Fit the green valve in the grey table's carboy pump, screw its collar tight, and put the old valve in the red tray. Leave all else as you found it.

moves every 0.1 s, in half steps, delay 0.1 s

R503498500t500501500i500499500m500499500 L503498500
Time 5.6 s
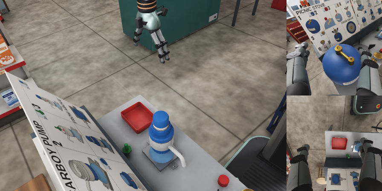C545 R501611421500600500566500425126t500425646i512574647m488574647e547516475 L598610249405529489497527596126t500575645i512426647m488426647e711571307

R514504499502512504500t500509500i500491500m500491500 L506490505
R535512496507532511500t500512500i500488500m500488500 L512474510
R546514492506544515500t500511500i500489500m500489500 L518466513
R548514486499550517500t500508499i500490499m500490499 L518466513
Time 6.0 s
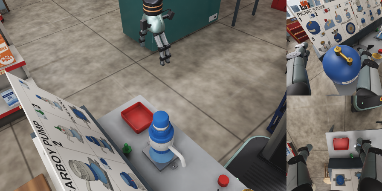C545 R505613421495600503554505416112t500435646i512563647m488563647e547515475 L599606251405529489497528596126t500575645i512426647m488426647e714570306

R550514482493554518500t500507500i500489500m500489500 L517468511
R545512478489556517500t500506500i500489500m500489500 L515470513
R540508474483558514500t500506500i500495500m500495500 L515468513
R539504473477560515500t500507500i500496500m500496500 L517466514
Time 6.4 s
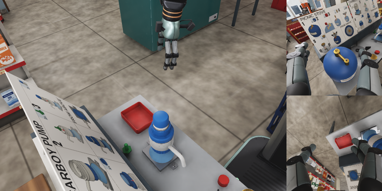C545 R516617415482598501509502400090t500444646i512551647m488551647e549514477 L603599254405530489497527596126t500575645i512426647m488426647e723564304

R536502470473560514500t500502500i500499500m500499500 L514468514
R534498463467566511500t500507501i500491500m500491500 L511472512
R531494460461570509500t500501500i500498500m500498500 L511478509
R528492458455570507500t500503500i500498500m500498500 L506486505
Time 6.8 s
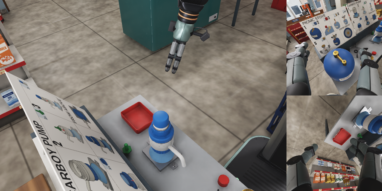C545 R523617407471595489463478410079t500450646i512545647m488545647e553518479 L605593256405529489497527596126t500575645i512426647m488426647e729558300

R525488455451572503500t500516498i500490499m500490499
R519484456447574497500t500501500i500502500m500502500 L502498501
R515482458443576496500t500498500
R511480459443574494500
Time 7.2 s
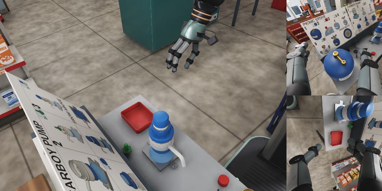C545 R526614398462589474428454448070t500456646i512543647m488543647e560524482 L606593256405529489497527596126t500575645i512426647m488426647e729557300

R508478460440574491500
R504476464439570488500
R501474464438570487500
R499476467436570486500
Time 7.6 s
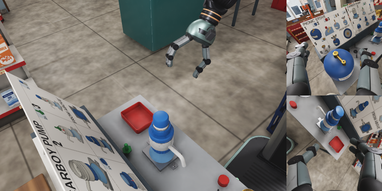C545 R527609390450577461414452516079t500451646i512548647m488548647e573534484 L606593256405529489497527596126t500575645i512426647m488426647e729557300

R497476469436568486500
R498476472438564484500
R497478476443556486500
R496484483457542490500
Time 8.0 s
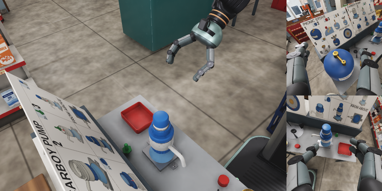C545 R525603383437564456433482572079t500451646i512548647m488548647e593549480 L606592256405529489497527596126t500575645i512426647m488426647e729557300

R496488489470528493500
R497494495485514496500
hold
hold
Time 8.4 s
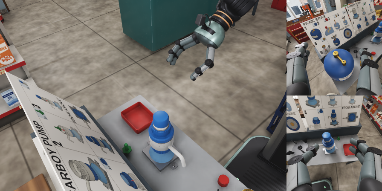C545 R525601381432559457447500585079t500451646i512548647m488548647e603556474 L606593256405529489497527596126t500575645i512426647m488426647e729557300

R500500503500500500500
hold
hold
L502496501
hold
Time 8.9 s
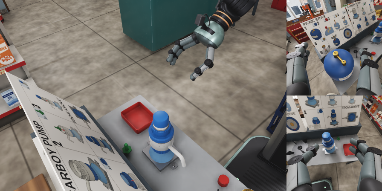C545 R524601381432559457447500585079t500451646i512548647m488548647e603556474 L606592256405529489497527596126t500575645i512426647m488426647e729557300

hold
hold
B502499506
B508496521
L500500500 B513492535
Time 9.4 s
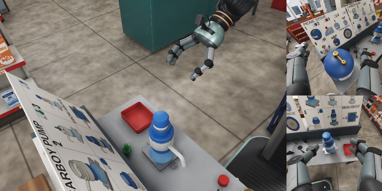C545 R524601380432559457446500584079t500451646i512548647m488548647e602556474 L606592256405529488496527596126t500575645i512426647m488426647e729557300

B515491540
B512493532
B507497517
hold
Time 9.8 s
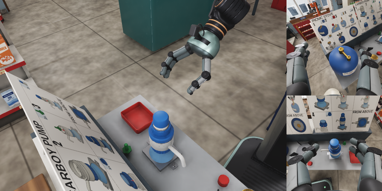C545 R518602364437559449437500578079t500451646i512548647m488548647e585556466 L613593250407530478486527595126t500575645i512426647m488426647e731557308

hold
hold
hold
hold
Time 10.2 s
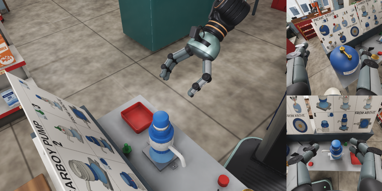C545 R519601364437559449437500578079t500451646i512548647m488548647e586556466 L615592250407529478486527595126t500575645i512426647m488426647e732557307

hold
hold
hold
hold
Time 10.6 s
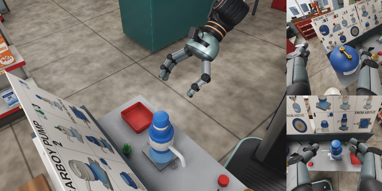C545 R518602364437559449437500578079t500451646i512548647m488548647e586556466 L614592250407529478486527595126t500575645i512426647m488426647e732557307

R502500501 L502500501
R500510500e500510500 L500508500e500510500
R499526502e499526502 L499524502e501526498
R499540502e500540500 L499540502e500540500
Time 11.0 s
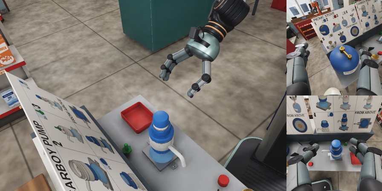C545 R519603364437559449437500578079t500451646i512548647m488548647e586559466 L614594250407529478486527595126t500575645i512426647m488426647e731560308

R502546501e504546498 L502546501e499546502
R502542501e503544500 L502544501e500544500
R502534501e495538503 L502534501e503536497
R500516500e493520502 L500516500e504520495
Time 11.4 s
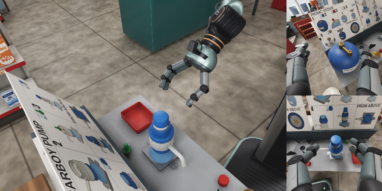C545 R519612364437559449437500578079t500451646i512548647m488548647e586566466 L614603250407529478486527595126t500575645i512426647m488426647e731567308

hold
hold
hold
hold
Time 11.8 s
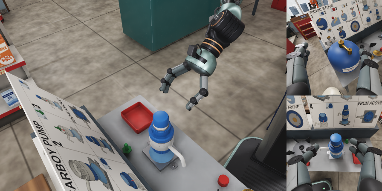C545 R519614364437559449437500578079t500451646i512548647m488548647e585569466 L614605250407529478486527595126t500575645i512426647m488426647e732570307

R494502498505498494500
R486506491513498488500
R476512485518496481500
R469514481522496477500
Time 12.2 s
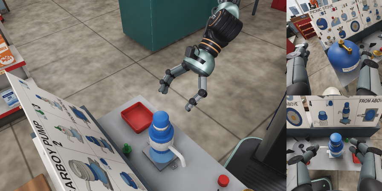C545 R517615363440564451437499577079t500451646i512548647m488548647e581570465 L614605250407529478486527595126t500575645i512426647m488426647e732570307

R467514480525494474500
R470514480525494474500
R471516481526494472500
R476520482526494472500t500501500
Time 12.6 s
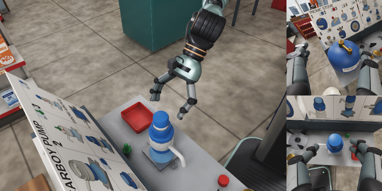C545 R510620359458583464433498574079t500451646i512548647m488548647e566578450 L614605250407529478486527595126t500575645i512426647m488426647e732570307

R479522485525494474500t500505500i500497500m500497500
R483526489525494474500t500501500i500498500m500498500
R490532494526494475500t500505500i500496500m500496500
R494536495526494475500t500498500i500500499m500500499
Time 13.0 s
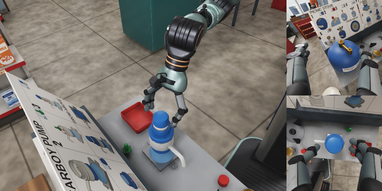C545 R506625356475594477430498571075t500454646i512546647m488546647e561584436 L614605250407529478486527595126t500575645i512426647m488426647e732570307

R497538497523496475500t500499500
R498536499522496477500i500501500m500501500
R498528499518496481500
R500518500513498488500
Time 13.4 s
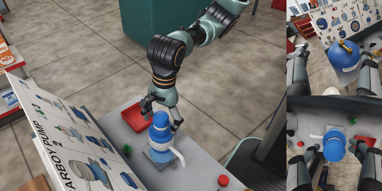C545 R505633356494600494427500568075t500453646i512546646m488546646e559587420 L614605250407529478486527595126t500575645i512426647m488426647e732570307

R502508501
R500500503501500498500
R500498503
hold
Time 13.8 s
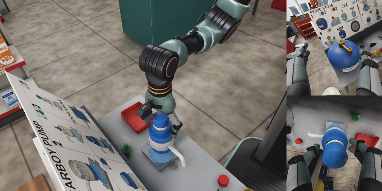C545 R506636356500600500426500567076t500453646i512546647m488546647e558588415 L614605250407529478486527595126t500575645i512426647m488426647e732569307

hold
hold
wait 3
R502496504
hold
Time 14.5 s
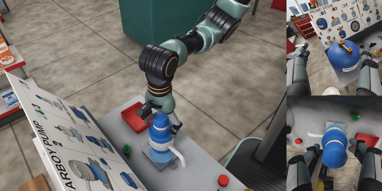C545 R506636356500600500426500567076t500453646i512546647m488546647e558588415 L614605250407529478486527595126t500575645i512426647m488426647e732570307

hold
hold
R500500500t500508499i500492500m500492500
R499502502t500511499i500488500m500488500
Rt500511500i500488500m500488500
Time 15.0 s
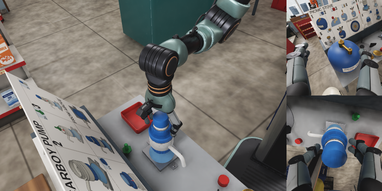C545 R505636356500600500426500567064t500459645i512540647m488540647e558588415 L614605250407529478486527595126t500575645i512426647m488426647e732570307

Rt500501500i500499500m500499500
Rt500509499i500494499m500494499
Rt500522495i500485497m500485497
Rt500536488i500473493m500473493
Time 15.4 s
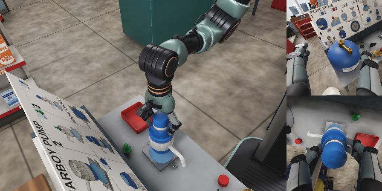C545 R505636356500600500426500567053t500464645i512534646m488535646e558587415 L614605250407529478486527595126t500575645i512426647m488426647e732570307

R500498503502492501500t500536486i500474492m500473492
R500498503502454501500i500474492m500472492
R500498503500414500500t500533488i500475493m500474493
R500498503500392500500t500531490i500477494m500476494
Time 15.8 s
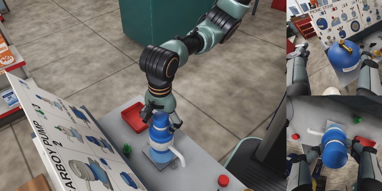C545 R506636356500600500409500541049t500466645i512532646m488533646e558588414 L614605250407529478486527595126t500575645i512426647m488426647e732570307

R499498504500388500500t500529490i500478494
R497498503500390500500t500529491i500479495m500477495
R497498503500390500500t500528491m500478495 L500498503
R499498502500392500500
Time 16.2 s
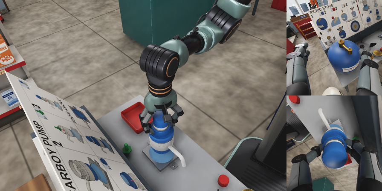C545 R506636356500600500408500461050t500466645i512532646m488533646e558588415 L614605250407529478486527595126t500575645i512426647m488426647e732570307

R499498502500388500500
R499498502498390499500
R497498500498392499500t500521495i500485497m500484497
R497498500500392500500t500507499i500495499m500494499
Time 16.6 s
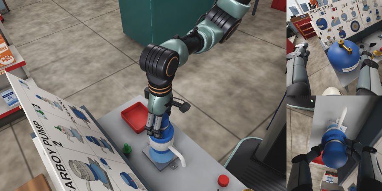C545 R506636356500600500466500406050t500466645i512533646m488533646e558588415 L614605250407529478486527595126t500575645i512426647m488426647e732570308

R497498500500398500500t500499500i500501500m500501500
R497498500500434500500t500498500i500502500m500502500
Rt500498500i500503500m500503500
Rt500497500i500504500m500504500
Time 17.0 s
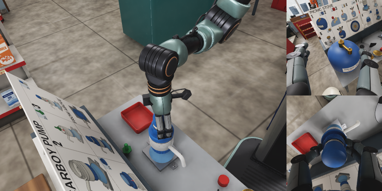C545 R505636356500600500514500401055t500463645i512535646m488535646e558587414 L614605250407529478486527595126t500575645i512426647m488426647e732570308

R502498501
R503498503500506500500
R503498503500544500500i500502500
R502498501500586500500m500501500
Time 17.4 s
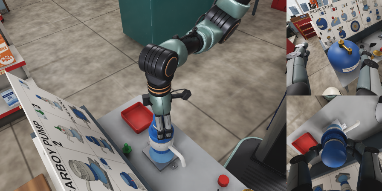C545 R506636356500600500508500400060t500461645i512538646m488538646e558588415 L614605250407529478486527595126t500575645i512426647m488426647e732570308

R502498501500604500500
R502500501500610500500
R502500501500612500500
R500498503500610500500
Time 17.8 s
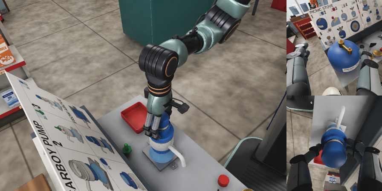C545 R506636356500600500428501431061t500461645i512539646m488539646e558588415 L614605250407529478486527595126t500575645i512426647m488426647e732570308

R500498503500608500500
R502498501502606501500
R502498501502608501500
R500498500499608502500
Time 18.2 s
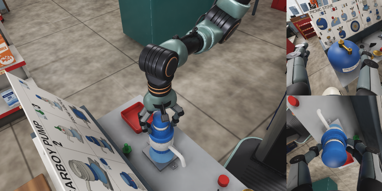C545 R506636356500600501400500505061t500461645i512539646m488539646e558588414 L614605250407529478486527595126t500575645i512426647m488426647e732569308

R500498503499610502500
R500498503500610500500
R502498501500608500500
R502498501500610500500
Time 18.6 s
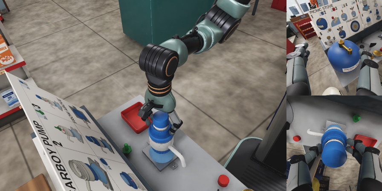C545 R506636356500600500436500577061t500461645i512539646m488539646e558588415 L614605250407529478486527595126t500575645i512426647m488426647e732570308

R502500501500608500500
R500500503500608500500t500504500i500496500m500496500
R502498501500610500500t500505500i500495500m500495500
R502498501500602500500t500505500
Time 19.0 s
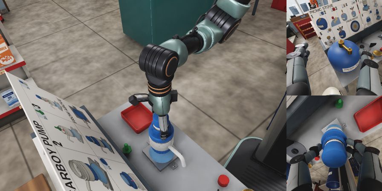C545 R506636356500600500502500600058t500462645i512537646m488537646e558588415 L614605250407529478486527595126t500575645i512426647m488426647e732570308

R502498501500564500500t500499500i500495500m500495500
R500498503t500499500i500500501m500495500
R500498503500504500500t500508499i500495500
R500498500500492500500t500524494i500485497m500486497
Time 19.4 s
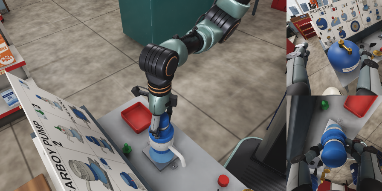C545 R506636356500600500540500592054t500463645i512534647m488533647e558588415 L614605250407529478486527595126t500575645i512426647m488426647e732570308

R500498500500454500500t500536488i500475493m500476494
R502498501500414500500t500536486i500473492m500473492
R500498503499396502500t500534487
R500498503499392502500t500531489i500475493m500475493
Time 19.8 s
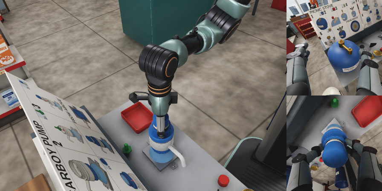C545 R506636356500600500497500600050t500467645i512533646m488533646e558588414 L614605250407529478486527595126t500575645i512426647m488426647e732570308

R500498503500392500500t500529491i500476494m500476494
R500498503500394500500t500528491i500477494m500477494
R500498503498392499500t500527491i500478494m500478494
R499498502498390499500t500527492i500478495m500479495
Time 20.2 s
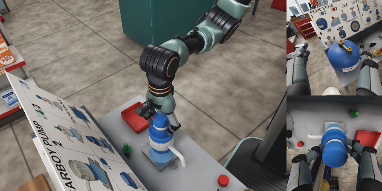C545 R506636356500600501426499567050t500466645i512533646m488533646e558588414 L614605250407529478486527595126t500575645i512426647m488426647e732569308

R499498502500390500500t500526492i500479495
R499498502500390500500
R499498502498390499500
R499498502498392499500
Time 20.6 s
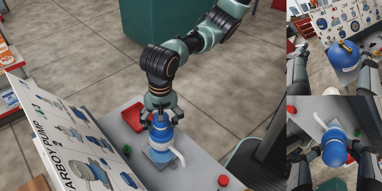C545 R506636356500600501400500491050t500466645i512533646m488533646e558588414 L614605250407529478486527595126t500575645i512426647m488426647e732570308

R499498502500392500500
R500498500500392500500
R500498500498392499500
R500498500498392499500
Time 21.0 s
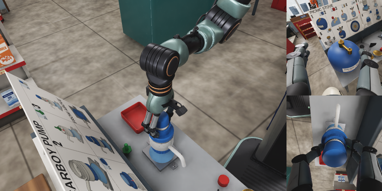C545 R506636356500600500438500421050t500466645i512533646m488533646e558588415 L614605250407529478486527595126t500575645i512426647m488426647e732570308

R500498500500392500500
R500498500500392500500
R500498500500392500500
R500498500500390500500
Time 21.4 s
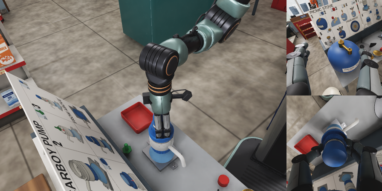C545 R506635356500600500525500403050t500466645i512533646m488533646e558587415 L614605250407529478486527595126t500575645i512426647m488426647e732570308

R503498500500390500500
R503498500500390500500
R503498500500390500500
R503498500500392500500
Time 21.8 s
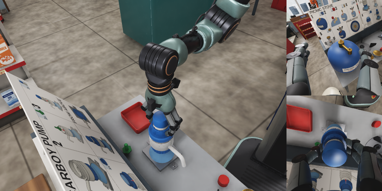C545 R505635356500600500587500451050t500466645i512533646m488533646e558587415 L614605250407529478486527595126t500575645i512426647m488426647e732570308

R502498501500390500500
R502498501500390500500t500520495i500484497m500484497
R502498501500390500500t500507499i500494499m500495499
R502498501500398500500t500499500i500501500m500501500
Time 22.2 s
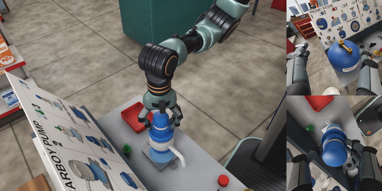C545 R505635356500600500598500522050t500466645i512533647m488533647e557587415 L614605250407529478486527595126t500575645i512426647m488426647e732570308

R502498501500438500500t500498500i500502500m500502500
R502498501500476500500t500497500i500503500m500503500
Rt500497500i500504500m500504500
Rt500497500
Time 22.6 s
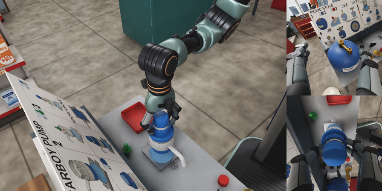C545 R506635356501600500582499557057t500462645i512537647m488536647e557587415 L614605250407529478486527595126t500575645i512426647m488426647e732570308

R500498503499508502500
R500498503499546502500
R502498501500586500500m500501500
R502498501500606500500
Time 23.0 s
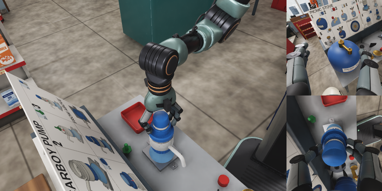C545 R506635356500600500596500527061t500460645i512539647m488538647e558587415 L614605250407529478486527595126t500575645i512426647m488426647e732569308

R502498501500610500500
R500500503500610500500
R500500503500610500500
R500498503500608500500
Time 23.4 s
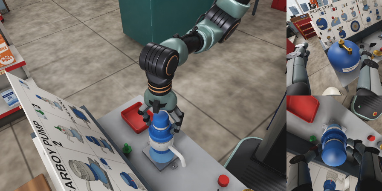C545 R506635356500600500590500457061t500460645i512539647m488539647e558587415 L614605250407529478486527595126t500575645i512426647m488426647e732570308

R502498501500608500500
R502498501500608500500
R502498501500608500500
R500498503500608500500
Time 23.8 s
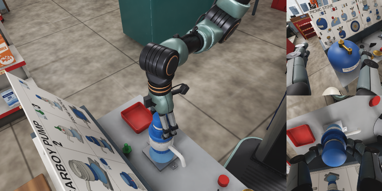C545 R506635356500600500530500405061t500460645i512539647m488539647e558588415 L614605250407529478486527595126t500575645i512426647m488426647e732570308

R500498503500608500500
R500498503500606500500
R502498501500610500500
R502498501500610500500
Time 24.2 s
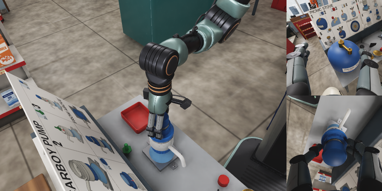C545 R506635356500600500451500413061t500460645i512539647m488539647e558587415 L614605250407529478486527595126t500575645i512426647m488426647e732570308

R500498500500606500500
R499498502500606500500
R500500503500608500500
R502500504500610500500
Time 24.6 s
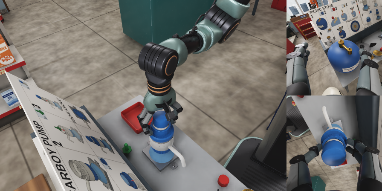C545 R505635356500600500403500475061t500460645i512539647m488539647e557587415 L614605250407529478486527595126t500575645i512426647m488426647e732570308

R503498503500610500500
R502498501499610502500
R500498500500606500500
R500498503500610500500
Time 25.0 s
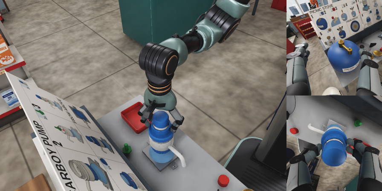C545 R506635356500600500416500555061t500460645i512539647m488539647e557587415 L614605250407529478486527595126t500575645i512426647m488426647e732570308

R500498503502608501500
R502500501502608501500
R500498500500608500500t500504500i500496500m500496500
R502498501500606500500t500505500i500495500m500495500
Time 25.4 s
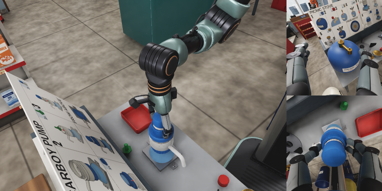C545 R506635356500600501482499598061t500460645i512539647m488539647e558587415 L614605250407529478486527595126t500575645i512426647m488426647e732570308

R500498503500600500500t500505500i500495500m500495500
R500498503500564500500t500499500i500495500m500495500
R500498503500522500500t500499500i500495500m500495500
Rt500514497i500491498m500490498
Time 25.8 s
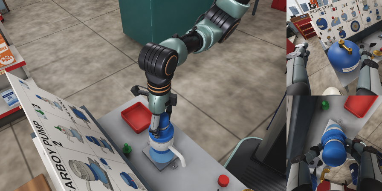C545 R505635356500600500540499592055t500462645i512533647m488534647e557587415 L614605250407529478486527595126t500575645i512426647m488426647e732570308

R502498501499492502500t500529492i500482496m500481496
R502498501499454502500t500539485i500474492m500473491
R502498501500414500500t500536487i500475493m500474492
R502498501500394500500
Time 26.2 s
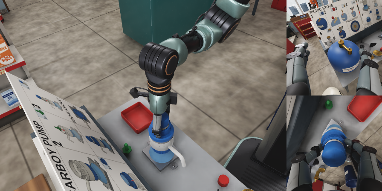C545 R505635356500600500518500598050t500465645i512532646m488533646e557587415 L614605250407529478486527595126t500575645i512426647m488426647e732570308

R503498503500390500500t500533489i500476493m500475493
R503498503500390500500t500531490i500477494m500476494
R502498504500392500500t500530490i500478494m500477494
R502498504500392500500t500529491i500479495
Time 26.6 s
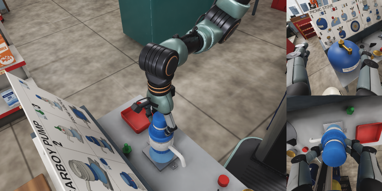C545 R505635356500600500440499580050t500465645i512532646m488533646e558587415 L614605250407529478486527595126t500575645i512426647m488426647e732569308

R502498504500392500500m500478494
R502498504498390499500
R500498506498390499500
R500498506500390500500
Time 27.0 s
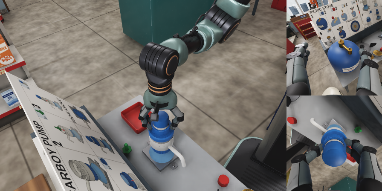C545 R506635356500600500401500512050t500465645i512532646m488533646e558587415 L614605250407529478486527595126t500575645i512426647m488426647e732569308

R499498504500392500500
R499498504500392500500
R499498504500390500500
R499498504500392500500
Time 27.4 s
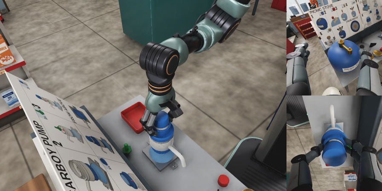C545 R506635356500600500430500428050t500465645i512532646m488533646e558587415 L614605250407529478486527595126t500575645i512426647m488426647e732569308

R499498504500390500500
R497498503502390501500
R497498503502394501500
R497498503500392500500
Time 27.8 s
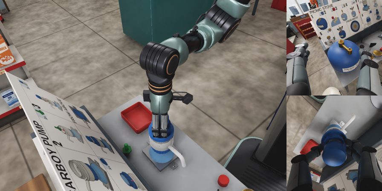C545 R506635356500600500504500400050t500465645i512532646m488533646e558587415 L614605250407529478486527595126t500575645i512426647m488426647e732570308

R497498503500390500500
R497498503500390500500
R499498502500390500500
R499498502502392501500
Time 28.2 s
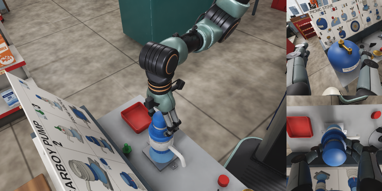C545 R506635356500600500569500428050t500465645i512532646m488533646e557587415 L614605250407529478486527595126t500575645i512426647m488426647e732570308

R499498502500392500500
R499498502500390500500
R500498500499390502500t500521495i500484497m500483497
R500498500499392502500t500507499i500494499m500494499
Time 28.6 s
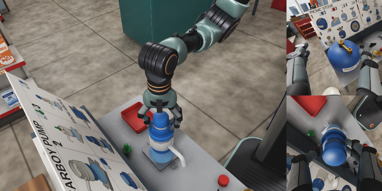C545 R506635356500600500600500501050t500465645i512532646m488533646e557587415 L614605250407529478486527595126t500575645i512426647m488426647e732570308

R502498501500398500500t500499500i500501500m500501500
R502498501500438500500t500498500i500502500m500502500
R502498501500478500500t500497500i500503500m500503500
Rt500497500i500504500m500504500
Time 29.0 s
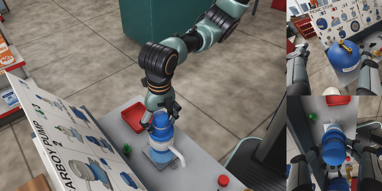C545 R505634356500600500583500556056t500462645i512535647m488535647e557587415 L614605250407529478486527595126t500575645i512426647m488426647e732570308

Rt500497500
R502498501500508500500t500499500i500503500
R502498501500544500500
R500498503500586500500
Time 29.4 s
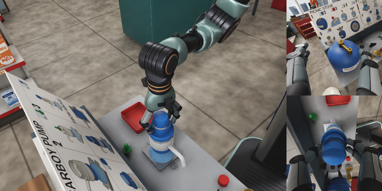C545 R506634356500600500586500551061t500460645i512538647m488538646e557587415 L614605250407529478486527595126t500575645i512426647m488426647e732570308

R500500503500604500500
R502500501500606500500
R502498501500608500500
R502498501500610500500
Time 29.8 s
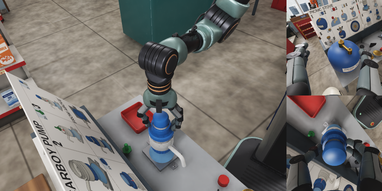C545 R506634356500600500594500466061t500460645i512538647m488538646e557587415 L614605250407529478486527595126t500575645i512426647m488426647e732569308

R500498503502608501500
R500498503502610501500
R500498500500610500500
R500498500499606502500
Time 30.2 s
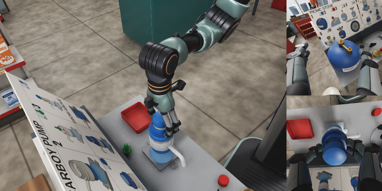C545 R506634356500600501540500408061t500460645i512538647m488538646e557587415 L614605250407529478486527595126t500575645i512426647m488426647e732570308

R500498503499608502500
R500498503500608500500
R502498501500610500500
R502500501500608500500
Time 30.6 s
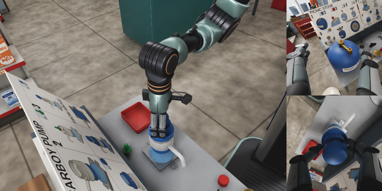C545 R505634356500600500471500404061t500460645i512538647m488538646e557587415 L614605250407529478486527595126t500575645i512426647m488426647e732570308

R502500501500610500500
R500498503500608500500
R502498501500610500500
R502498501500606500500
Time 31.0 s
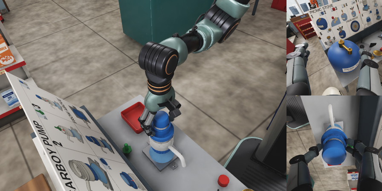C545 R506634356500600501406500466061t500460645i512538647m488538646e557587415 L614605250407529478486527595126t500575645i512426647m488426647e732570308

R502498501499608502500
R500498503499608502500
R500498503500610500500
R502498501500608500500
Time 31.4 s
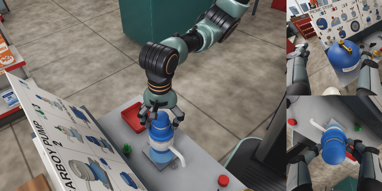C545 R505634356500600500411500546061t500460645i512538647m488538646e557587415 L614605250407529478486527595126t500575645i512426647m488426647e732570308

R502498501500606500500
R502498501500608500500
R500498503500610500500
R502500501500610500500t500504500i500496500m500496500
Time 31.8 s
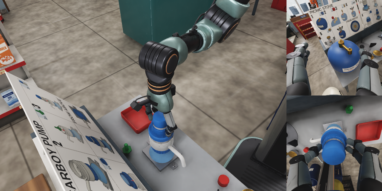C545 R506634356500600500471500596061t500460645i512538647m488538646e557587415 L614605250407529478486527595126t500575645i512426647m488426647e732570308

R502500501500610500500t500505500i500495500m500495500
R502498501500600500500t500505500i500495500m500495500
R499498502500564500500t500499500i500495500m500495500
Rt500501500i500499500m500499500
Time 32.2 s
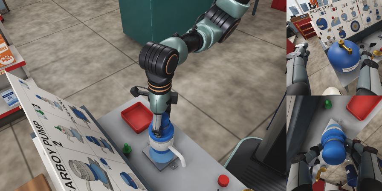C545 R506634356500600500538500593054t500463645i512534647m488534647e557587415 L614605250407529478486527595126t500575645i512426647m488426647e732570308

R500498503500504500500t500514497i500490498m500490498
R502498501500492500500t500529492i500481495m500480495
R502498501500454500500t500538486i500473492m500472492
R502498501500414500500t500535487m500474492
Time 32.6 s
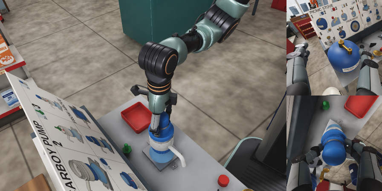C545 R505634356500600500533500594050t500465645i512532646m488533646e557587415 L614605250407529478486527595126t500575645i512426647m488426647e732570308

R502498504500396500500t500534488m500473493
R502496504500390500500t500532489i500475493m500474493
R502496504500392500500t500531490i500476494m500475494
R502498504500390500500t500530490i500477494m500477494
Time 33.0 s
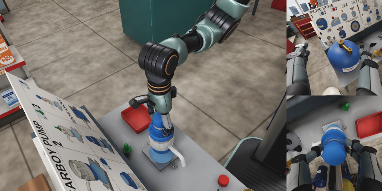C545 R505634356500600501448500586050t500466645i512532646m488533646e557587415 L614605250407529478486527595126t500575645i512426647m488426647e732569308

R502498504500392500500t500529491i500478494
R502496504498392499500t500528491m500478494
R499498504498390499500t500528492i500479495
R499498504500392500500
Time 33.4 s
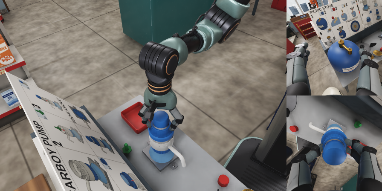C545 R506634356500600500405500531050t500466645i512532646m488533646e557587415 L614605250407529478486527595126t500575645i512426647m488426647e732569308

R499496504500392500500
R499498504500390500500
R499498504500390500500
R499498504500392500500t500527492i500480495m500479495
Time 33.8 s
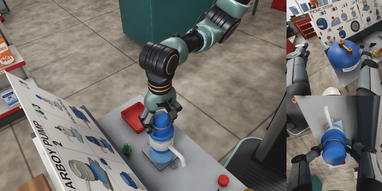C545 R506634356500600500412500453050t500465645i512532646m488532646e557587415 L614605250407529478486527595126t500575645i512426647m488426647e732569308

R499498504500390500500
R499498504500392500500
R499498504500390500500
R497498503500392500500
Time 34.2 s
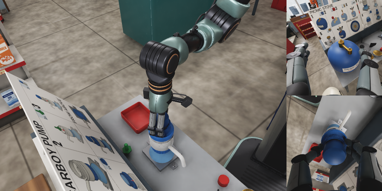C545 R506634356500600500486500401050t500465645i512532646m488533646e557587415 L614605250407529478486527595126t500575645i512426647m488426647e732570308

R497496503500392500500
R499496502500392500500
R499496502500394500500
R499496502500392500500
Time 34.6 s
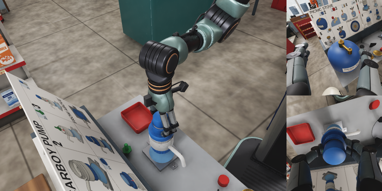C545 R506634356500600500553500415050t500466645i512532646m488533646e557587415 L614605250407529478486527595126t500575645i512426647m488426647e732570308

R499494502500392500500
R499494502500388500500
R499494502499392502500
R502494501499392502500
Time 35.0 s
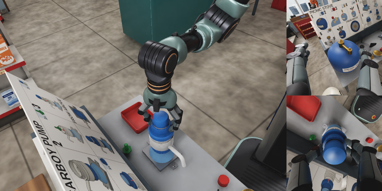C545 R506634356501600500598500481050t500466645i512532646m488533646e557587415 L614605250407529478486527595126t500575645i512426647m488426647e732570308

R502494501500390500500
R502494501500400500500
R502498501500438500500
R502498501500476500500
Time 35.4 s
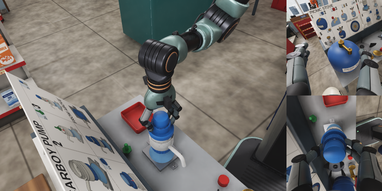C545 R505633356500600500583500556050t500466645i512532646m488533646e557587415 L614605250407529478486527595126t500575645i512426647m488426647e732569308

hold
hold
hold
R500502503t500514497i500489498m500489498
R500504503t500499500i500499500m500499500
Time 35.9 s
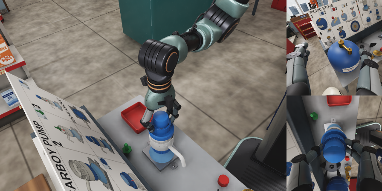C545 R505633356500600500582500557050t500466645i512532646m488533646e557587415 L614605250407529478486527595126t500575645i512426647m488426647e732570308

Rt500499500i500501500m500501500
Rt500498500i500503500m500503500
Rt500497500i500504500m500504500
R502498501500508500500t500497500i500504500m500504500
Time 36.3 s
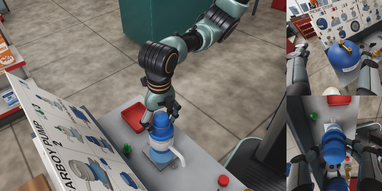C545 R505634356500600500582500557055t500463645i512535647m488535647e557587415 L614605250407529478486527595126t500575645i512426647m488426647e732570308

R502498501500546500500i500504500
R502498501500586500500
R502498501500602500500
R500498503500608500500
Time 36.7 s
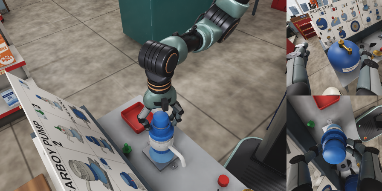C545 R506634356500600500600500508061t500460645i512539646m488538647e557587415 L614605250407529478486527595126t500575645i512426647m488426647e732570308

R500500503500610500500
R502500501500608500500
R502498501500610500500
R502498501500608500500
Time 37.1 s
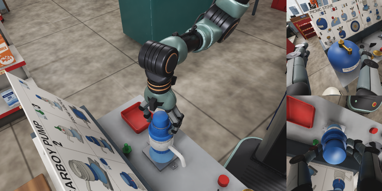C545 R506634356500600500573500432061t500460645i512539646m488538647e557587415 L614605250407529478486527595126t500575645i512426647m488426647e732570308

R500498503500608500500
R500498503500610500500
R500498503500608500500
R502498501500608500500
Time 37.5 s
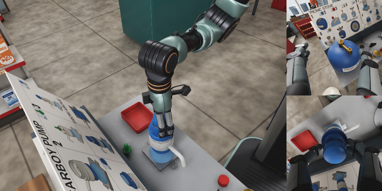C545 R505634356500600500500500400061t500460645i512539646m488538647e557587415 L614605250407529478486527595126t500575645i512426647m488426647e732570308

R502498501500608500500
R502498501500610500500
R502500501500610500500
R502500501500610500500
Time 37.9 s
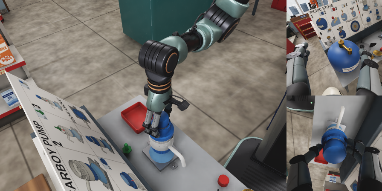C545 R506634356500600500435500424061t500460645i512539646m488538647e557587415 L614605250407529478486527595126t500575645i512426647m488426647e732570308

R502498501500608500500
R500498503500608500500
R499498502500608500500
R500498503500608500500
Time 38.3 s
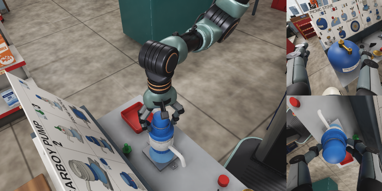C545 R505634356500600500400500506061t500460645i512539646m488538647e557587415 L614605250407529478486527595126t500575645i512426647m488426647e732570308

R502498501500608500500
R502498501499602502500
R502496501495564506500
R503492503488526511500
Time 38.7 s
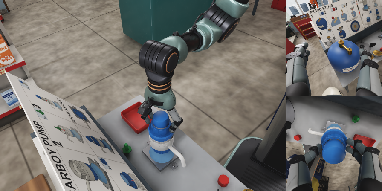C545 R505633356498600499426500567061t500460645i512539646m488538647e558587416 L614605250407529478486527595126t500575645i512426647m488426647e732570308

R503488505482508519500
R505486507477504525500
R505486507475504526500
R505486507475504526500
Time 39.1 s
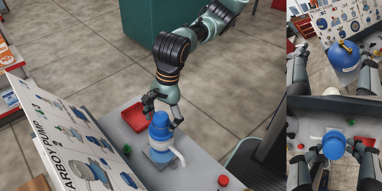C545 R506631356484598486429499571061t500460645i512539646m488538647e561587426 L614605250407529478486527595126t500575645i512426647m488426647e732569308

R505486504474504528500
R503488503474504528500
R505492504475504526500
R505494504475506526500
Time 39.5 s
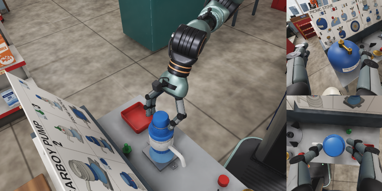C545 R506628356464588469432498573061t500460645i512539646m488538647e567584441 L614605250407529478486527595126t500575645i512426647m488426647e732570308

R505496504474506528500
R505498504475506526500
R505498504477504525500
R503498503477504525500t500504500i500496500m500496500
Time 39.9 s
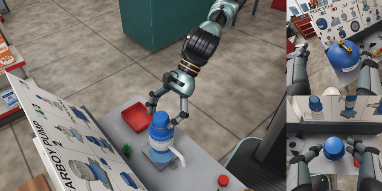C545 R506627357445570455436498577061t500460645i512539646m488538647e579581451 L614605250407529478486527595126t500575645i512426647m488426647e732570308

R502500504480504520500t500512500i500488500m500488500
R503500503487504512500t500512500i500488500m500488500
R502500501492502506500t500511500i500489500m500489500
Rt500508499i500494499m500494499
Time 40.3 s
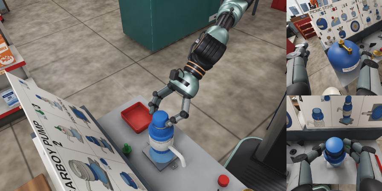C545 R507627357437559450438500578043t500470646i512529647m488529647e586581452 L614605250407529478486527595126t500575645i512426647m488426647e732570308

R500498503500500500500t500521493i500485496m500485496
Rt500533485i500476491m500475491
Rt500533485i500476491m500475491
Rt500533486i500474491m500473491
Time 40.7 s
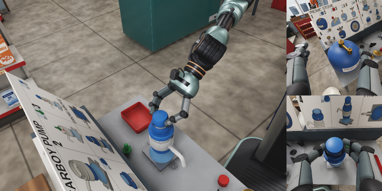C545 R507627357437559450438500578039t500472645i512528646m488528647e586580453 L614605250407529478486527595126t500575645i512426647m488426647e732570308

R500500500t500532486
hold
R500496500t500531487
R502484501
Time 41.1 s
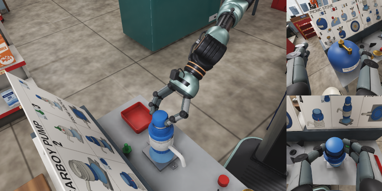C545 R507627357437559450438500578039t500472645i512528646m488528647e586581452 L614605250407529478486527595126t500575645i512426647m488426647e732570308

R502472501
R500464503
R500458500
R500460500
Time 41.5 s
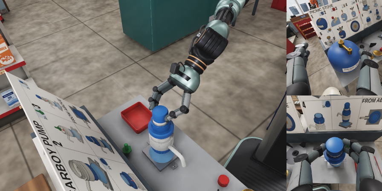C545 R507621357437559450438500578039t500472645i512528646m488528647e583579455 L614605250407529478486527595126t500575645i512426647m488426647e732570308

R502464501i500475492
R500478503
hold
hold
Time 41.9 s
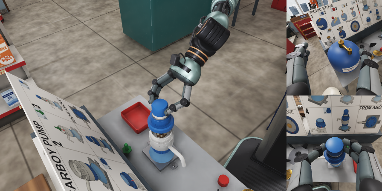C545 R507615357437559450438500578039t500472645i512528646m488528647e578576458 L614605250407529478486527595126t500575645i512426647m488426647e732570308

hold
R522498495500494500500
R546496489500486500500
R569496483500480500500
R586496478500474500500
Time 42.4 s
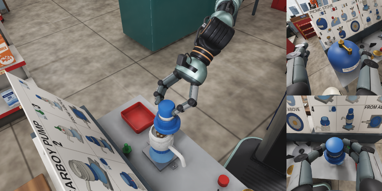C545 R513615355440559446433500574039t500472645i512528646m488528647e582576458 L614605250407529478486527595126t500575645i512426647m488426647e732570308

R594502475500472500500
R592514475499472502500
R568544481499480502500
R542576488500486500500
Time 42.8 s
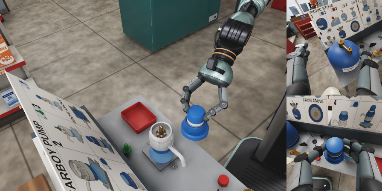C545 R532617349451559435420499560039t500472645i512528646m488528647e602578454 L614605250407529478486527595126t500575645i512426647m488426647e732570308

R519596495
R504598501
R500598503
R499594502
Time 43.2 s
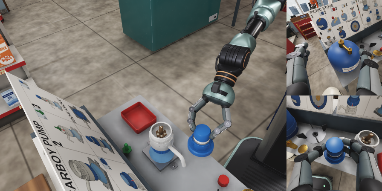C545 R536641348454559433417499556039t500472645i512528646m488528647e611582445 L614605250407529478486527595126t500575645i512426647m488426647e732570308

R500580503
R502564501
R502544501
R500528503
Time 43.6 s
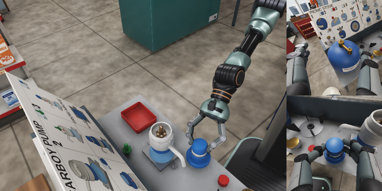C545 R536654348454559433417499556039t500472645i512528646m488528647e610584441 L614605250407529478486527595126t500575645i512426647m488426647e732570308

R500514503
hold
hold
Rt500523492i500481495m500480494
Rt500508498i500493499m500493499
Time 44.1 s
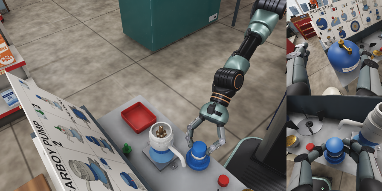C545 R536657348454559434417499556039t500472645i512528646m488528647e609585439 L614605250407529478486527595126t500575645i512426647m488426647e732570308

R499500502t500499500i500501500m500501500
Rt500498500i500502500m500502500
Rt500498500i500503500m500503500
Rt500497500i500504500m500504500
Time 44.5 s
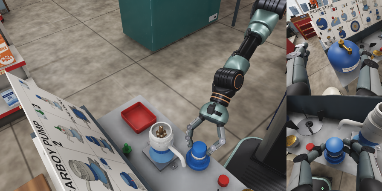C545 R536657348454559434417499556043t500470645i512530647m488530647e609585439 L614605250407529478486527595126t500575645i512426647m488426647e732570308

Rt500491500i500508500m500508500
Rt500492500
hold
Ri500502500m500502500
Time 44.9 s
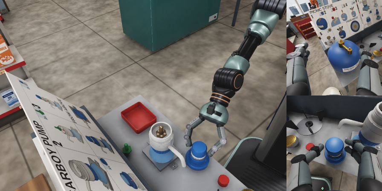C545 R536657348454559434417499556058t500462645i512537647m488537647e609585439 L614605250407529478486527595126t500575645i512426647m488426647e732570308

R500494500500500497500
R501476498505500494500
R501454498513502490500t500504501i500496500m500496500
R498430499520504486500t500512501i500488500m500488500
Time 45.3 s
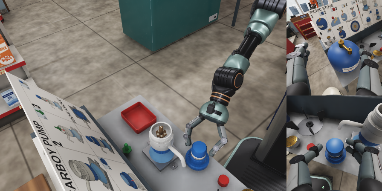C545 R536654348456562435417500556060t500461645i512538647m488538647e610584440 L614605250407529478486527595126t500575645i512426647m488426647e732570308

R496414499525504479500i500488500m500488500
R492408501529504478500t500512500i500488500m500488500
R486420501529504478500t500502499i500499499m500498499
R475438502529504478500t500511497i500492498m500492498
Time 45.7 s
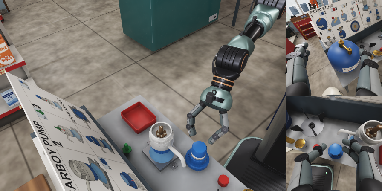C545 R535636348464579450420501559035t500474646i512525647m488525647e604587438 L614605250407529478486527595126t500575645i512426647m488426647e732570308

R461458506529504478500t500504500i500496500m500496500
R448478509531504476500
R440496512531504476500t500501501i500497501m500497501
R435504516529504478500t500511497i500492498m500492498
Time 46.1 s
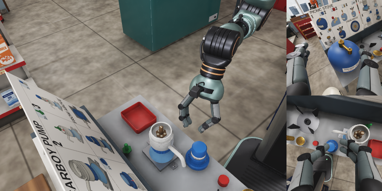C545 R526629350478593470422501563026t500478645i512521647m488521647e581591430 L614605250407529478486527595126t500575645i512426647m488426647e732570308

R432508516528506479500t500501500i500498500m500498500
R432510516528506479500
R439510514525504479500
R451508511520502483500
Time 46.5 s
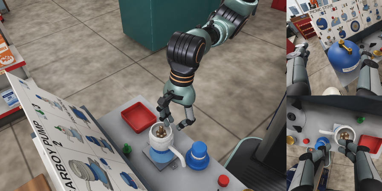C545 R512632354493599491425500566020t500481645i512518646m488518646e562589419 L614605250407529478486527595126t500575645i512426647m488426647e732570308

R468504510513502490500
R486502507507500495500
R497498503503500500500
hold
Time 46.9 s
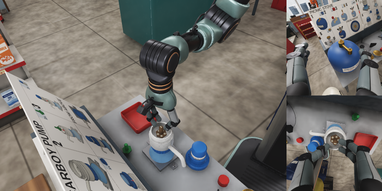C545 R506633356501600500425500567022t500480645i512519647m488519647e557587415 L614605250407529478486527595126t500575645i512426647m488426647e732569308

hold
hold
hold
R500500503
R500506503
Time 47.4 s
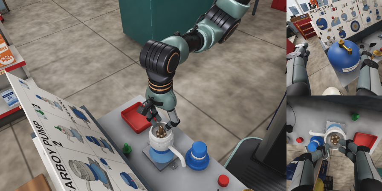C545 R506633355500600500425500567022t500480645i512519647m488519647e557587415 L614605250407529478486527595126t500575645i512426647m488426647e732570308

R500518500
R501526498
R500526500
R500520500
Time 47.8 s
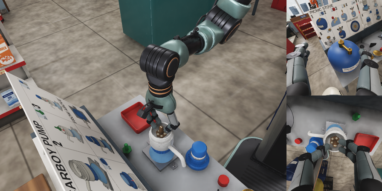C545 R506637355500600500425500567022t500480645i512519647m488519647e559588414 L614605250407529478486527595126t500575645i512426647m488426647e732570308

R502508501
hold
hold
Rt500505500i500495500m500495500
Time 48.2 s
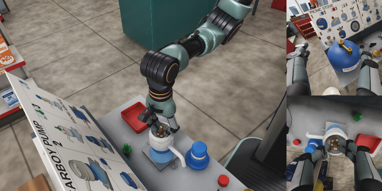C545 R506639355500600500425500567022t500480645i512519647m488519647e559588414 L614605250407529478486527595126t500575645i512426647m488426647e732570308

hold
Rt500505500i500495500m500495500
Rt500505500i500495500m500495500
Rt500505500i500495500m500495500
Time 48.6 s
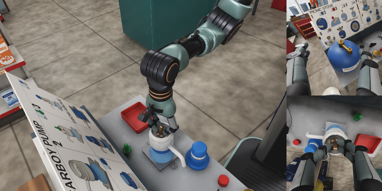C545 R506639355500600500425500567011t500486645i512513647m488513647e559588414 L614605250407529478486527595126t500575645i512426647m488426647e732570308

Rt500505500i500495500m500495500
Rt500505500i500495500m500494500
Rt500499500i500495500m500499500
Ri500495500m500500499
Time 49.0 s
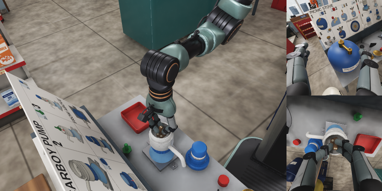C545 R506639355500600500425500567004t500489646i512508647m488510648e559588414 L614605250407529478486527595126t500575645i512426647m488426647e732570308

Rt500505498i500498499m500496498
R502494501i500500499
R502482501
R499470502t500504499
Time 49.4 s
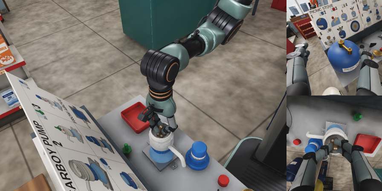C545 R506638355500600500425500567003t500490645i512508647m488511647e559588414 L614605250407529478486527595126t500575645i512426647m488426647e732570308

R499462502498500499500i500498499
R502460501
R502462501
R502472501
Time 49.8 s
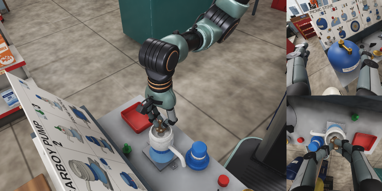C545 R506630355500600500425500567002t500490646i512508647m488509647e556587415 L614605250407529478486527595126t500575645i512426647m488426647e732570308

hold
hold
hold
R481498513
R460500526
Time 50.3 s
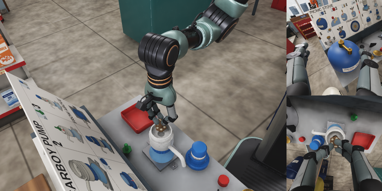C545 R506629355500600500425501567002t500490646i512508647m488509647e554586415 L614605250407529478486527595126t500575645i512426647m488426647e732570308

R437500541
R422502549
R414504553
R415508551
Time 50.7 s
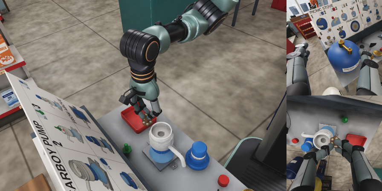C545 R491629364501600500425501567002t500490646i512508647m488509647e544579422 L614605250407529478486527595126t500575645i512426647m488426647e732570308

R418520551
R423536548
R442560538
R460580526
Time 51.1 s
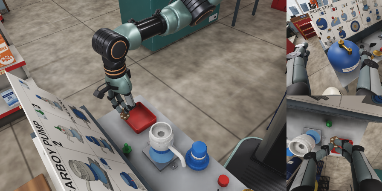C545 R473636375501600500426501567002t500490646i512508647m488509647e537574420 L614605250407529478486527595126t500575645i512426647m488426647e732569308

R481594513
R496596502
R504586498500500503500
R504572498
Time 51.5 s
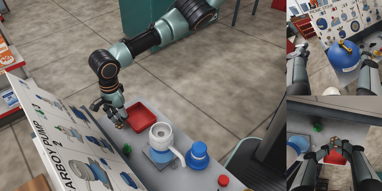C545 R469656377501600500426501567002t500490646i512508647m488509647e537575411 L614605250407529478486527595126t500575645i512426647m488426647e732569308

R503552500
R503532500
R503514500
hold
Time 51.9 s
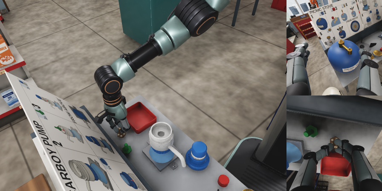C545 R469665377500600500426500567001t500490646i512508646m488509646e536574405 L614605250407529478486527595126t500575645i512426647m488426647e732569308

hold
hold
Rt500502499i500499500
Rt500497499i500504500m500503500
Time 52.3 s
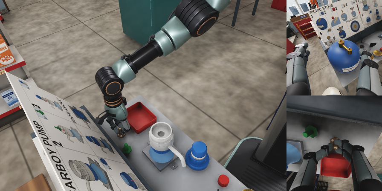C545 R469666377500600500426500567001t500490646i512508646m488509646e536574405 L614605250407529478486527595126t500575645i512426647m488426647e732570308

Rt500492500i500509500m500509500
Rt500491500i500511500m500510500
R502500501t500492500i500510500m500509500
Rt500496500i500505500m500505500
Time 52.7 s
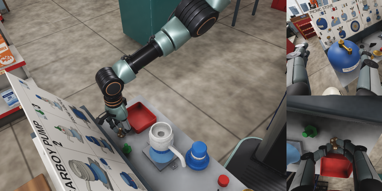C545 R469667377500600500426500567017t500482645i512516646m488516646e536574405 L614605250407529478486527595126t500575645i512426647m488426647e732569308

Rm500502500
hold
R502486501
R500464503
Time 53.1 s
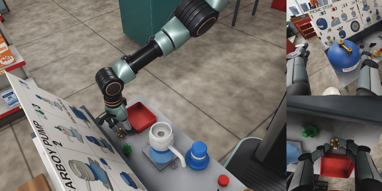C545 R470666377500600500426500567023t500480645i512519646m488519646e536574406 L614605250407529478486527595126t500575645i512426647m488426647e732569308

R500438503500496500500
R503418500500490500500
R504410495500472500500
R505412491500448500500
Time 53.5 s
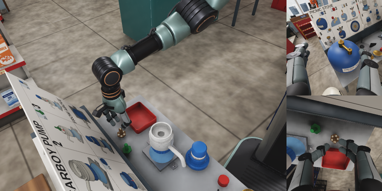C545 R469655377500600500423500564023t500480645i512519646m488519646e538575413 L614605250407529478486527595126t500575645i512426647m488426647e732569308

R506432487498428499500
R507460485500418497500
R507482482500416500500
R507492482500412500500
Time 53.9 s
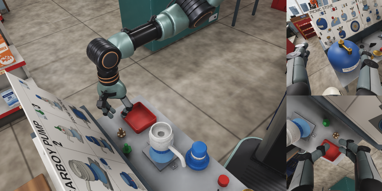C545 R471640374500600500401500512023t500480645i512519646m488519646e537575417 L614605250407529478486527595126t500575645i512426647m488426647e732570308

R509496484500410500500
R509498484500410500500
R509498484500412500500
R509498484500412500500
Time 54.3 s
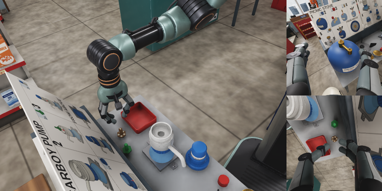C545 R472639370500600500410500456023t500480645i512519646m488519646e538575415 L614605250407529478486527595126t500575645i512426647m488426647e732569308

R507498482500412500500
R507498482500412500500
R509500484500410500500
R507502485499412502500
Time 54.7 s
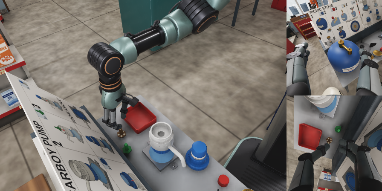C545 R473639366500600500457500410023t500480645i512519646m488519646e538576412 L614605250407529478486527595126t500575645i512426647m488426647e732569308

R507512485499412502500
R509530484500414500500
R506552487500432500500
R504572493500460500500
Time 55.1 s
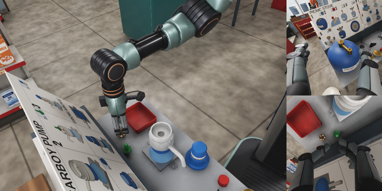C545 R475643363500600500521500402023t500480645i512519646m488519646e540577408 L614605250407529478486527595126t500575645i512426647m488426647e732569308

R504574498500484500500
R502556501
R500532503
R502510501
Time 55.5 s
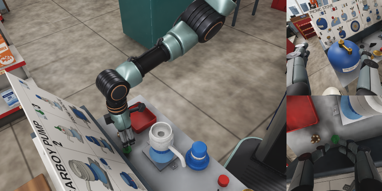C545 R475658362501600500539500408023t500480645i512519646m488519646e540577401 L614605250407529478486527595126t500575645i512426647m488426647e732569308

hold
hold
hold
hold
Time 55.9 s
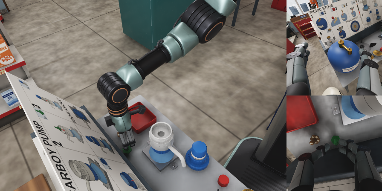C545 R475659362500600500539500408023t500480645i512519646m488519646e540577401 L614605250407529478486527595126t500575645i512426647m488426647e732569308

R500514500
R500528497
R500530497
R498524499
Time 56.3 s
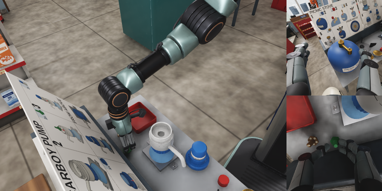C545 R475664361500600500539500408023t500480645i512519646m488519646e540577398 L614605250407529478486527595126t500575645i512426647m488426647e732569308

R502514501
hold
hold
Rt500504500i500497500m500497500
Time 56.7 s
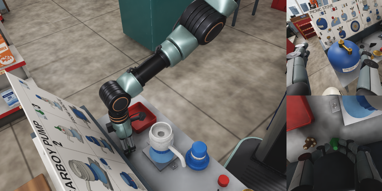C545 R475666361500600500539500408023t500480645i512519646m488519646e539575396 L614605250407529478486527595126t500575645i512426647m488426647e732569308

Rt500505500i500496500m500496500
Rt500505500m500496500
Rt500505500i500496500m500496500
Rt500505500i500496500m500496500
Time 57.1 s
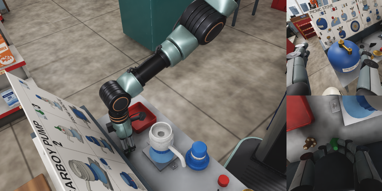C545 R475666361500600500539500408014t500485645i512516646m488516646e539575396 L614605250407529478486527595126t500575645i512426647m488426647e732569308

Rt500505500i500496500m500496500
Rt500505500i500496500m500496500
Rt500505500i500496500m500496500
Rt500499500i500496500m500501500
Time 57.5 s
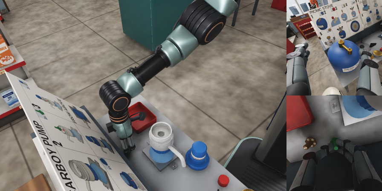C545 R475666361500600500539500408004t500490646i512511646m488512647e539575396 L614605250407529478486527595126t500575645i512426647m488426647e732569308

Rt500502499i500499500m500499499
Rt500504498i500499499m500497499
hold
hold
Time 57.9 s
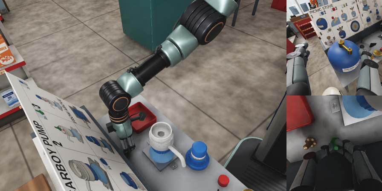C545 R475666361500600500539500408004t500491645i512511646m488512646e539575396 L614605250407529478486527595126t500575645i512426647m488426647e732569308

hold
R500476500
R500450500
R500426503
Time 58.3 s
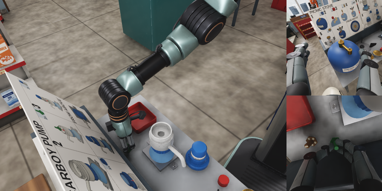C545 R475663361500600500539500408003t500491645i512511646m488512647e539576397 L614605250407529478486527595126t500575645i512426647m488426647e732569308

R502410504
R503402503500504500500
R506400502500514500500
R514404499498534499500
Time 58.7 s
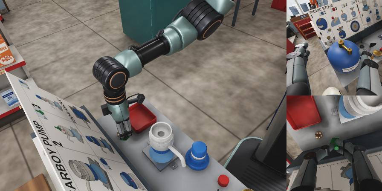C545 R475644361499600500536500407003t500491645i512511646m488512647e540578406 L614605250407529478486527595126t500575645i512426647m488426647e732569308

R524412497500554497500
R529436496501572498500
R535462496500584500500
R535484496498586499500
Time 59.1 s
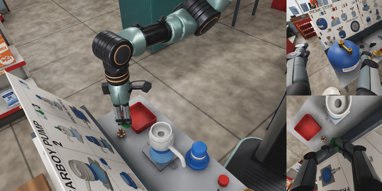C545 R481627360499600500485500401003t500491645i512511646m488512647e541578413 L614605250407529478486527595126t500575645i512426647m488426647e732569308

R535494496498588499500
R535498496500586497500
R536500494500586497500
R536500494500590500500
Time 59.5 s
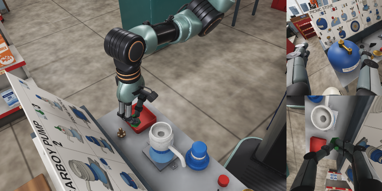C545 R489626358500600500427500432003t500491645i512511646m488512647e544580414 L614605250407529478486527595126t500575645i512426647m488426647e732569308

R535498496500588500500
R535498496500588500500
R536498494500588497500
R536498494500588497500
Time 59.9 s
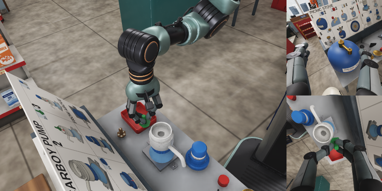C545 R496626357500600500401500483003t500491645i512511646m488512647e548582415 L614605250407529478486527595126t500575645i512426647m488426647e732569308

R535498496500588500500
R534500497500584500500
R532498496500576500500
R524498497500560500500
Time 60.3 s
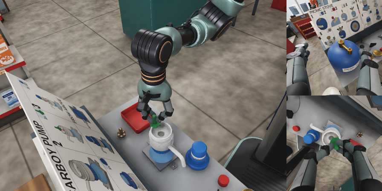C545 R503626356500600500411500546003t500491645i512511646m488512647e552585415 L614605250407529478486527595126t500575645i512426647m488426647e732569308

R515502497500540500500
R508514499500520500500
R504528501
R500534503500502500500
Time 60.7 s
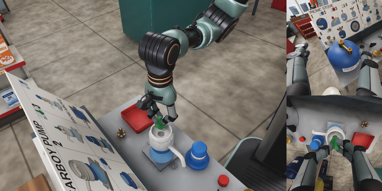C545 R506630355500600500425500567003t500491645i512511646m488512647e556587414 L614605250407529478486527595126t500575645i512426647m488426647e732570308

R500530503
R502516501
R502504501
hold
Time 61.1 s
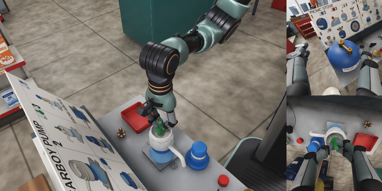C545 R506634355500600500426500567003t500491645i512511646m488512647e558588414 L614605250407529478486527595126t500575645i512426647m488426647e732570308

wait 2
R500506503
R502514501
R502518501
R502516501
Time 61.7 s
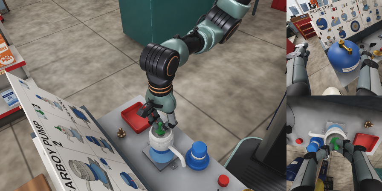C545 R506636355500600500426500567003t500491645i512511646m488512647e558588414 L614605250407529478486527595126t500575645i512426647m488426647e732570308

R502514501
R502512501
hold
hold
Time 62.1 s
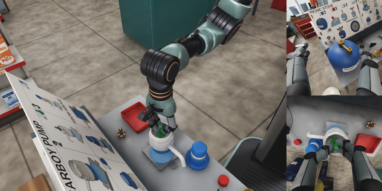C545 R506639355500600500426500567003t500491645i512511646m488512647e559588414 L614605250407529478486527595126t500575645i512426647m488426647e732570308

hold
Rt500501500m500498500
Rt500501500i500499500m500499500
Rt500498500i500502500m500502500
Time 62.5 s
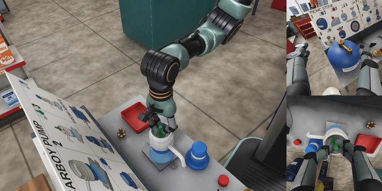C545 R506639355500600500426500567004t500490646i512511646m488512647e559588414 L614605250407529478486527595126t500575645i512426647m488426647e732570308

Rt500497500i500503500m500503500
Rt500496500i500505500m500505500
Rt500491500i500508500m500508500
Ri500505501m500505500
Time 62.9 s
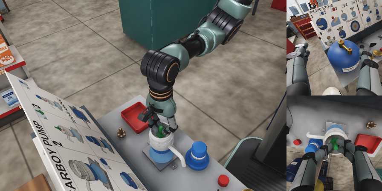C545 R506639355500600500426500567011t500487646i512514646m488515647e559588414 L614605250407529478486527595126t500575645i512426647m488426647e732570308

hold
Ri500501500
hold
R502486501
R502466501
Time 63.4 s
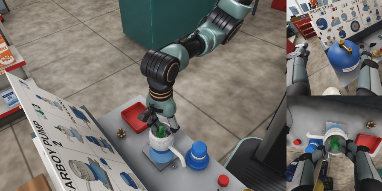C545 R506639355500600500426500567022t500480646i512519646m488519647e559588414 L614605250407529478486527595126t500575645i512426647m488426647e732570308

R511452499495498503500t500492500i500508500m500508500
R535452496485498511500t500484500i500516500m500516500
R556464492479498516500t500480500i500520500m500520500
R566482490473496519500
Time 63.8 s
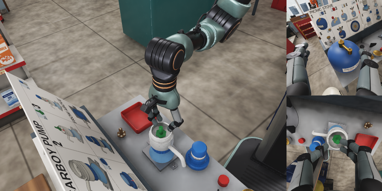C545 R509631354496600495425500566035t500474646i512525647m488525647e560588418 L614605250407529478486527595126t500575645i512426647m488426647e732570308

R569494490472494521500
R568498487472494521500
R564504489472496521500
R557510491472496521500
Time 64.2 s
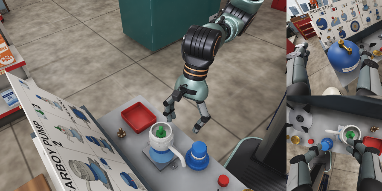C545 R525628350479594472422501563063t500459646i512539646m488540647e585591431 L614605250407529478486527595126t500575645i512426647m488426647e732570308

R549516494472496521500
R539524497472496521500
R527534499472496521500
R517546501471494522500
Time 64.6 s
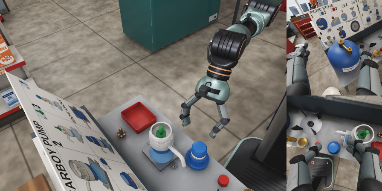C545 R534633348466582454420501560064t500459646i512540646m488540647e605587438 L614605250407529478486527595126t500575645i512426647m488426647e732570308

R509550502471494522500
R503552503472496521500
R502546504476498516500
R500534503483498511500
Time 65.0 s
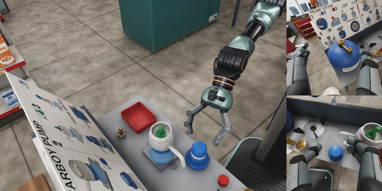C545 R536642348458567439418501557064t500459646i512540646m488540647e610583443 L614605250407529478486527595126t500575645i512426647m488426647e732570308

R500518503491498508500
R499506502
hold
hold
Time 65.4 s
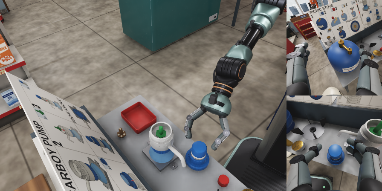C545 R536647348454559433417500556064t500459646i512540646m488540647e611583443 L614605250407529478486527595126t500575645i512426647m488426647e732570308

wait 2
R499512502
R499528502
R499536502
R499536502t500504500i500496500m500496500
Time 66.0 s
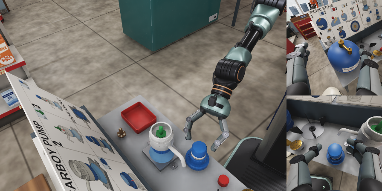C545 R536649348455559433417500556064t500459646i512540646m488540647e610583442 L614605250407529478486527595126t500575645i512426647m488426647e732570308

R499532502t500512500i500488500m500488500
R500526503500502500500t500512500i500488500
R502514501t500512500i500488500m500488500
Rt500509498i500494499m500493498
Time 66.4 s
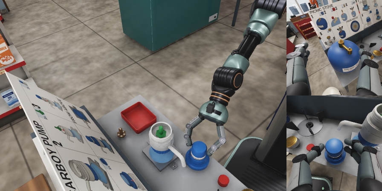C545 R536657348454559434418500557044t500469646i512530647m488531647e609585439 L614605250407529478486527595126t500575645i512426647m488426647e732570308

Rt500521493i500485496m500483495
R499500502t500533485i500475491m500474490
R499500502m500474491
Rt500533486i500474492m500473491
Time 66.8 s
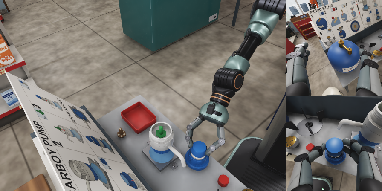C545 R536657348454559434418500557040t500472645i512528646m488529646e609585439 L614605250407529478486527595126t500575645i512426647m488426647e732570308

Rt500532486
Ri500474491m500472491
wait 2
R499478502
R499454502
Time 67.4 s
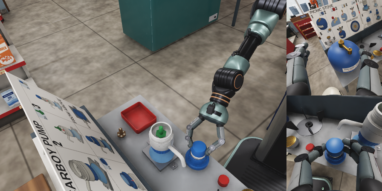C545 R536657348454559434418500557039t500473645i512528646m488529647e609585439 L614605250407529478486527595126t500575645i512426647m488426647e732570308

R500426500
R502412501t500531487m500473491
R499400502
R499398502
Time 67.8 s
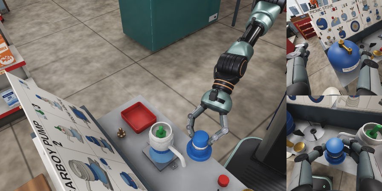C545 R536638348454559434418500557039t500473645i512528646m488529647e611581446 L614605250407529478486527595126t500575645i512426647m488426647e732570308

R496400502
R489402504499502502500
R464420512499510502500
R438446518500520500500
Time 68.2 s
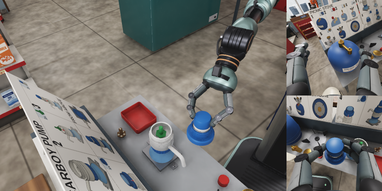C545 R534619349453559434419500558039t500473645i512528646m488529647e608579452 L614605250407529478486527595126t500575645i512426647m488426647e732570308

R415470523500526500500
R407492526499528502500
R411502525499526502500
R427504522500522500500
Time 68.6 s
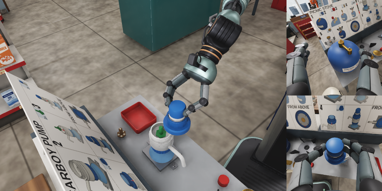C545 R513615355440559445432500573039t500473645i512528646m488529647e584576458 L614605250407529478486527595126t500575645i512426647m488426647e732570308

R454512514500516500500
R478520508
R495514503500504500500
hold
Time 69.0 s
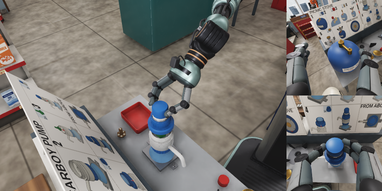C545 R506618357437559450438500578039t500473645i512528646m488529647e580577456 L614605250407529478486527595126t500575645i512426647m488426647e732570308

hold
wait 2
R500508500
R501518498
R501522498
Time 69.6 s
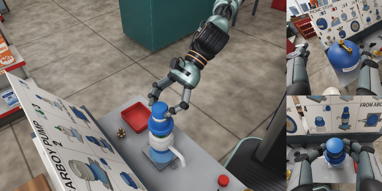C545 R506619357436559450438500579039t500473645i512528646m488529647e582579455 L614605250407529478486527595126t500575645i512426647m488426647e732570308

R501520498
R502522501
R500520503
R500520503
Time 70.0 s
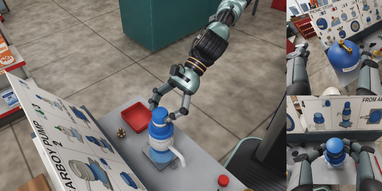C545 R507624357436559450438500579039t500473645i512528646m488529647e585580453 L614605250407529478486527595126t500575645i512426647m488426647e732570308

R502518501
hold
R500502503
hold
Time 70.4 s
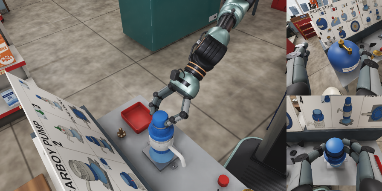C545 R507627356436559450438500579039t500473645i512528646m488529646e586581452 L614605250407529478486527595126t500575645i512426647m488426647e732570308

hold
Rt500523491i500481494m500479494
Rt500508498i500493499m500493499
Rt500499500i500501500m500501500
Rt500498500i500502500m500502500
Rt500498500i500503500m500503500
Rt500497500i500504500m500504500
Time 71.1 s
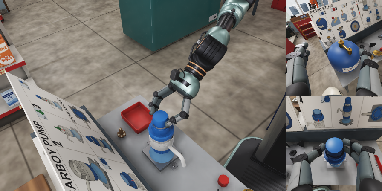C545 R507627357436559450438500579044t500469645i512530646m488531647e586581452 L614605250407529478486527595126t500575645i512426647m488426647e732570308

R500500500t500489500i500510500m500509500
Rt500489500
Rt500493500
hold
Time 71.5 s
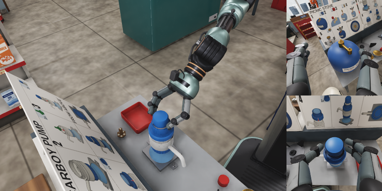C545 R507628356436559450438500579059t500461645i512537646m488538647e586581452 L614605250407529478486527595126t500575645i512426647m488426647e732570308

hold
R499498502505498494500
R499498502512496489500
R497498500518496481500
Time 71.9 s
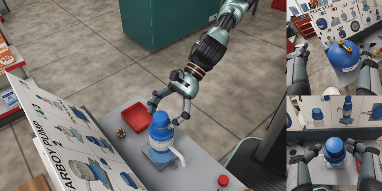C545 R507628357438561451438500578064t500459645i512540646m488540647e585581452 L614605250407529478486527595126t500575645i512426647m488426647e732570308

R496498499522496477500
R498498499523494475500
R498500499525492474500
R497502500526494472500
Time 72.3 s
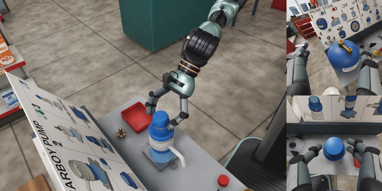C545 R506628356450576459435498576064t500459645i512540646m488540647e576582449 L614605250407529478486527595126t500575645i512426647m488426647e732570308

R497502500526494472500
R497504497525494474500
R497508497525494474500
R497512497526494472500
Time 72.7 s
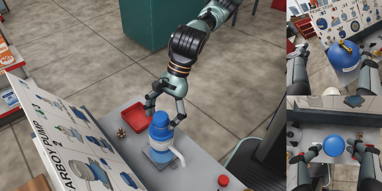C545 R506630356471593475431498572064t500459645i512540646m488540647e564585435 L614605250407529478486527595126t500575645i512426647m488426647e732570308

R497512497526494472500
R497512497523494475500
R498510499522494477500
R500508500518496481500
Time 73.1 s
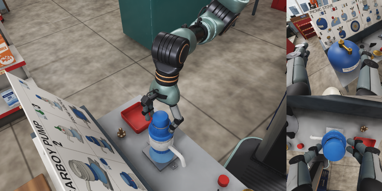C545 R505633356492599492427499568064t500459645i512540646m488540647e559587420 L614605250407529478486527595126t500575645i512426647m488426647e732570308

R500506500513490488500
R499502502507454495500
R502498501503416500500
R502498501500400500500
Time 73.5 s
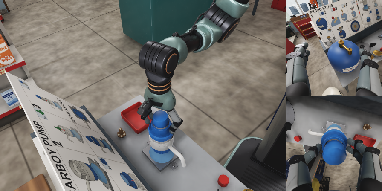C545 R505634356500600500412500548064t500459645i512540646m488540647e557587415 L614605250407529478486527595126t500575645i512426647m488426647e732569308

R502498501500394500500
R500498503499392502500
R500498503499394502500
R500498503500394500500
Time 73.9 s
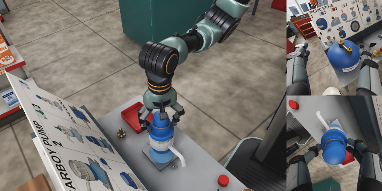C545 R506634356500600500402500481064t500459645i512540646m488540647e557587415 L614605250407529478486527595126t500575645i512426647m488426647e732569308

R502498501500400500500
R500498500500438500500
hold
hold
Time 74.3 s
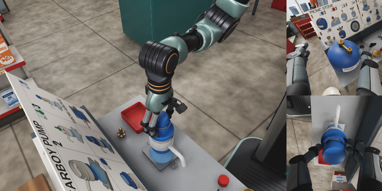C545 R505634356500600500435500424064t500459645i512540646m488540647e557587415 L614605250407529478486527595126t500575645i512426647m488426647e732570308

R502500501500500500500
hold
hold
R502498504t500504500i500496500m500496500
R502496504t500505500i500495500m500495500
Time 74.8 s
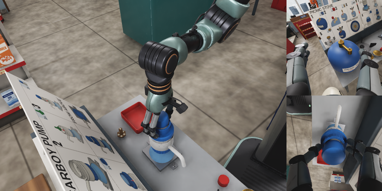C545 R505634356500600500436500423064t500459645i512540646m488540647e557587415 L614605250407529478486527595126t500575645i512426647m488426647e732570308

Rt500505500m500495500
Rt500505500i500495500m500495500
Rt500500501i500495500m500495500
Ri500500501m500499500
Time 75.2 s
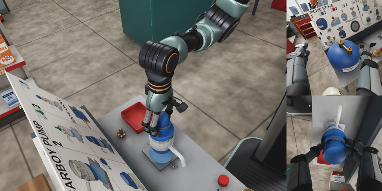C545 R505634356500600500436500423055t500463646i512534647m488534647e557587415 L614605250407529478486527595126t500575645i512426647m488426647e732570308

Rt500514497i500491498m500490498
R500500503500508500500t500529491i500480495m500481495
R500500503500546500500t500538485i500472492m500472492
R502498501500584500500t500535487i500474493m500474493
R500498500500604500500i500473493
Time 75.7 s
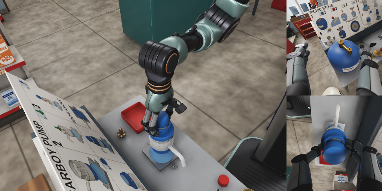C545 R506634356500600500425500434050t500466645i512533646m488533646e557587415 L614605250407529478486527595126t500575645i512426647m488426647e732570308

R500498500500610500500t500532489i500475493m500475493
R500498500500610500500t500531490i500476494m500476494
R499498502500608500500t500530490m500477494
R499498502500608500500i500477494
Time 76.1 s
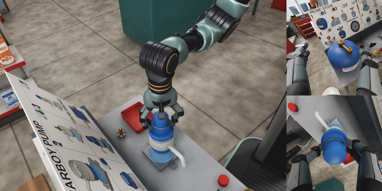C545 R506634356500600500401500517050t500466645i512533646m488532646e557587415 L614605250407529478486527595126t500575645i512426647m488426647e732570308

R499498502500610500500m500478494
R499498502500610500500t500529491
R499498502500608500500
R497498503499608502500
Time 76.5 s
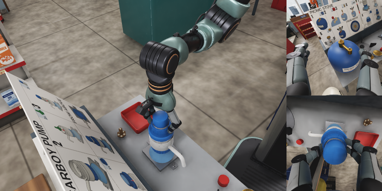C545 R506634356500600500444500583050t500466645i512533646m488532646e557587415 L614605250407529478486527595126t500575645i512426647m488426647e732570308

R497498503499608502500t500522494i500483496m500483496
R497498503500608500500t500508499i500494499m500494499
R497498503500602500500t500499500i500501500m500501500
R497498503500564500500t500498500i500502500m500502500
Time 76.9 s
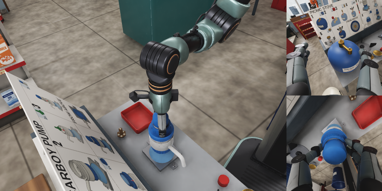C545 R506634356500600500512500599051t500465645i512533646m488533646e558587415 L614605250407529478486527595126t500575645i512426647m488426647e732570308

R499498504500516500500t500497500i500503500m500503500
R499498504500458500500t500497500i500504500m500503500
R500498503500414500500m500503500
R502498501500394500500m500503500
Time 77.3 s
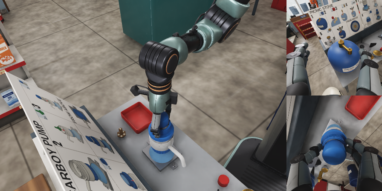C545 R505634356500600500517500599059t500461645i512537646m488536646e557587415 L614605250407529478486527595126t500575645i512426647m488426647e732570308

R502498501500392500500
R502498501500394500500
R502500501500394500500
R502500501500390500500
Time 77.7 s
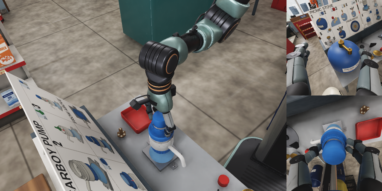C545 R505634356500600500449499586061t500460645i512538646m488538646e557587415 L614605250407529478486527595126t500575645i512426647m488426647e732570308

R500498503500390500500
R500498503500392500500
R502498501500390500500
R502498501500392500500
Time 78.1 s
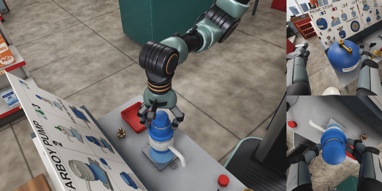C545 R505634356499600500401499511061t500460645i512538646m488538646e557587415 L614605250407529478486527595126t500575645i512426647m488426647e732570308

R502498501500390500500
R500500503500392500500
R500500503500392500500
R500498503500390500500
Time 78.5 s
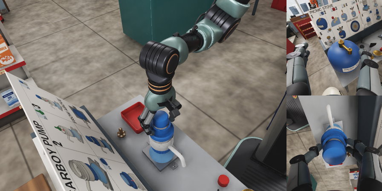C545 R506634356499600500417500444061t500460645i512538646m488538646e557587415 L614605250407529478486527595126t500575645i512426647m488426647e732570308

R502498501500390500500
R502498501500390500500
R502498501500390500500
R502498501500390500500
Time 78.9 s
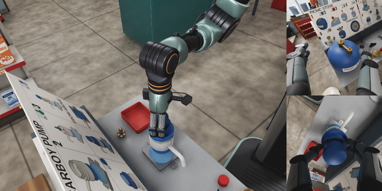C545 R506634356500600500485500401061t500460645i512538646m488538646e557587416 L614605250407529478486527595126t500575645i512426647m488426647e732570308

R502498501500390500500
R500498500500392500500
R499498502500390500500
R502500501500392500500
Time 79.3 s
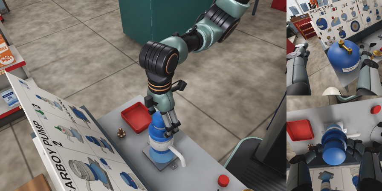C545 R506634356500600500562500421061t500460645i512538646m488538646e557587415 L614605250407529478486527595126t500575645i512426647m488426647e732570308

R502498501500390500500
R502498501500390500500
R500498503499392502500t500504500i500496500m500496500
R500498503499390502500t500505500i500495500m500495500
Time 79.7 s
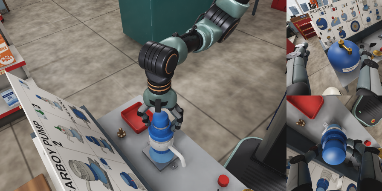C545 R506634356500600500600500502061t500460645i512538646m488538646e557587416 L614605250407529478486527595126t500575645i512426647m488426647e732570308

R502498501500400500500t500505500
R502498501500436500500t500501500i500495500m500495500
R502500501500476500500i500495500m500500501
Rt500513498i500491499m500491499
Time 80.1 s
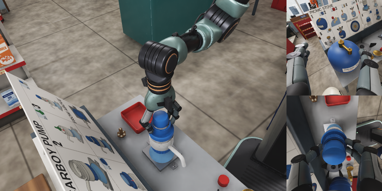C545 R506634356500600500583500555054t500463645i512534646m488534646e557587415 L614605250407529478486527595126t500575645i512426647m488426647e732570308

Rt500528492i500482496m500480495
R502498501500508500500t500538485i500473492m500472491
R502498501500546500500t500535487i500475492m500474492
R502498501500586500500t500533488i500475493
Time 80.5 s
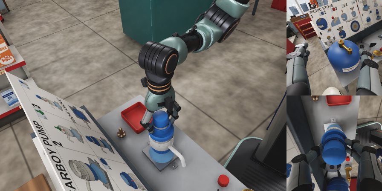C545 R505634356500600500586500551050t500466645i512532646m488533646e557587415 L614605250407529478486527595126t500575645i512426647m488426647e732570308

R502498501499604502500t500531490i500476494m500475494
R502498501499610502500t500529491i500478494m500477494
R502498501500610500500t500528491
R502498501500608500500i500479495m500478495
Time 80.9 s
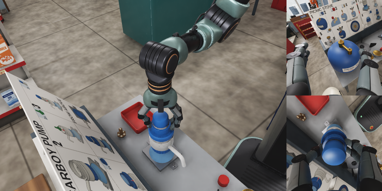C545 R506634356500600500597500476050t500466645i512532646m488533646e557587415 L614605250407529478486527595126t500575645i512426647m488426647e732569308

R500498500500608500500t500527492
R499498502500610500500
R499498502500608500500i500480495m500479495
R499498502500608500500t500526492
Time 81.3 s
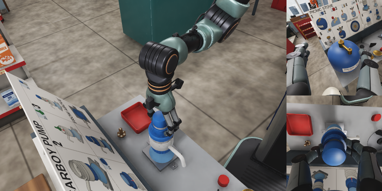C545 R506635356500600500558500419050t500466645i512532646m488533647e557587415 L614605250407529478486527595126t500575645i512426647m488426647e732570308

R499498502500610500500
R499498502502608501500
R499498502502610501500
R499498502500608500500
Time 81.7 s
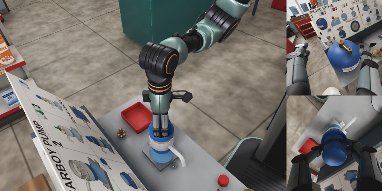C545 R506635356500600500480500402050t500466645i512532646m488533647e557587415 L614605250407529478486527595126t500575645i512426647m488426647e732570308

R497498503500610500500
R497498503500610500500
R497498503500610500500
R499498504500608500500
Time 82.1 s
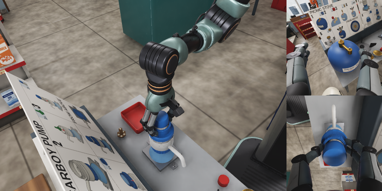C545 R506635356500600500415500448050t500466645i512532646m488533647e557587415 L614605250407529478486527595126t500575645i512426647m488426647e732570308

R499498504500608500500
R499498504500608500500
R499498504501610498500
R499498504501608498500
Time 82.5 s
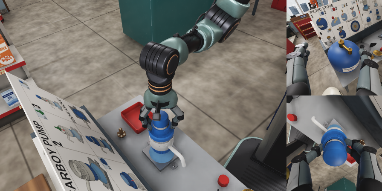C545 R506635356499600499407500536050t500466645i512532646m488533647e558587415 L614605250407529478486527595126t500575645i512426647m488426647e732569308

R499498504500608500500
R499498504500608500500
R500498506500610500500
R500498506500608500500t500520495i500485496m500484496
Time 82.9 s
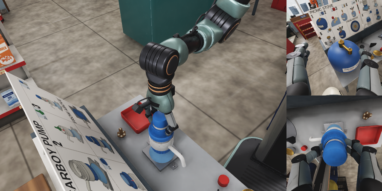C545 R505635356500600500461500592050t500466645i512532646m488533647e558587415 L614605250407529478486527595126t500575645i512426647m488426647e732569308

R502498504500610500500t500507499i500495499m500494499
R502498504498600499500t500499500i500501500m500501500
R500498503498564499500t500498500i500502500m500502500
R500498503500514500500t500498500i500503500m500504500
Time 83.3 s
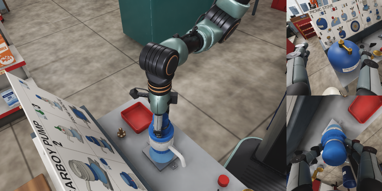C545 R505635356500600500536500593053t500463645i512533646m488534647e557587415 L614605250407529478486527595126t500575645i512426647m488426647e732569308

R502498501500458500500t500497500i500504500m500504500
R502498501500414500500i500504500
R502498501500394500500
R502498501499392502500i500502500m500502500
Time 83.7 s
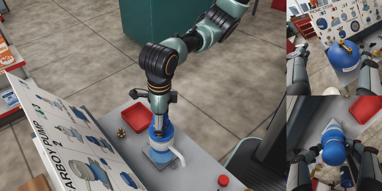C545 R505635356500600500498500600060t500460645i512537646m488538647e557587415 L614605250407529478486527595126t500575645i512426647m488426647e732570308

R502498501499390502500m500501500
R500500503500392500500i500501500
R500500503500392500500
R502498501500390500500
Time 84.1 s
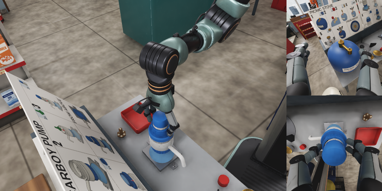C545 R506635356500600500425500567061t500460645i512538646m488539647e557587416 L614605250407529478486527595126t500575645i512426647m488426647e732570308

R502498501500390500500
R500498500500392500500
R502498501500392500500
R502498501500390500500
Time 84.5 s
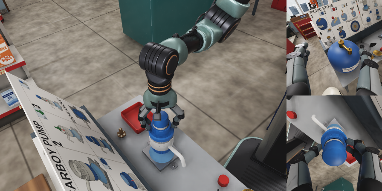C545 R506635356500600500400500501061t500460645i512538646m488539647e557587415 L614605250407529478486527595126t500575645i512426647m488426647e732570308

R500498503500392500500
R500498503499392502500
R500498503499392502500
R502500501500392500500
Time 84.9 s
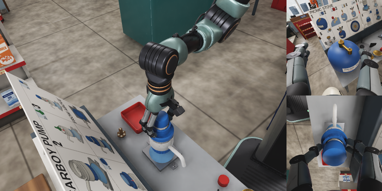C545 R506635356500600500431500427061t500460645i512538646m488539647e557587416 L614605250407529478486527595126t500575645i512426647m488426647e732570308

R502500501500392500500
R500498500500392500500
R500498503502392501500
R502498501502390501500
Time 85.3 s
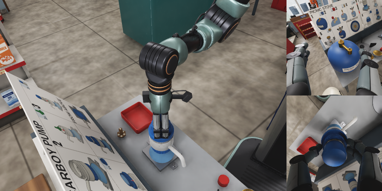C545 R505635356500600500515500401061t500460645i512538646m488539647e557587415 L614605250407529478486527595126t500575645i512426647m488426647e732570308

R502498501500392500500
R502498501500390500500
R500498503500392500500
R500498503500392500500
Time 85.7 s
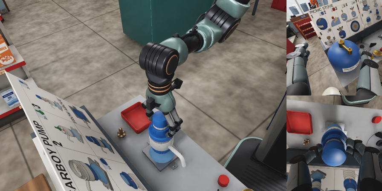C545 R506635356500600500577500436061t500460645i512538646m488539647e558587415 L614605250407529478486527595126t500575645i512426647m488426647e732570308

R499498502500390500500
R500498500500394500500t500504500i500496500m500496500
R502498501500392500500t500505500i500495500m500495500
R502498501499398502500t500505500m500495500
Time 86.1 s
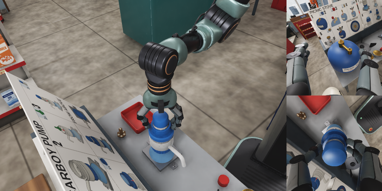C545 R505635356500600500598500521058t500462645i512537646m488537647e557587415 L614605250407529478486527595126t500575645i512426647m488426647e732570308

R502500501499436502500t500505500i500495500m500495500
R502500501500478500500t500501500i500499500m500499500
Rt500514497i500490498m500490498
Rt500528492i500480495m500479495
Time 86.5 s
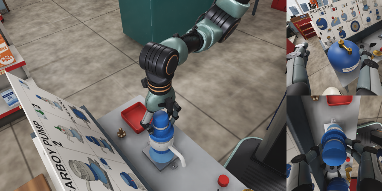C545 R505635356500600500582500557054t500464646i512534646m488535647e557587415 L614605250407529478486527595126t500575645i512426647m488426647e732569308

R502498501500508500500t500537486i500472492m500471492
R502498501500546500500m500472492
R502498501500586500500t500535487
R502498501500604500500t500533489i500475494m500474493
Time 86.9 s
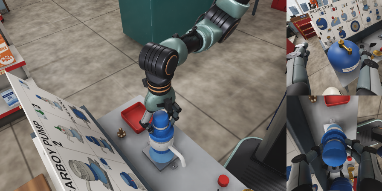C545 R505635356500600500593500536050t500466645i512533646m488534646e557587415 L614605250407529478486527595126t500575645i512426647m488426647e732570308

R502498501500608500500t500531489i500476494
R502498501500610500500t500530490m500475494
R502498501500608500500i500477494m500476494
R500498500499608502500
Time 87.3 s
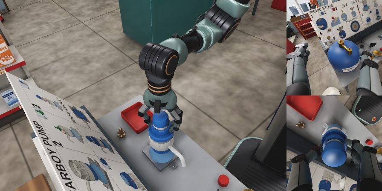C545 R506635356500600500594500466050t500466645i512533646m488534646e557587415 L614605250407529478486527595126t500575645i512426647m488426647e732569308

R500498500499610502500t500529490
R500498500500608500500t500529491
R499498502500608500500
R499498502500610500500
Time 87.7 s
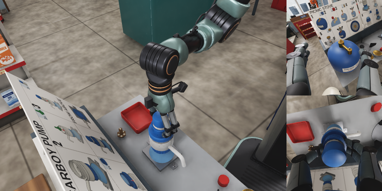C545 R506635356500600500541500409050t500466645i512533646m488534646e558587415 L614605250407529478486527595126t500575645i512426647m488426647e732570308

R499498502500610500500
R499498502500608500500
R499498502500608500500
R497498503500608500500
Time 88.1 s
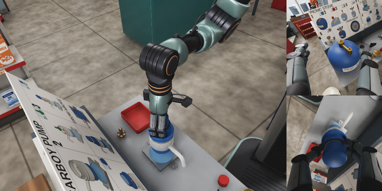C545 R506635356500600500451500413050t500466645i512533646m488534646e558587415 L614605250407529478486527595126t500575645i512426647m488426647e732570308

R497498503500608500500
R497498503502610501500
R497498503502610501500
R499498504500608500500
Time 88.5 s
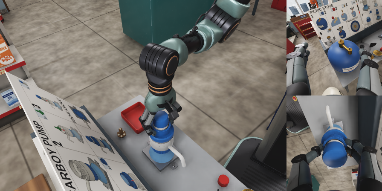C545 R506635356500600500403500475050t500466645i512533646m488534646e558588415 L614605250407529478486527595126t500575645i512426647m488426647e732570308

R499498504500610500500
R499498504500608500500
R499498504500610500500
R500498506500608500500
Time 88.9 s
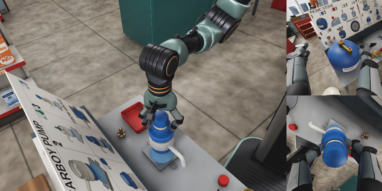C545 R506636356500600500411500545050t500466645i512533646m488534646e558588415 L614605250407529478486527595126t500575645i512426647m488426647e732569308

R500498506500610500500
R500498506500610500500
R500498506500608500500t500522494i500483496m500483496
R502498504500608500500t500508499i500494499m500494499
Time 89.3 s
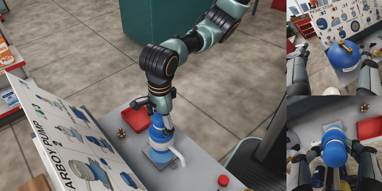C545 R505636356500600500472500596050t500466645i512533646m488533646e558588415 L614605250407529478486527595126t500575645i512426647m488426647e732569308

R502498504500600500500t500499500i500501500m500501500
R502498504500562500500t500498500i500502500m500502500
R500498503500516500500t500498500i500503500m500503500
R502498501500458500500t500497500i500504500m500504500
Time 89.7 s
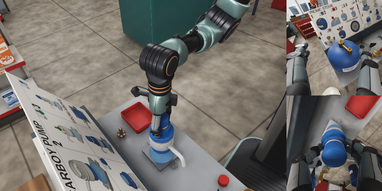C545 R505636356499600500538500592055t500462645i512534646m488535646e558588415 L614605250407529478486527595126t500575645i512426647m488426647e732569308

R502500501500414500500
R502500501500396500500
R500498503500392500500i500502500
R502498501500392500500
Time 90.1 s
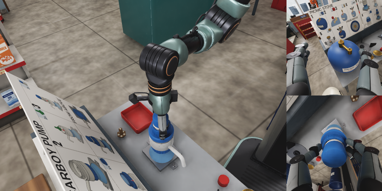C545 R505636356499600500487500599060t500460645i512537646m488538646e558588415 L614605250407529478486527595126t500575645i512426647m488426647e732569308

R502498501500392500500
R502498501500392500500
R500498503500392500500
R500498503500392500500
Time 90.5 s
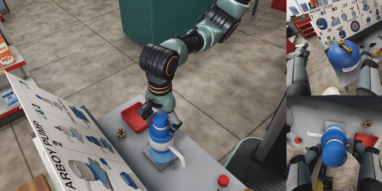C545 R506636356500600500419500558061t500460645i512538646m488539646e558588415 L614605250407529478486527595126t500575645i512426647m488426647e732570308

R502498501500392500500
R502498501500390500500
R500498500500392500500
R499498502500390500500
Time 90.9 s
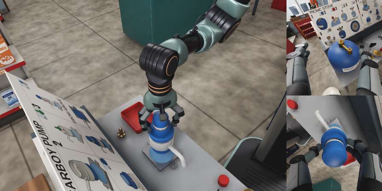C545 R506636356500600500404500471061t500460645i512538646m488539646e558588415 L614605250407529478486527595126t500575645i512426647m488426647e732570308

R500500503500390500500
R502500501500392500500
R502498501500394500500
R502498501500392500500
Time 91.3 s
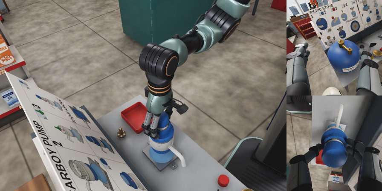C545 R506636356500600500455500411061t500460645i512538646m488539646e558588415 L614605250407529478486527595126t500575645i512426647m488426647e732570308

R500498503500390500500
R500498503500390500500
R502498501500390500500
R502498501500392500500
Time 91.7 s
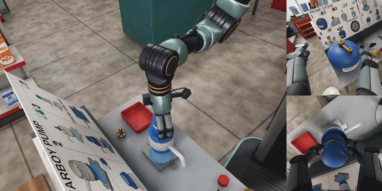C545 R505636356500600500526500403061t500460645i512538646m488539646e558587415 L614605250407529478486527595126t500575645i512426647m488426647e732570308

R502498501500392500500
R499498502500392500500
R500498500500392500500
R502498501499392502500
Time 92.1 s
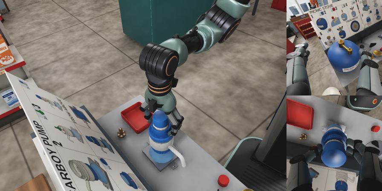C545 R505636356500600500588500452061t500460645i512538646m488539646e558587415 L614605250407529478486527595126t500575645i512426647m488426647e732570308

R502500501499392502500t500504500i500496500m500496500
R500500503500392500500t500511500i500489500m500489500
R500498503500398500500t500509499i500493500m500493500
R502498501500438500500t500499500i500498500m500500501
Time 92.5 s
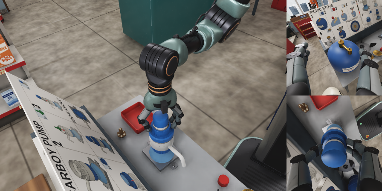C545 R505636356500600500591500541053t500464646i512534646m488534647e558587415 L614605250407529478486527595126t500575645i512426647m488426647e732570308

R502498501500478500500t500513497i500491498m500490498
Rt500527492i500481496m500479495
Rt500538485i500472492m500471491
R502498501500508500500
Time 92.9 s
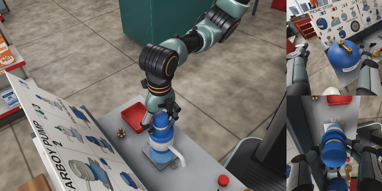C545 R505636356500600500582500557051t500465645i512533646m488534647e558587415 L614605250407529478486527595126t500575645i512426647m488426647e732570308

R502498501500544500500t500537486i500472492m500471491
R503498503500584500500
R503498503500600500500
R502498501500602500500
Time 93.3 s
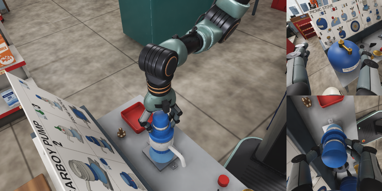C545 R505636356500600500596500527050t500466645i512532646m488533646e558587415 L614605250407529478486527595126t500575645i512426647m488426647e732569308

R502498501500604500500
R502498501499606502500
R502498501499608502500
R502498501500606500500
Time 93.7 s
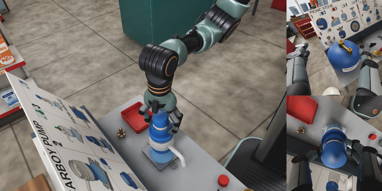C545 R506636356500600500583500444050t500466645i512532646m488533646e558588416 L614605250407529478486527595126t500575645i512426647m488426647e732569308

R500498500500606500500
R500498500500606500500
R499498502500604500500
R499498502500604500500
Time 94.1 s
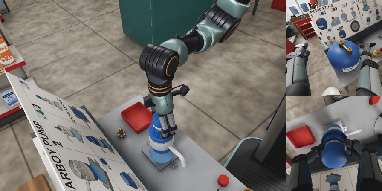C545 R506636356500600500518500402050t500466645i512532646m488533646e558588415 L614605250407529478486527595126t500575645i512426647m488426647e732570308

R499498502500606500500
R499498502500606500500
R499498502500604500500
R499498502500606500500
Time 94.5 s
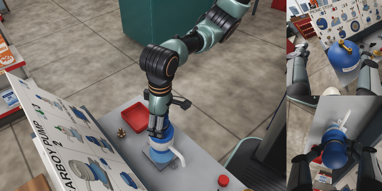C545 R506636356500600500443500418050t500466645i512532646m488533646e558588415 L614605250407529478486527595126t500575645i512426647m488426647e732570308

R497498503500606500500
R497498503500608500500
R497498503500606500500
R499498504500604500500
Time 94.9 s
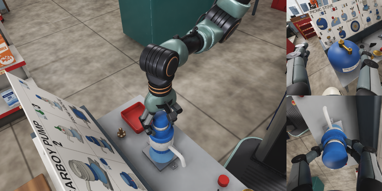C545 R506636356500600499402500482050t500466645i512532646m488533646e558588415 L614605250407529478486527595126t500575645i512426647m488426647e732570308

R499498504500606500500
R499498504501606498500
R499498504501606498500
R499498504500596500500
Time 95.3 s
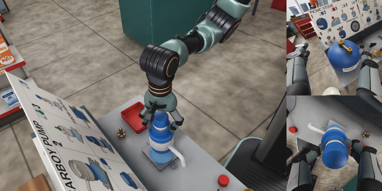C545 R506636356500600500413500550050t500466645i512532646m488533646e558588415 L614605250407529478486527595126t500575645i512426647m488426647e732570308

R499498504500562500500
R500498506500524500500
hold
hold
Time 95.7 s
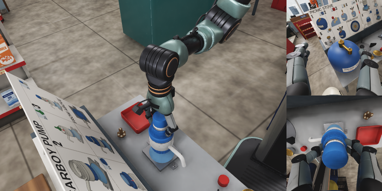C545 R506636356499600500445500583049t500466645i512532646m488533646e558588415 L614605250407529478486527595126t500575645i512426647m488426647e732569308

R500498506500520500500
R500498506500540500500
R500498506500548500500
R500498506500546500500
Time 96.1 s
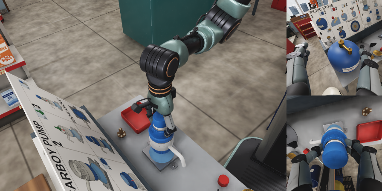C545 R506636356499600500457500590049t500466645i512532646m488533646e558588415 L614605250407529478486527595126t500575645i512426647m488426647e732569308

R500498506500530500500
hold
hold
R502498504500516497500
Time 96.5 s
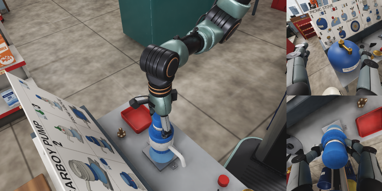C545 R505636356499600500476500597049t500466645i512532646m488533646e558588415 L614605250407529478486527595126t500575645i512426647m488426647e732569308

R502498504500526497500
R503498505500530500500
R503498505500530500500
R503498505500524500500
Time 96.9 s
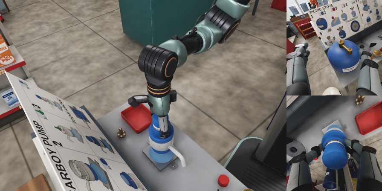C545 R505636356500600500487500599049t500466645i512531646m488534646e558588415 L614605250407529478486527595126t500575645i512426647m488426647e732569308

hold
R509498505i500475492m500469490
hold
hold
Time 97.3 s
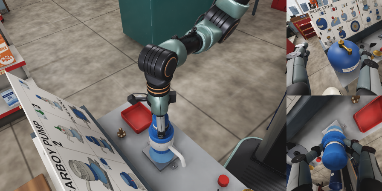C545 R504636356499600499496501600049t500466645i512530646m488534646e558587415 L614605250407529478486527595126t500575645i512426647m488426647e732569308

Rt500519495i500487497m500484497
Rt500499500i500499500m500499500
Rt500499500i500501500m500501500
Rt500498500i500503500m500503500
Rt500498500i500503500m500504500
Rt500496500i500508500m500505500
Rt500495500i500508500
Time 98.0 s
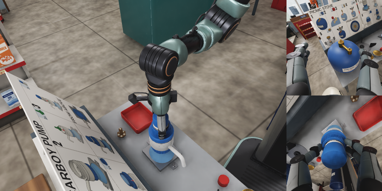C545 R505636356499600500498500600057t500461645i512534647m488537647e558588415 L614605250407529478486527595126t500575645i512426647m488426647e732569308

hold
Rt500499500i500502500
hold
R502488501499498504500
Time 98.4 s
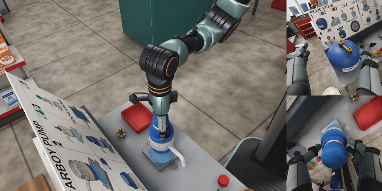C545 R505636356500600500498500600065t500458645i512540647m488540647e558588415 L614605250407529478486527595126t500575645i512426647m488426647e732570308

R503470503497494510500
R505448504496490517500
R505430504493486523500
R504426514492484528500
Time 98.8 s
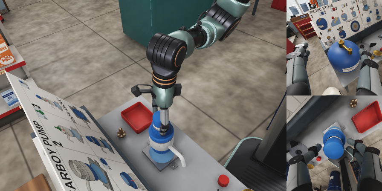C545 R506628356490599497492502600065t500458645i512540647m488540647e559588418 L614605250407529478486527595126t500575645i512426647m488426647e732570308

R501438533493486530500
R500458550492486528500t500509500i500492500m500492500
R498482564493488523500t500512500i500488500m500488500
R496496570495490519500t500512500i500488500m500488500
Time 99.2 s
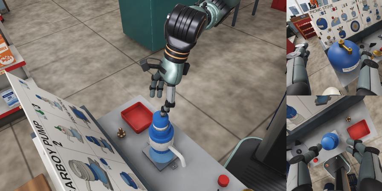C545 R506617364470595490481504598058t500462645i512537647m488537647e559583434 L614605250407529478486527595126t500575645i512426647m488426647e732570308

R492506569495490519500t500512500i500488500m500488500
R484518565495490522500t500503500i500497500m500497500
R478528560493488523500t500501500i500498500m500498500
R462546539492486522500t500502500i500498500m500498500
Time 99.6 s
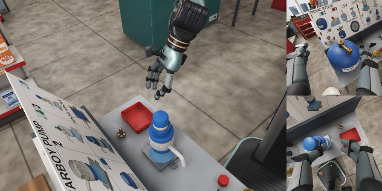C545 R502620380454587482471504596036t500473645i512526647m488526647e547552465 L614605250407529478486527595126t500575645i512426647m488426647e731570308

R444564513493488520500t500517495i500487496m500487496
R436574501495490519500t500502500i500498500m500498500
R437578494495490519500t500504499i500496499m500496499
R437578491495490519500t500512496i500489497m500489497
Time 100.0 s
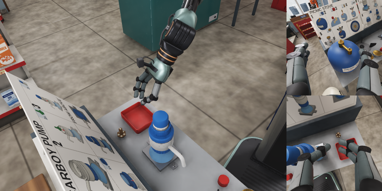C545 R489635381444579474462504593024t500479644i512520646m488520646e559565462 L614605250407529478486527595126t500575645i512426647m488426647e732570307

R435578490495490519500t500502500i500499500m500499500
R438574490496490517500t500495503i500503502m500504502
R442570491496492517500t500490504
R455556491496494515500
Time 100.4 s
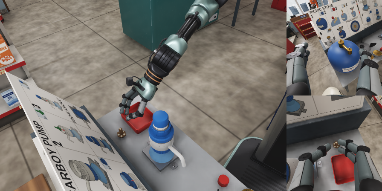C545 R476650380438571468456502590020t500481645i512518646m488518646e564576452 L614605250407529478486527595126t500575645i512426647m488426647e732570307

R470538493498496512500
R485518496
R497504497
hold
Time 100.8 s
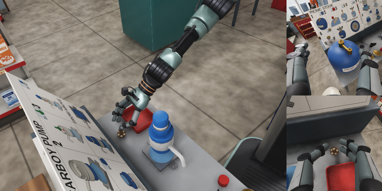C545 R470657378434567466454500589026t500478646i512520647m488521647e564582443 L614605250407529478486527595126t500575645i512426647m488426647e732570308

hold
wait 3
R502512501500498500500
R503526500
R501532498
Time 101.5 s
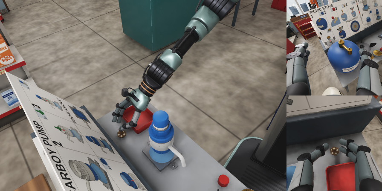C545 R470660378434567465453500588026t500478646i512520647m488521647e564583441 L614605250407529478486527595126t500575645i512426647m488426647e732570308

R501532498
R503530500498500499500
R503524500
R502512501
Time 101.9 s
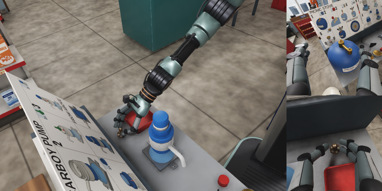C545 R471666378435567465453501588026t500478646i512520647m488521647e564585437 L614605250407529478486527595126t500575645i512426647m488426647e732570308

R502502501
hold
Rt500505500i500495500m500494500
hold
Rt500506500i500494500m500494500
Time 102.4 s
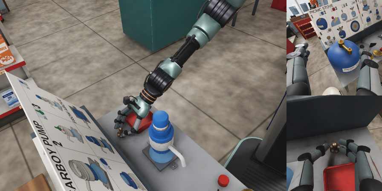C545 R471667378435567465453501588022t500480646i512519647m488519647e564585435 L614605250407529478486527595126t500575645i512426647m488426647e732570308

Rt500505500i500494500m500494500
Rt500505500i500494500m500494500
Rt500505500i500494500m500494500
Rt500505500i500494500m500494500
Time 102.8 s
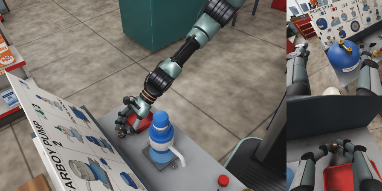C545 R471667378435567465453501588009t500486646i512512647m488512647e564585435 L614605250407529478486527595126t500575645i512426647m488426647e732570308

Rt500500499i500499499m500496499
Rt500504498i500497498
Rt500508496i500495497m500495497
R500486500t500508497m500496498
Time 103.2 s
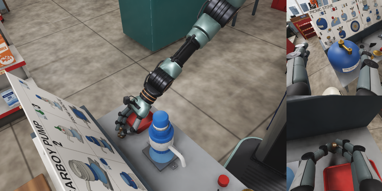C545 R471667378435567465453500588007t500486646i512510647m488510647e564585435 L614605250407529478486527595126t500575645i512426647m488426647e732570308

R500466500t500506498i500497499m500497498
R500454503t500503499m500495498
R500454503
R502464501
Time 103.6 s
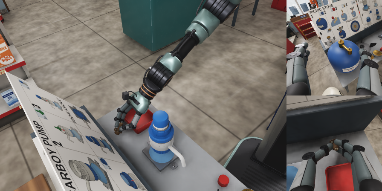C545 R470659378435567465453501588003t500489645i512508646m488510647e564583441 L614605250407529478486527595126t500575645i512426647m488426647e732570308

hold
hold
R500498500
hold
hold
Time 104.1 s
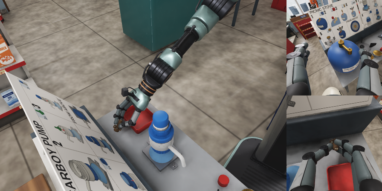C545 R470657378435567465453501588003t500489645i512508646m488510647e564582442 L614605250407529478486527595126t500575645i512426647m488426647e732570308

hold
R506496508504500495500
R513494516509500489500
R519492524514500483500
R522492529518500479500
R524490531521498476500
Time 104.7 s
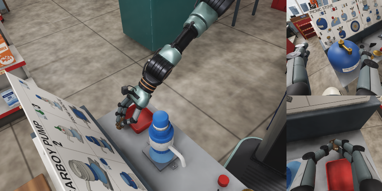C545 R473657381440574470453499589003t500489645i512508646m488510647e563580445 L614605250407529478486527595126t500575645i512426647m488426647e732570308

R525490532520498473500
R527490530520500473500t500503499m500494498
R527490530523500472500t500504498m500494497
R525490529522500474500t500505498m500493497
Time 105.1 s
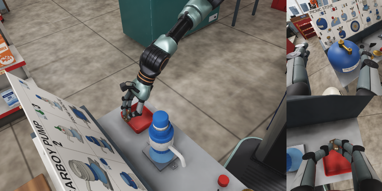C545 R479655388458589483452494588003t500489645i512508646m488510647e557574450 L614605250407529478486527595126t500575645i512426647m488426647e732570308

R525492532520500473500
R525500532520500473500t500503499m500495498
R522514529521500476500t500504499m500494498
R516538519513500485500t500503499m500495498
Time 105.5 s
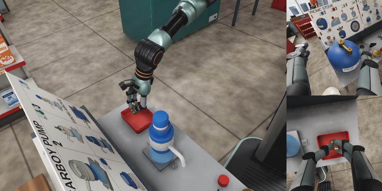C545 R485655395476597498450490586003t500489645i512508646m488510646e554574448 L614605250407529478486527595126t500575645i512426647m488426647e732570308

R508556506505500494500i500500501
R503550503501500498500
R502532501
R500514500i500499499
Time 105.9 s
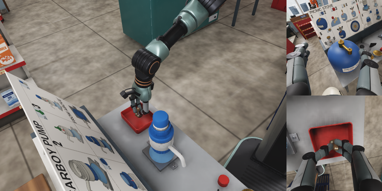C545 R487666397482598502450489586003t500489645i512508647m488510646e556579441 L614605250407529478486527595126t500575645i512426647m488426647e732570308

hold
hold
Rt500502499m500496498
Rt500501500m500499500
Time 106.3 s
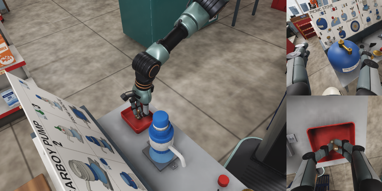C545 R487667397481598502450489586003t500489645i512508646m488510646e556579440 L614605250407529478486527595126t500575645i512426647m488426647e732570308

Rt500499500i500501500m500501500
Rt500498500i500502500m500502500
Rt500496500i500504500m500503500
Rt500495500i500505500m500504500
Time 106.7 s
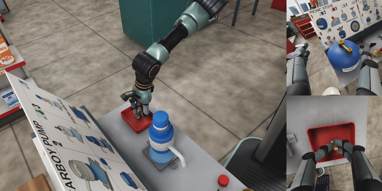C545 R487667397481598502450489586005t500488645i512509646m488511647e556579440 L614605250407529478486527595126t500575645i512426647m488426647e732570308

Rt500491500i500512500m500511500
Rt500492500m500509500
hold
hold
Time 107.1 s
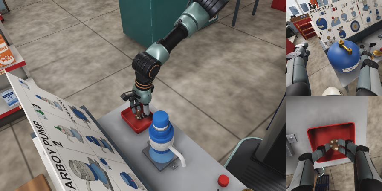C545 R487667397481598502450489586022t500480645i512518646m488519647e556579440 L614605250407529478486527595126t500575645i512426647m488426647e732570308

R502494501
R502474501i500501501
R500452503499498502500
R502434504499492510500
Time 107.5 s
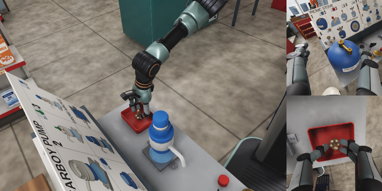C545 R487663397481598502450489586028t500477645i512522646m488522647e555577444 L614605250407529478486527595126t500575645i512426647m488426647e732570308

R503428503499484520500
R506440502498480524500
R505452504497478526500
R503460503497476526500
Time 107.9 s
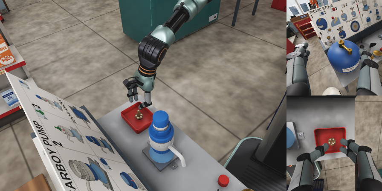C545 R487650397467594498442481579028t500477645i512523647m488522647e555567457 L614605250407529478486527595126t500575645i512426647m488426647e732570308

R503462503497476529500
R503462503497476529500
R503460503497476529500
R503462503498476527500
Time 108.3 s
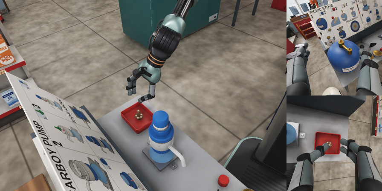C545 R487641397449585488433469568028t500477645i512522647m488522647e553555467 L614605250407529478486527595126t500575645i512426647m488426647e732570308

R503462503498476527500
R500464503498478527500
R500466503497478526500
R502472501496482520500
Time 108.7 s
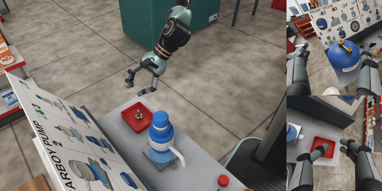C545 R487634398437575478430458558028t500477645i512522647m488522647e549545470 L614605250407529478486527595126t500575645i512426647m488426647e731570308

R503480500498488514500
hold
R502496501500498503500
hold
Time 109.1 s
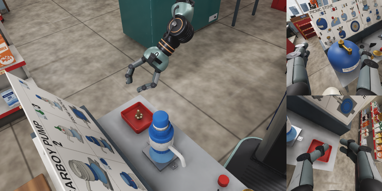C545 R487630397432567471430451551028t500477645i512522647m488522647e545538471 L614605250407529478486527595126t500575645i512426647m488426647e732570308

hold
hold
hold
hold
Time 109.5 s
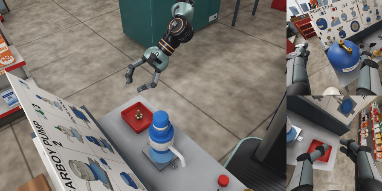C545 R487630397432567471430451551028t500477645i512522647m488522647e545538471 L614605250407529478486527595126t500575645i512426647m488426647e732570308

hold
hold
hold
hold
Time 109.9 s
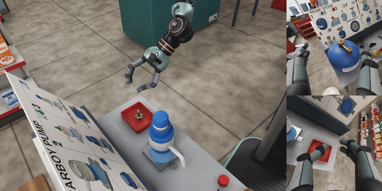C545 R487630397432567471430451551028t500477645i512522647m488522647e545538471 L614605250407529478486527595126t500575645i512426647m488426647e732570308

done
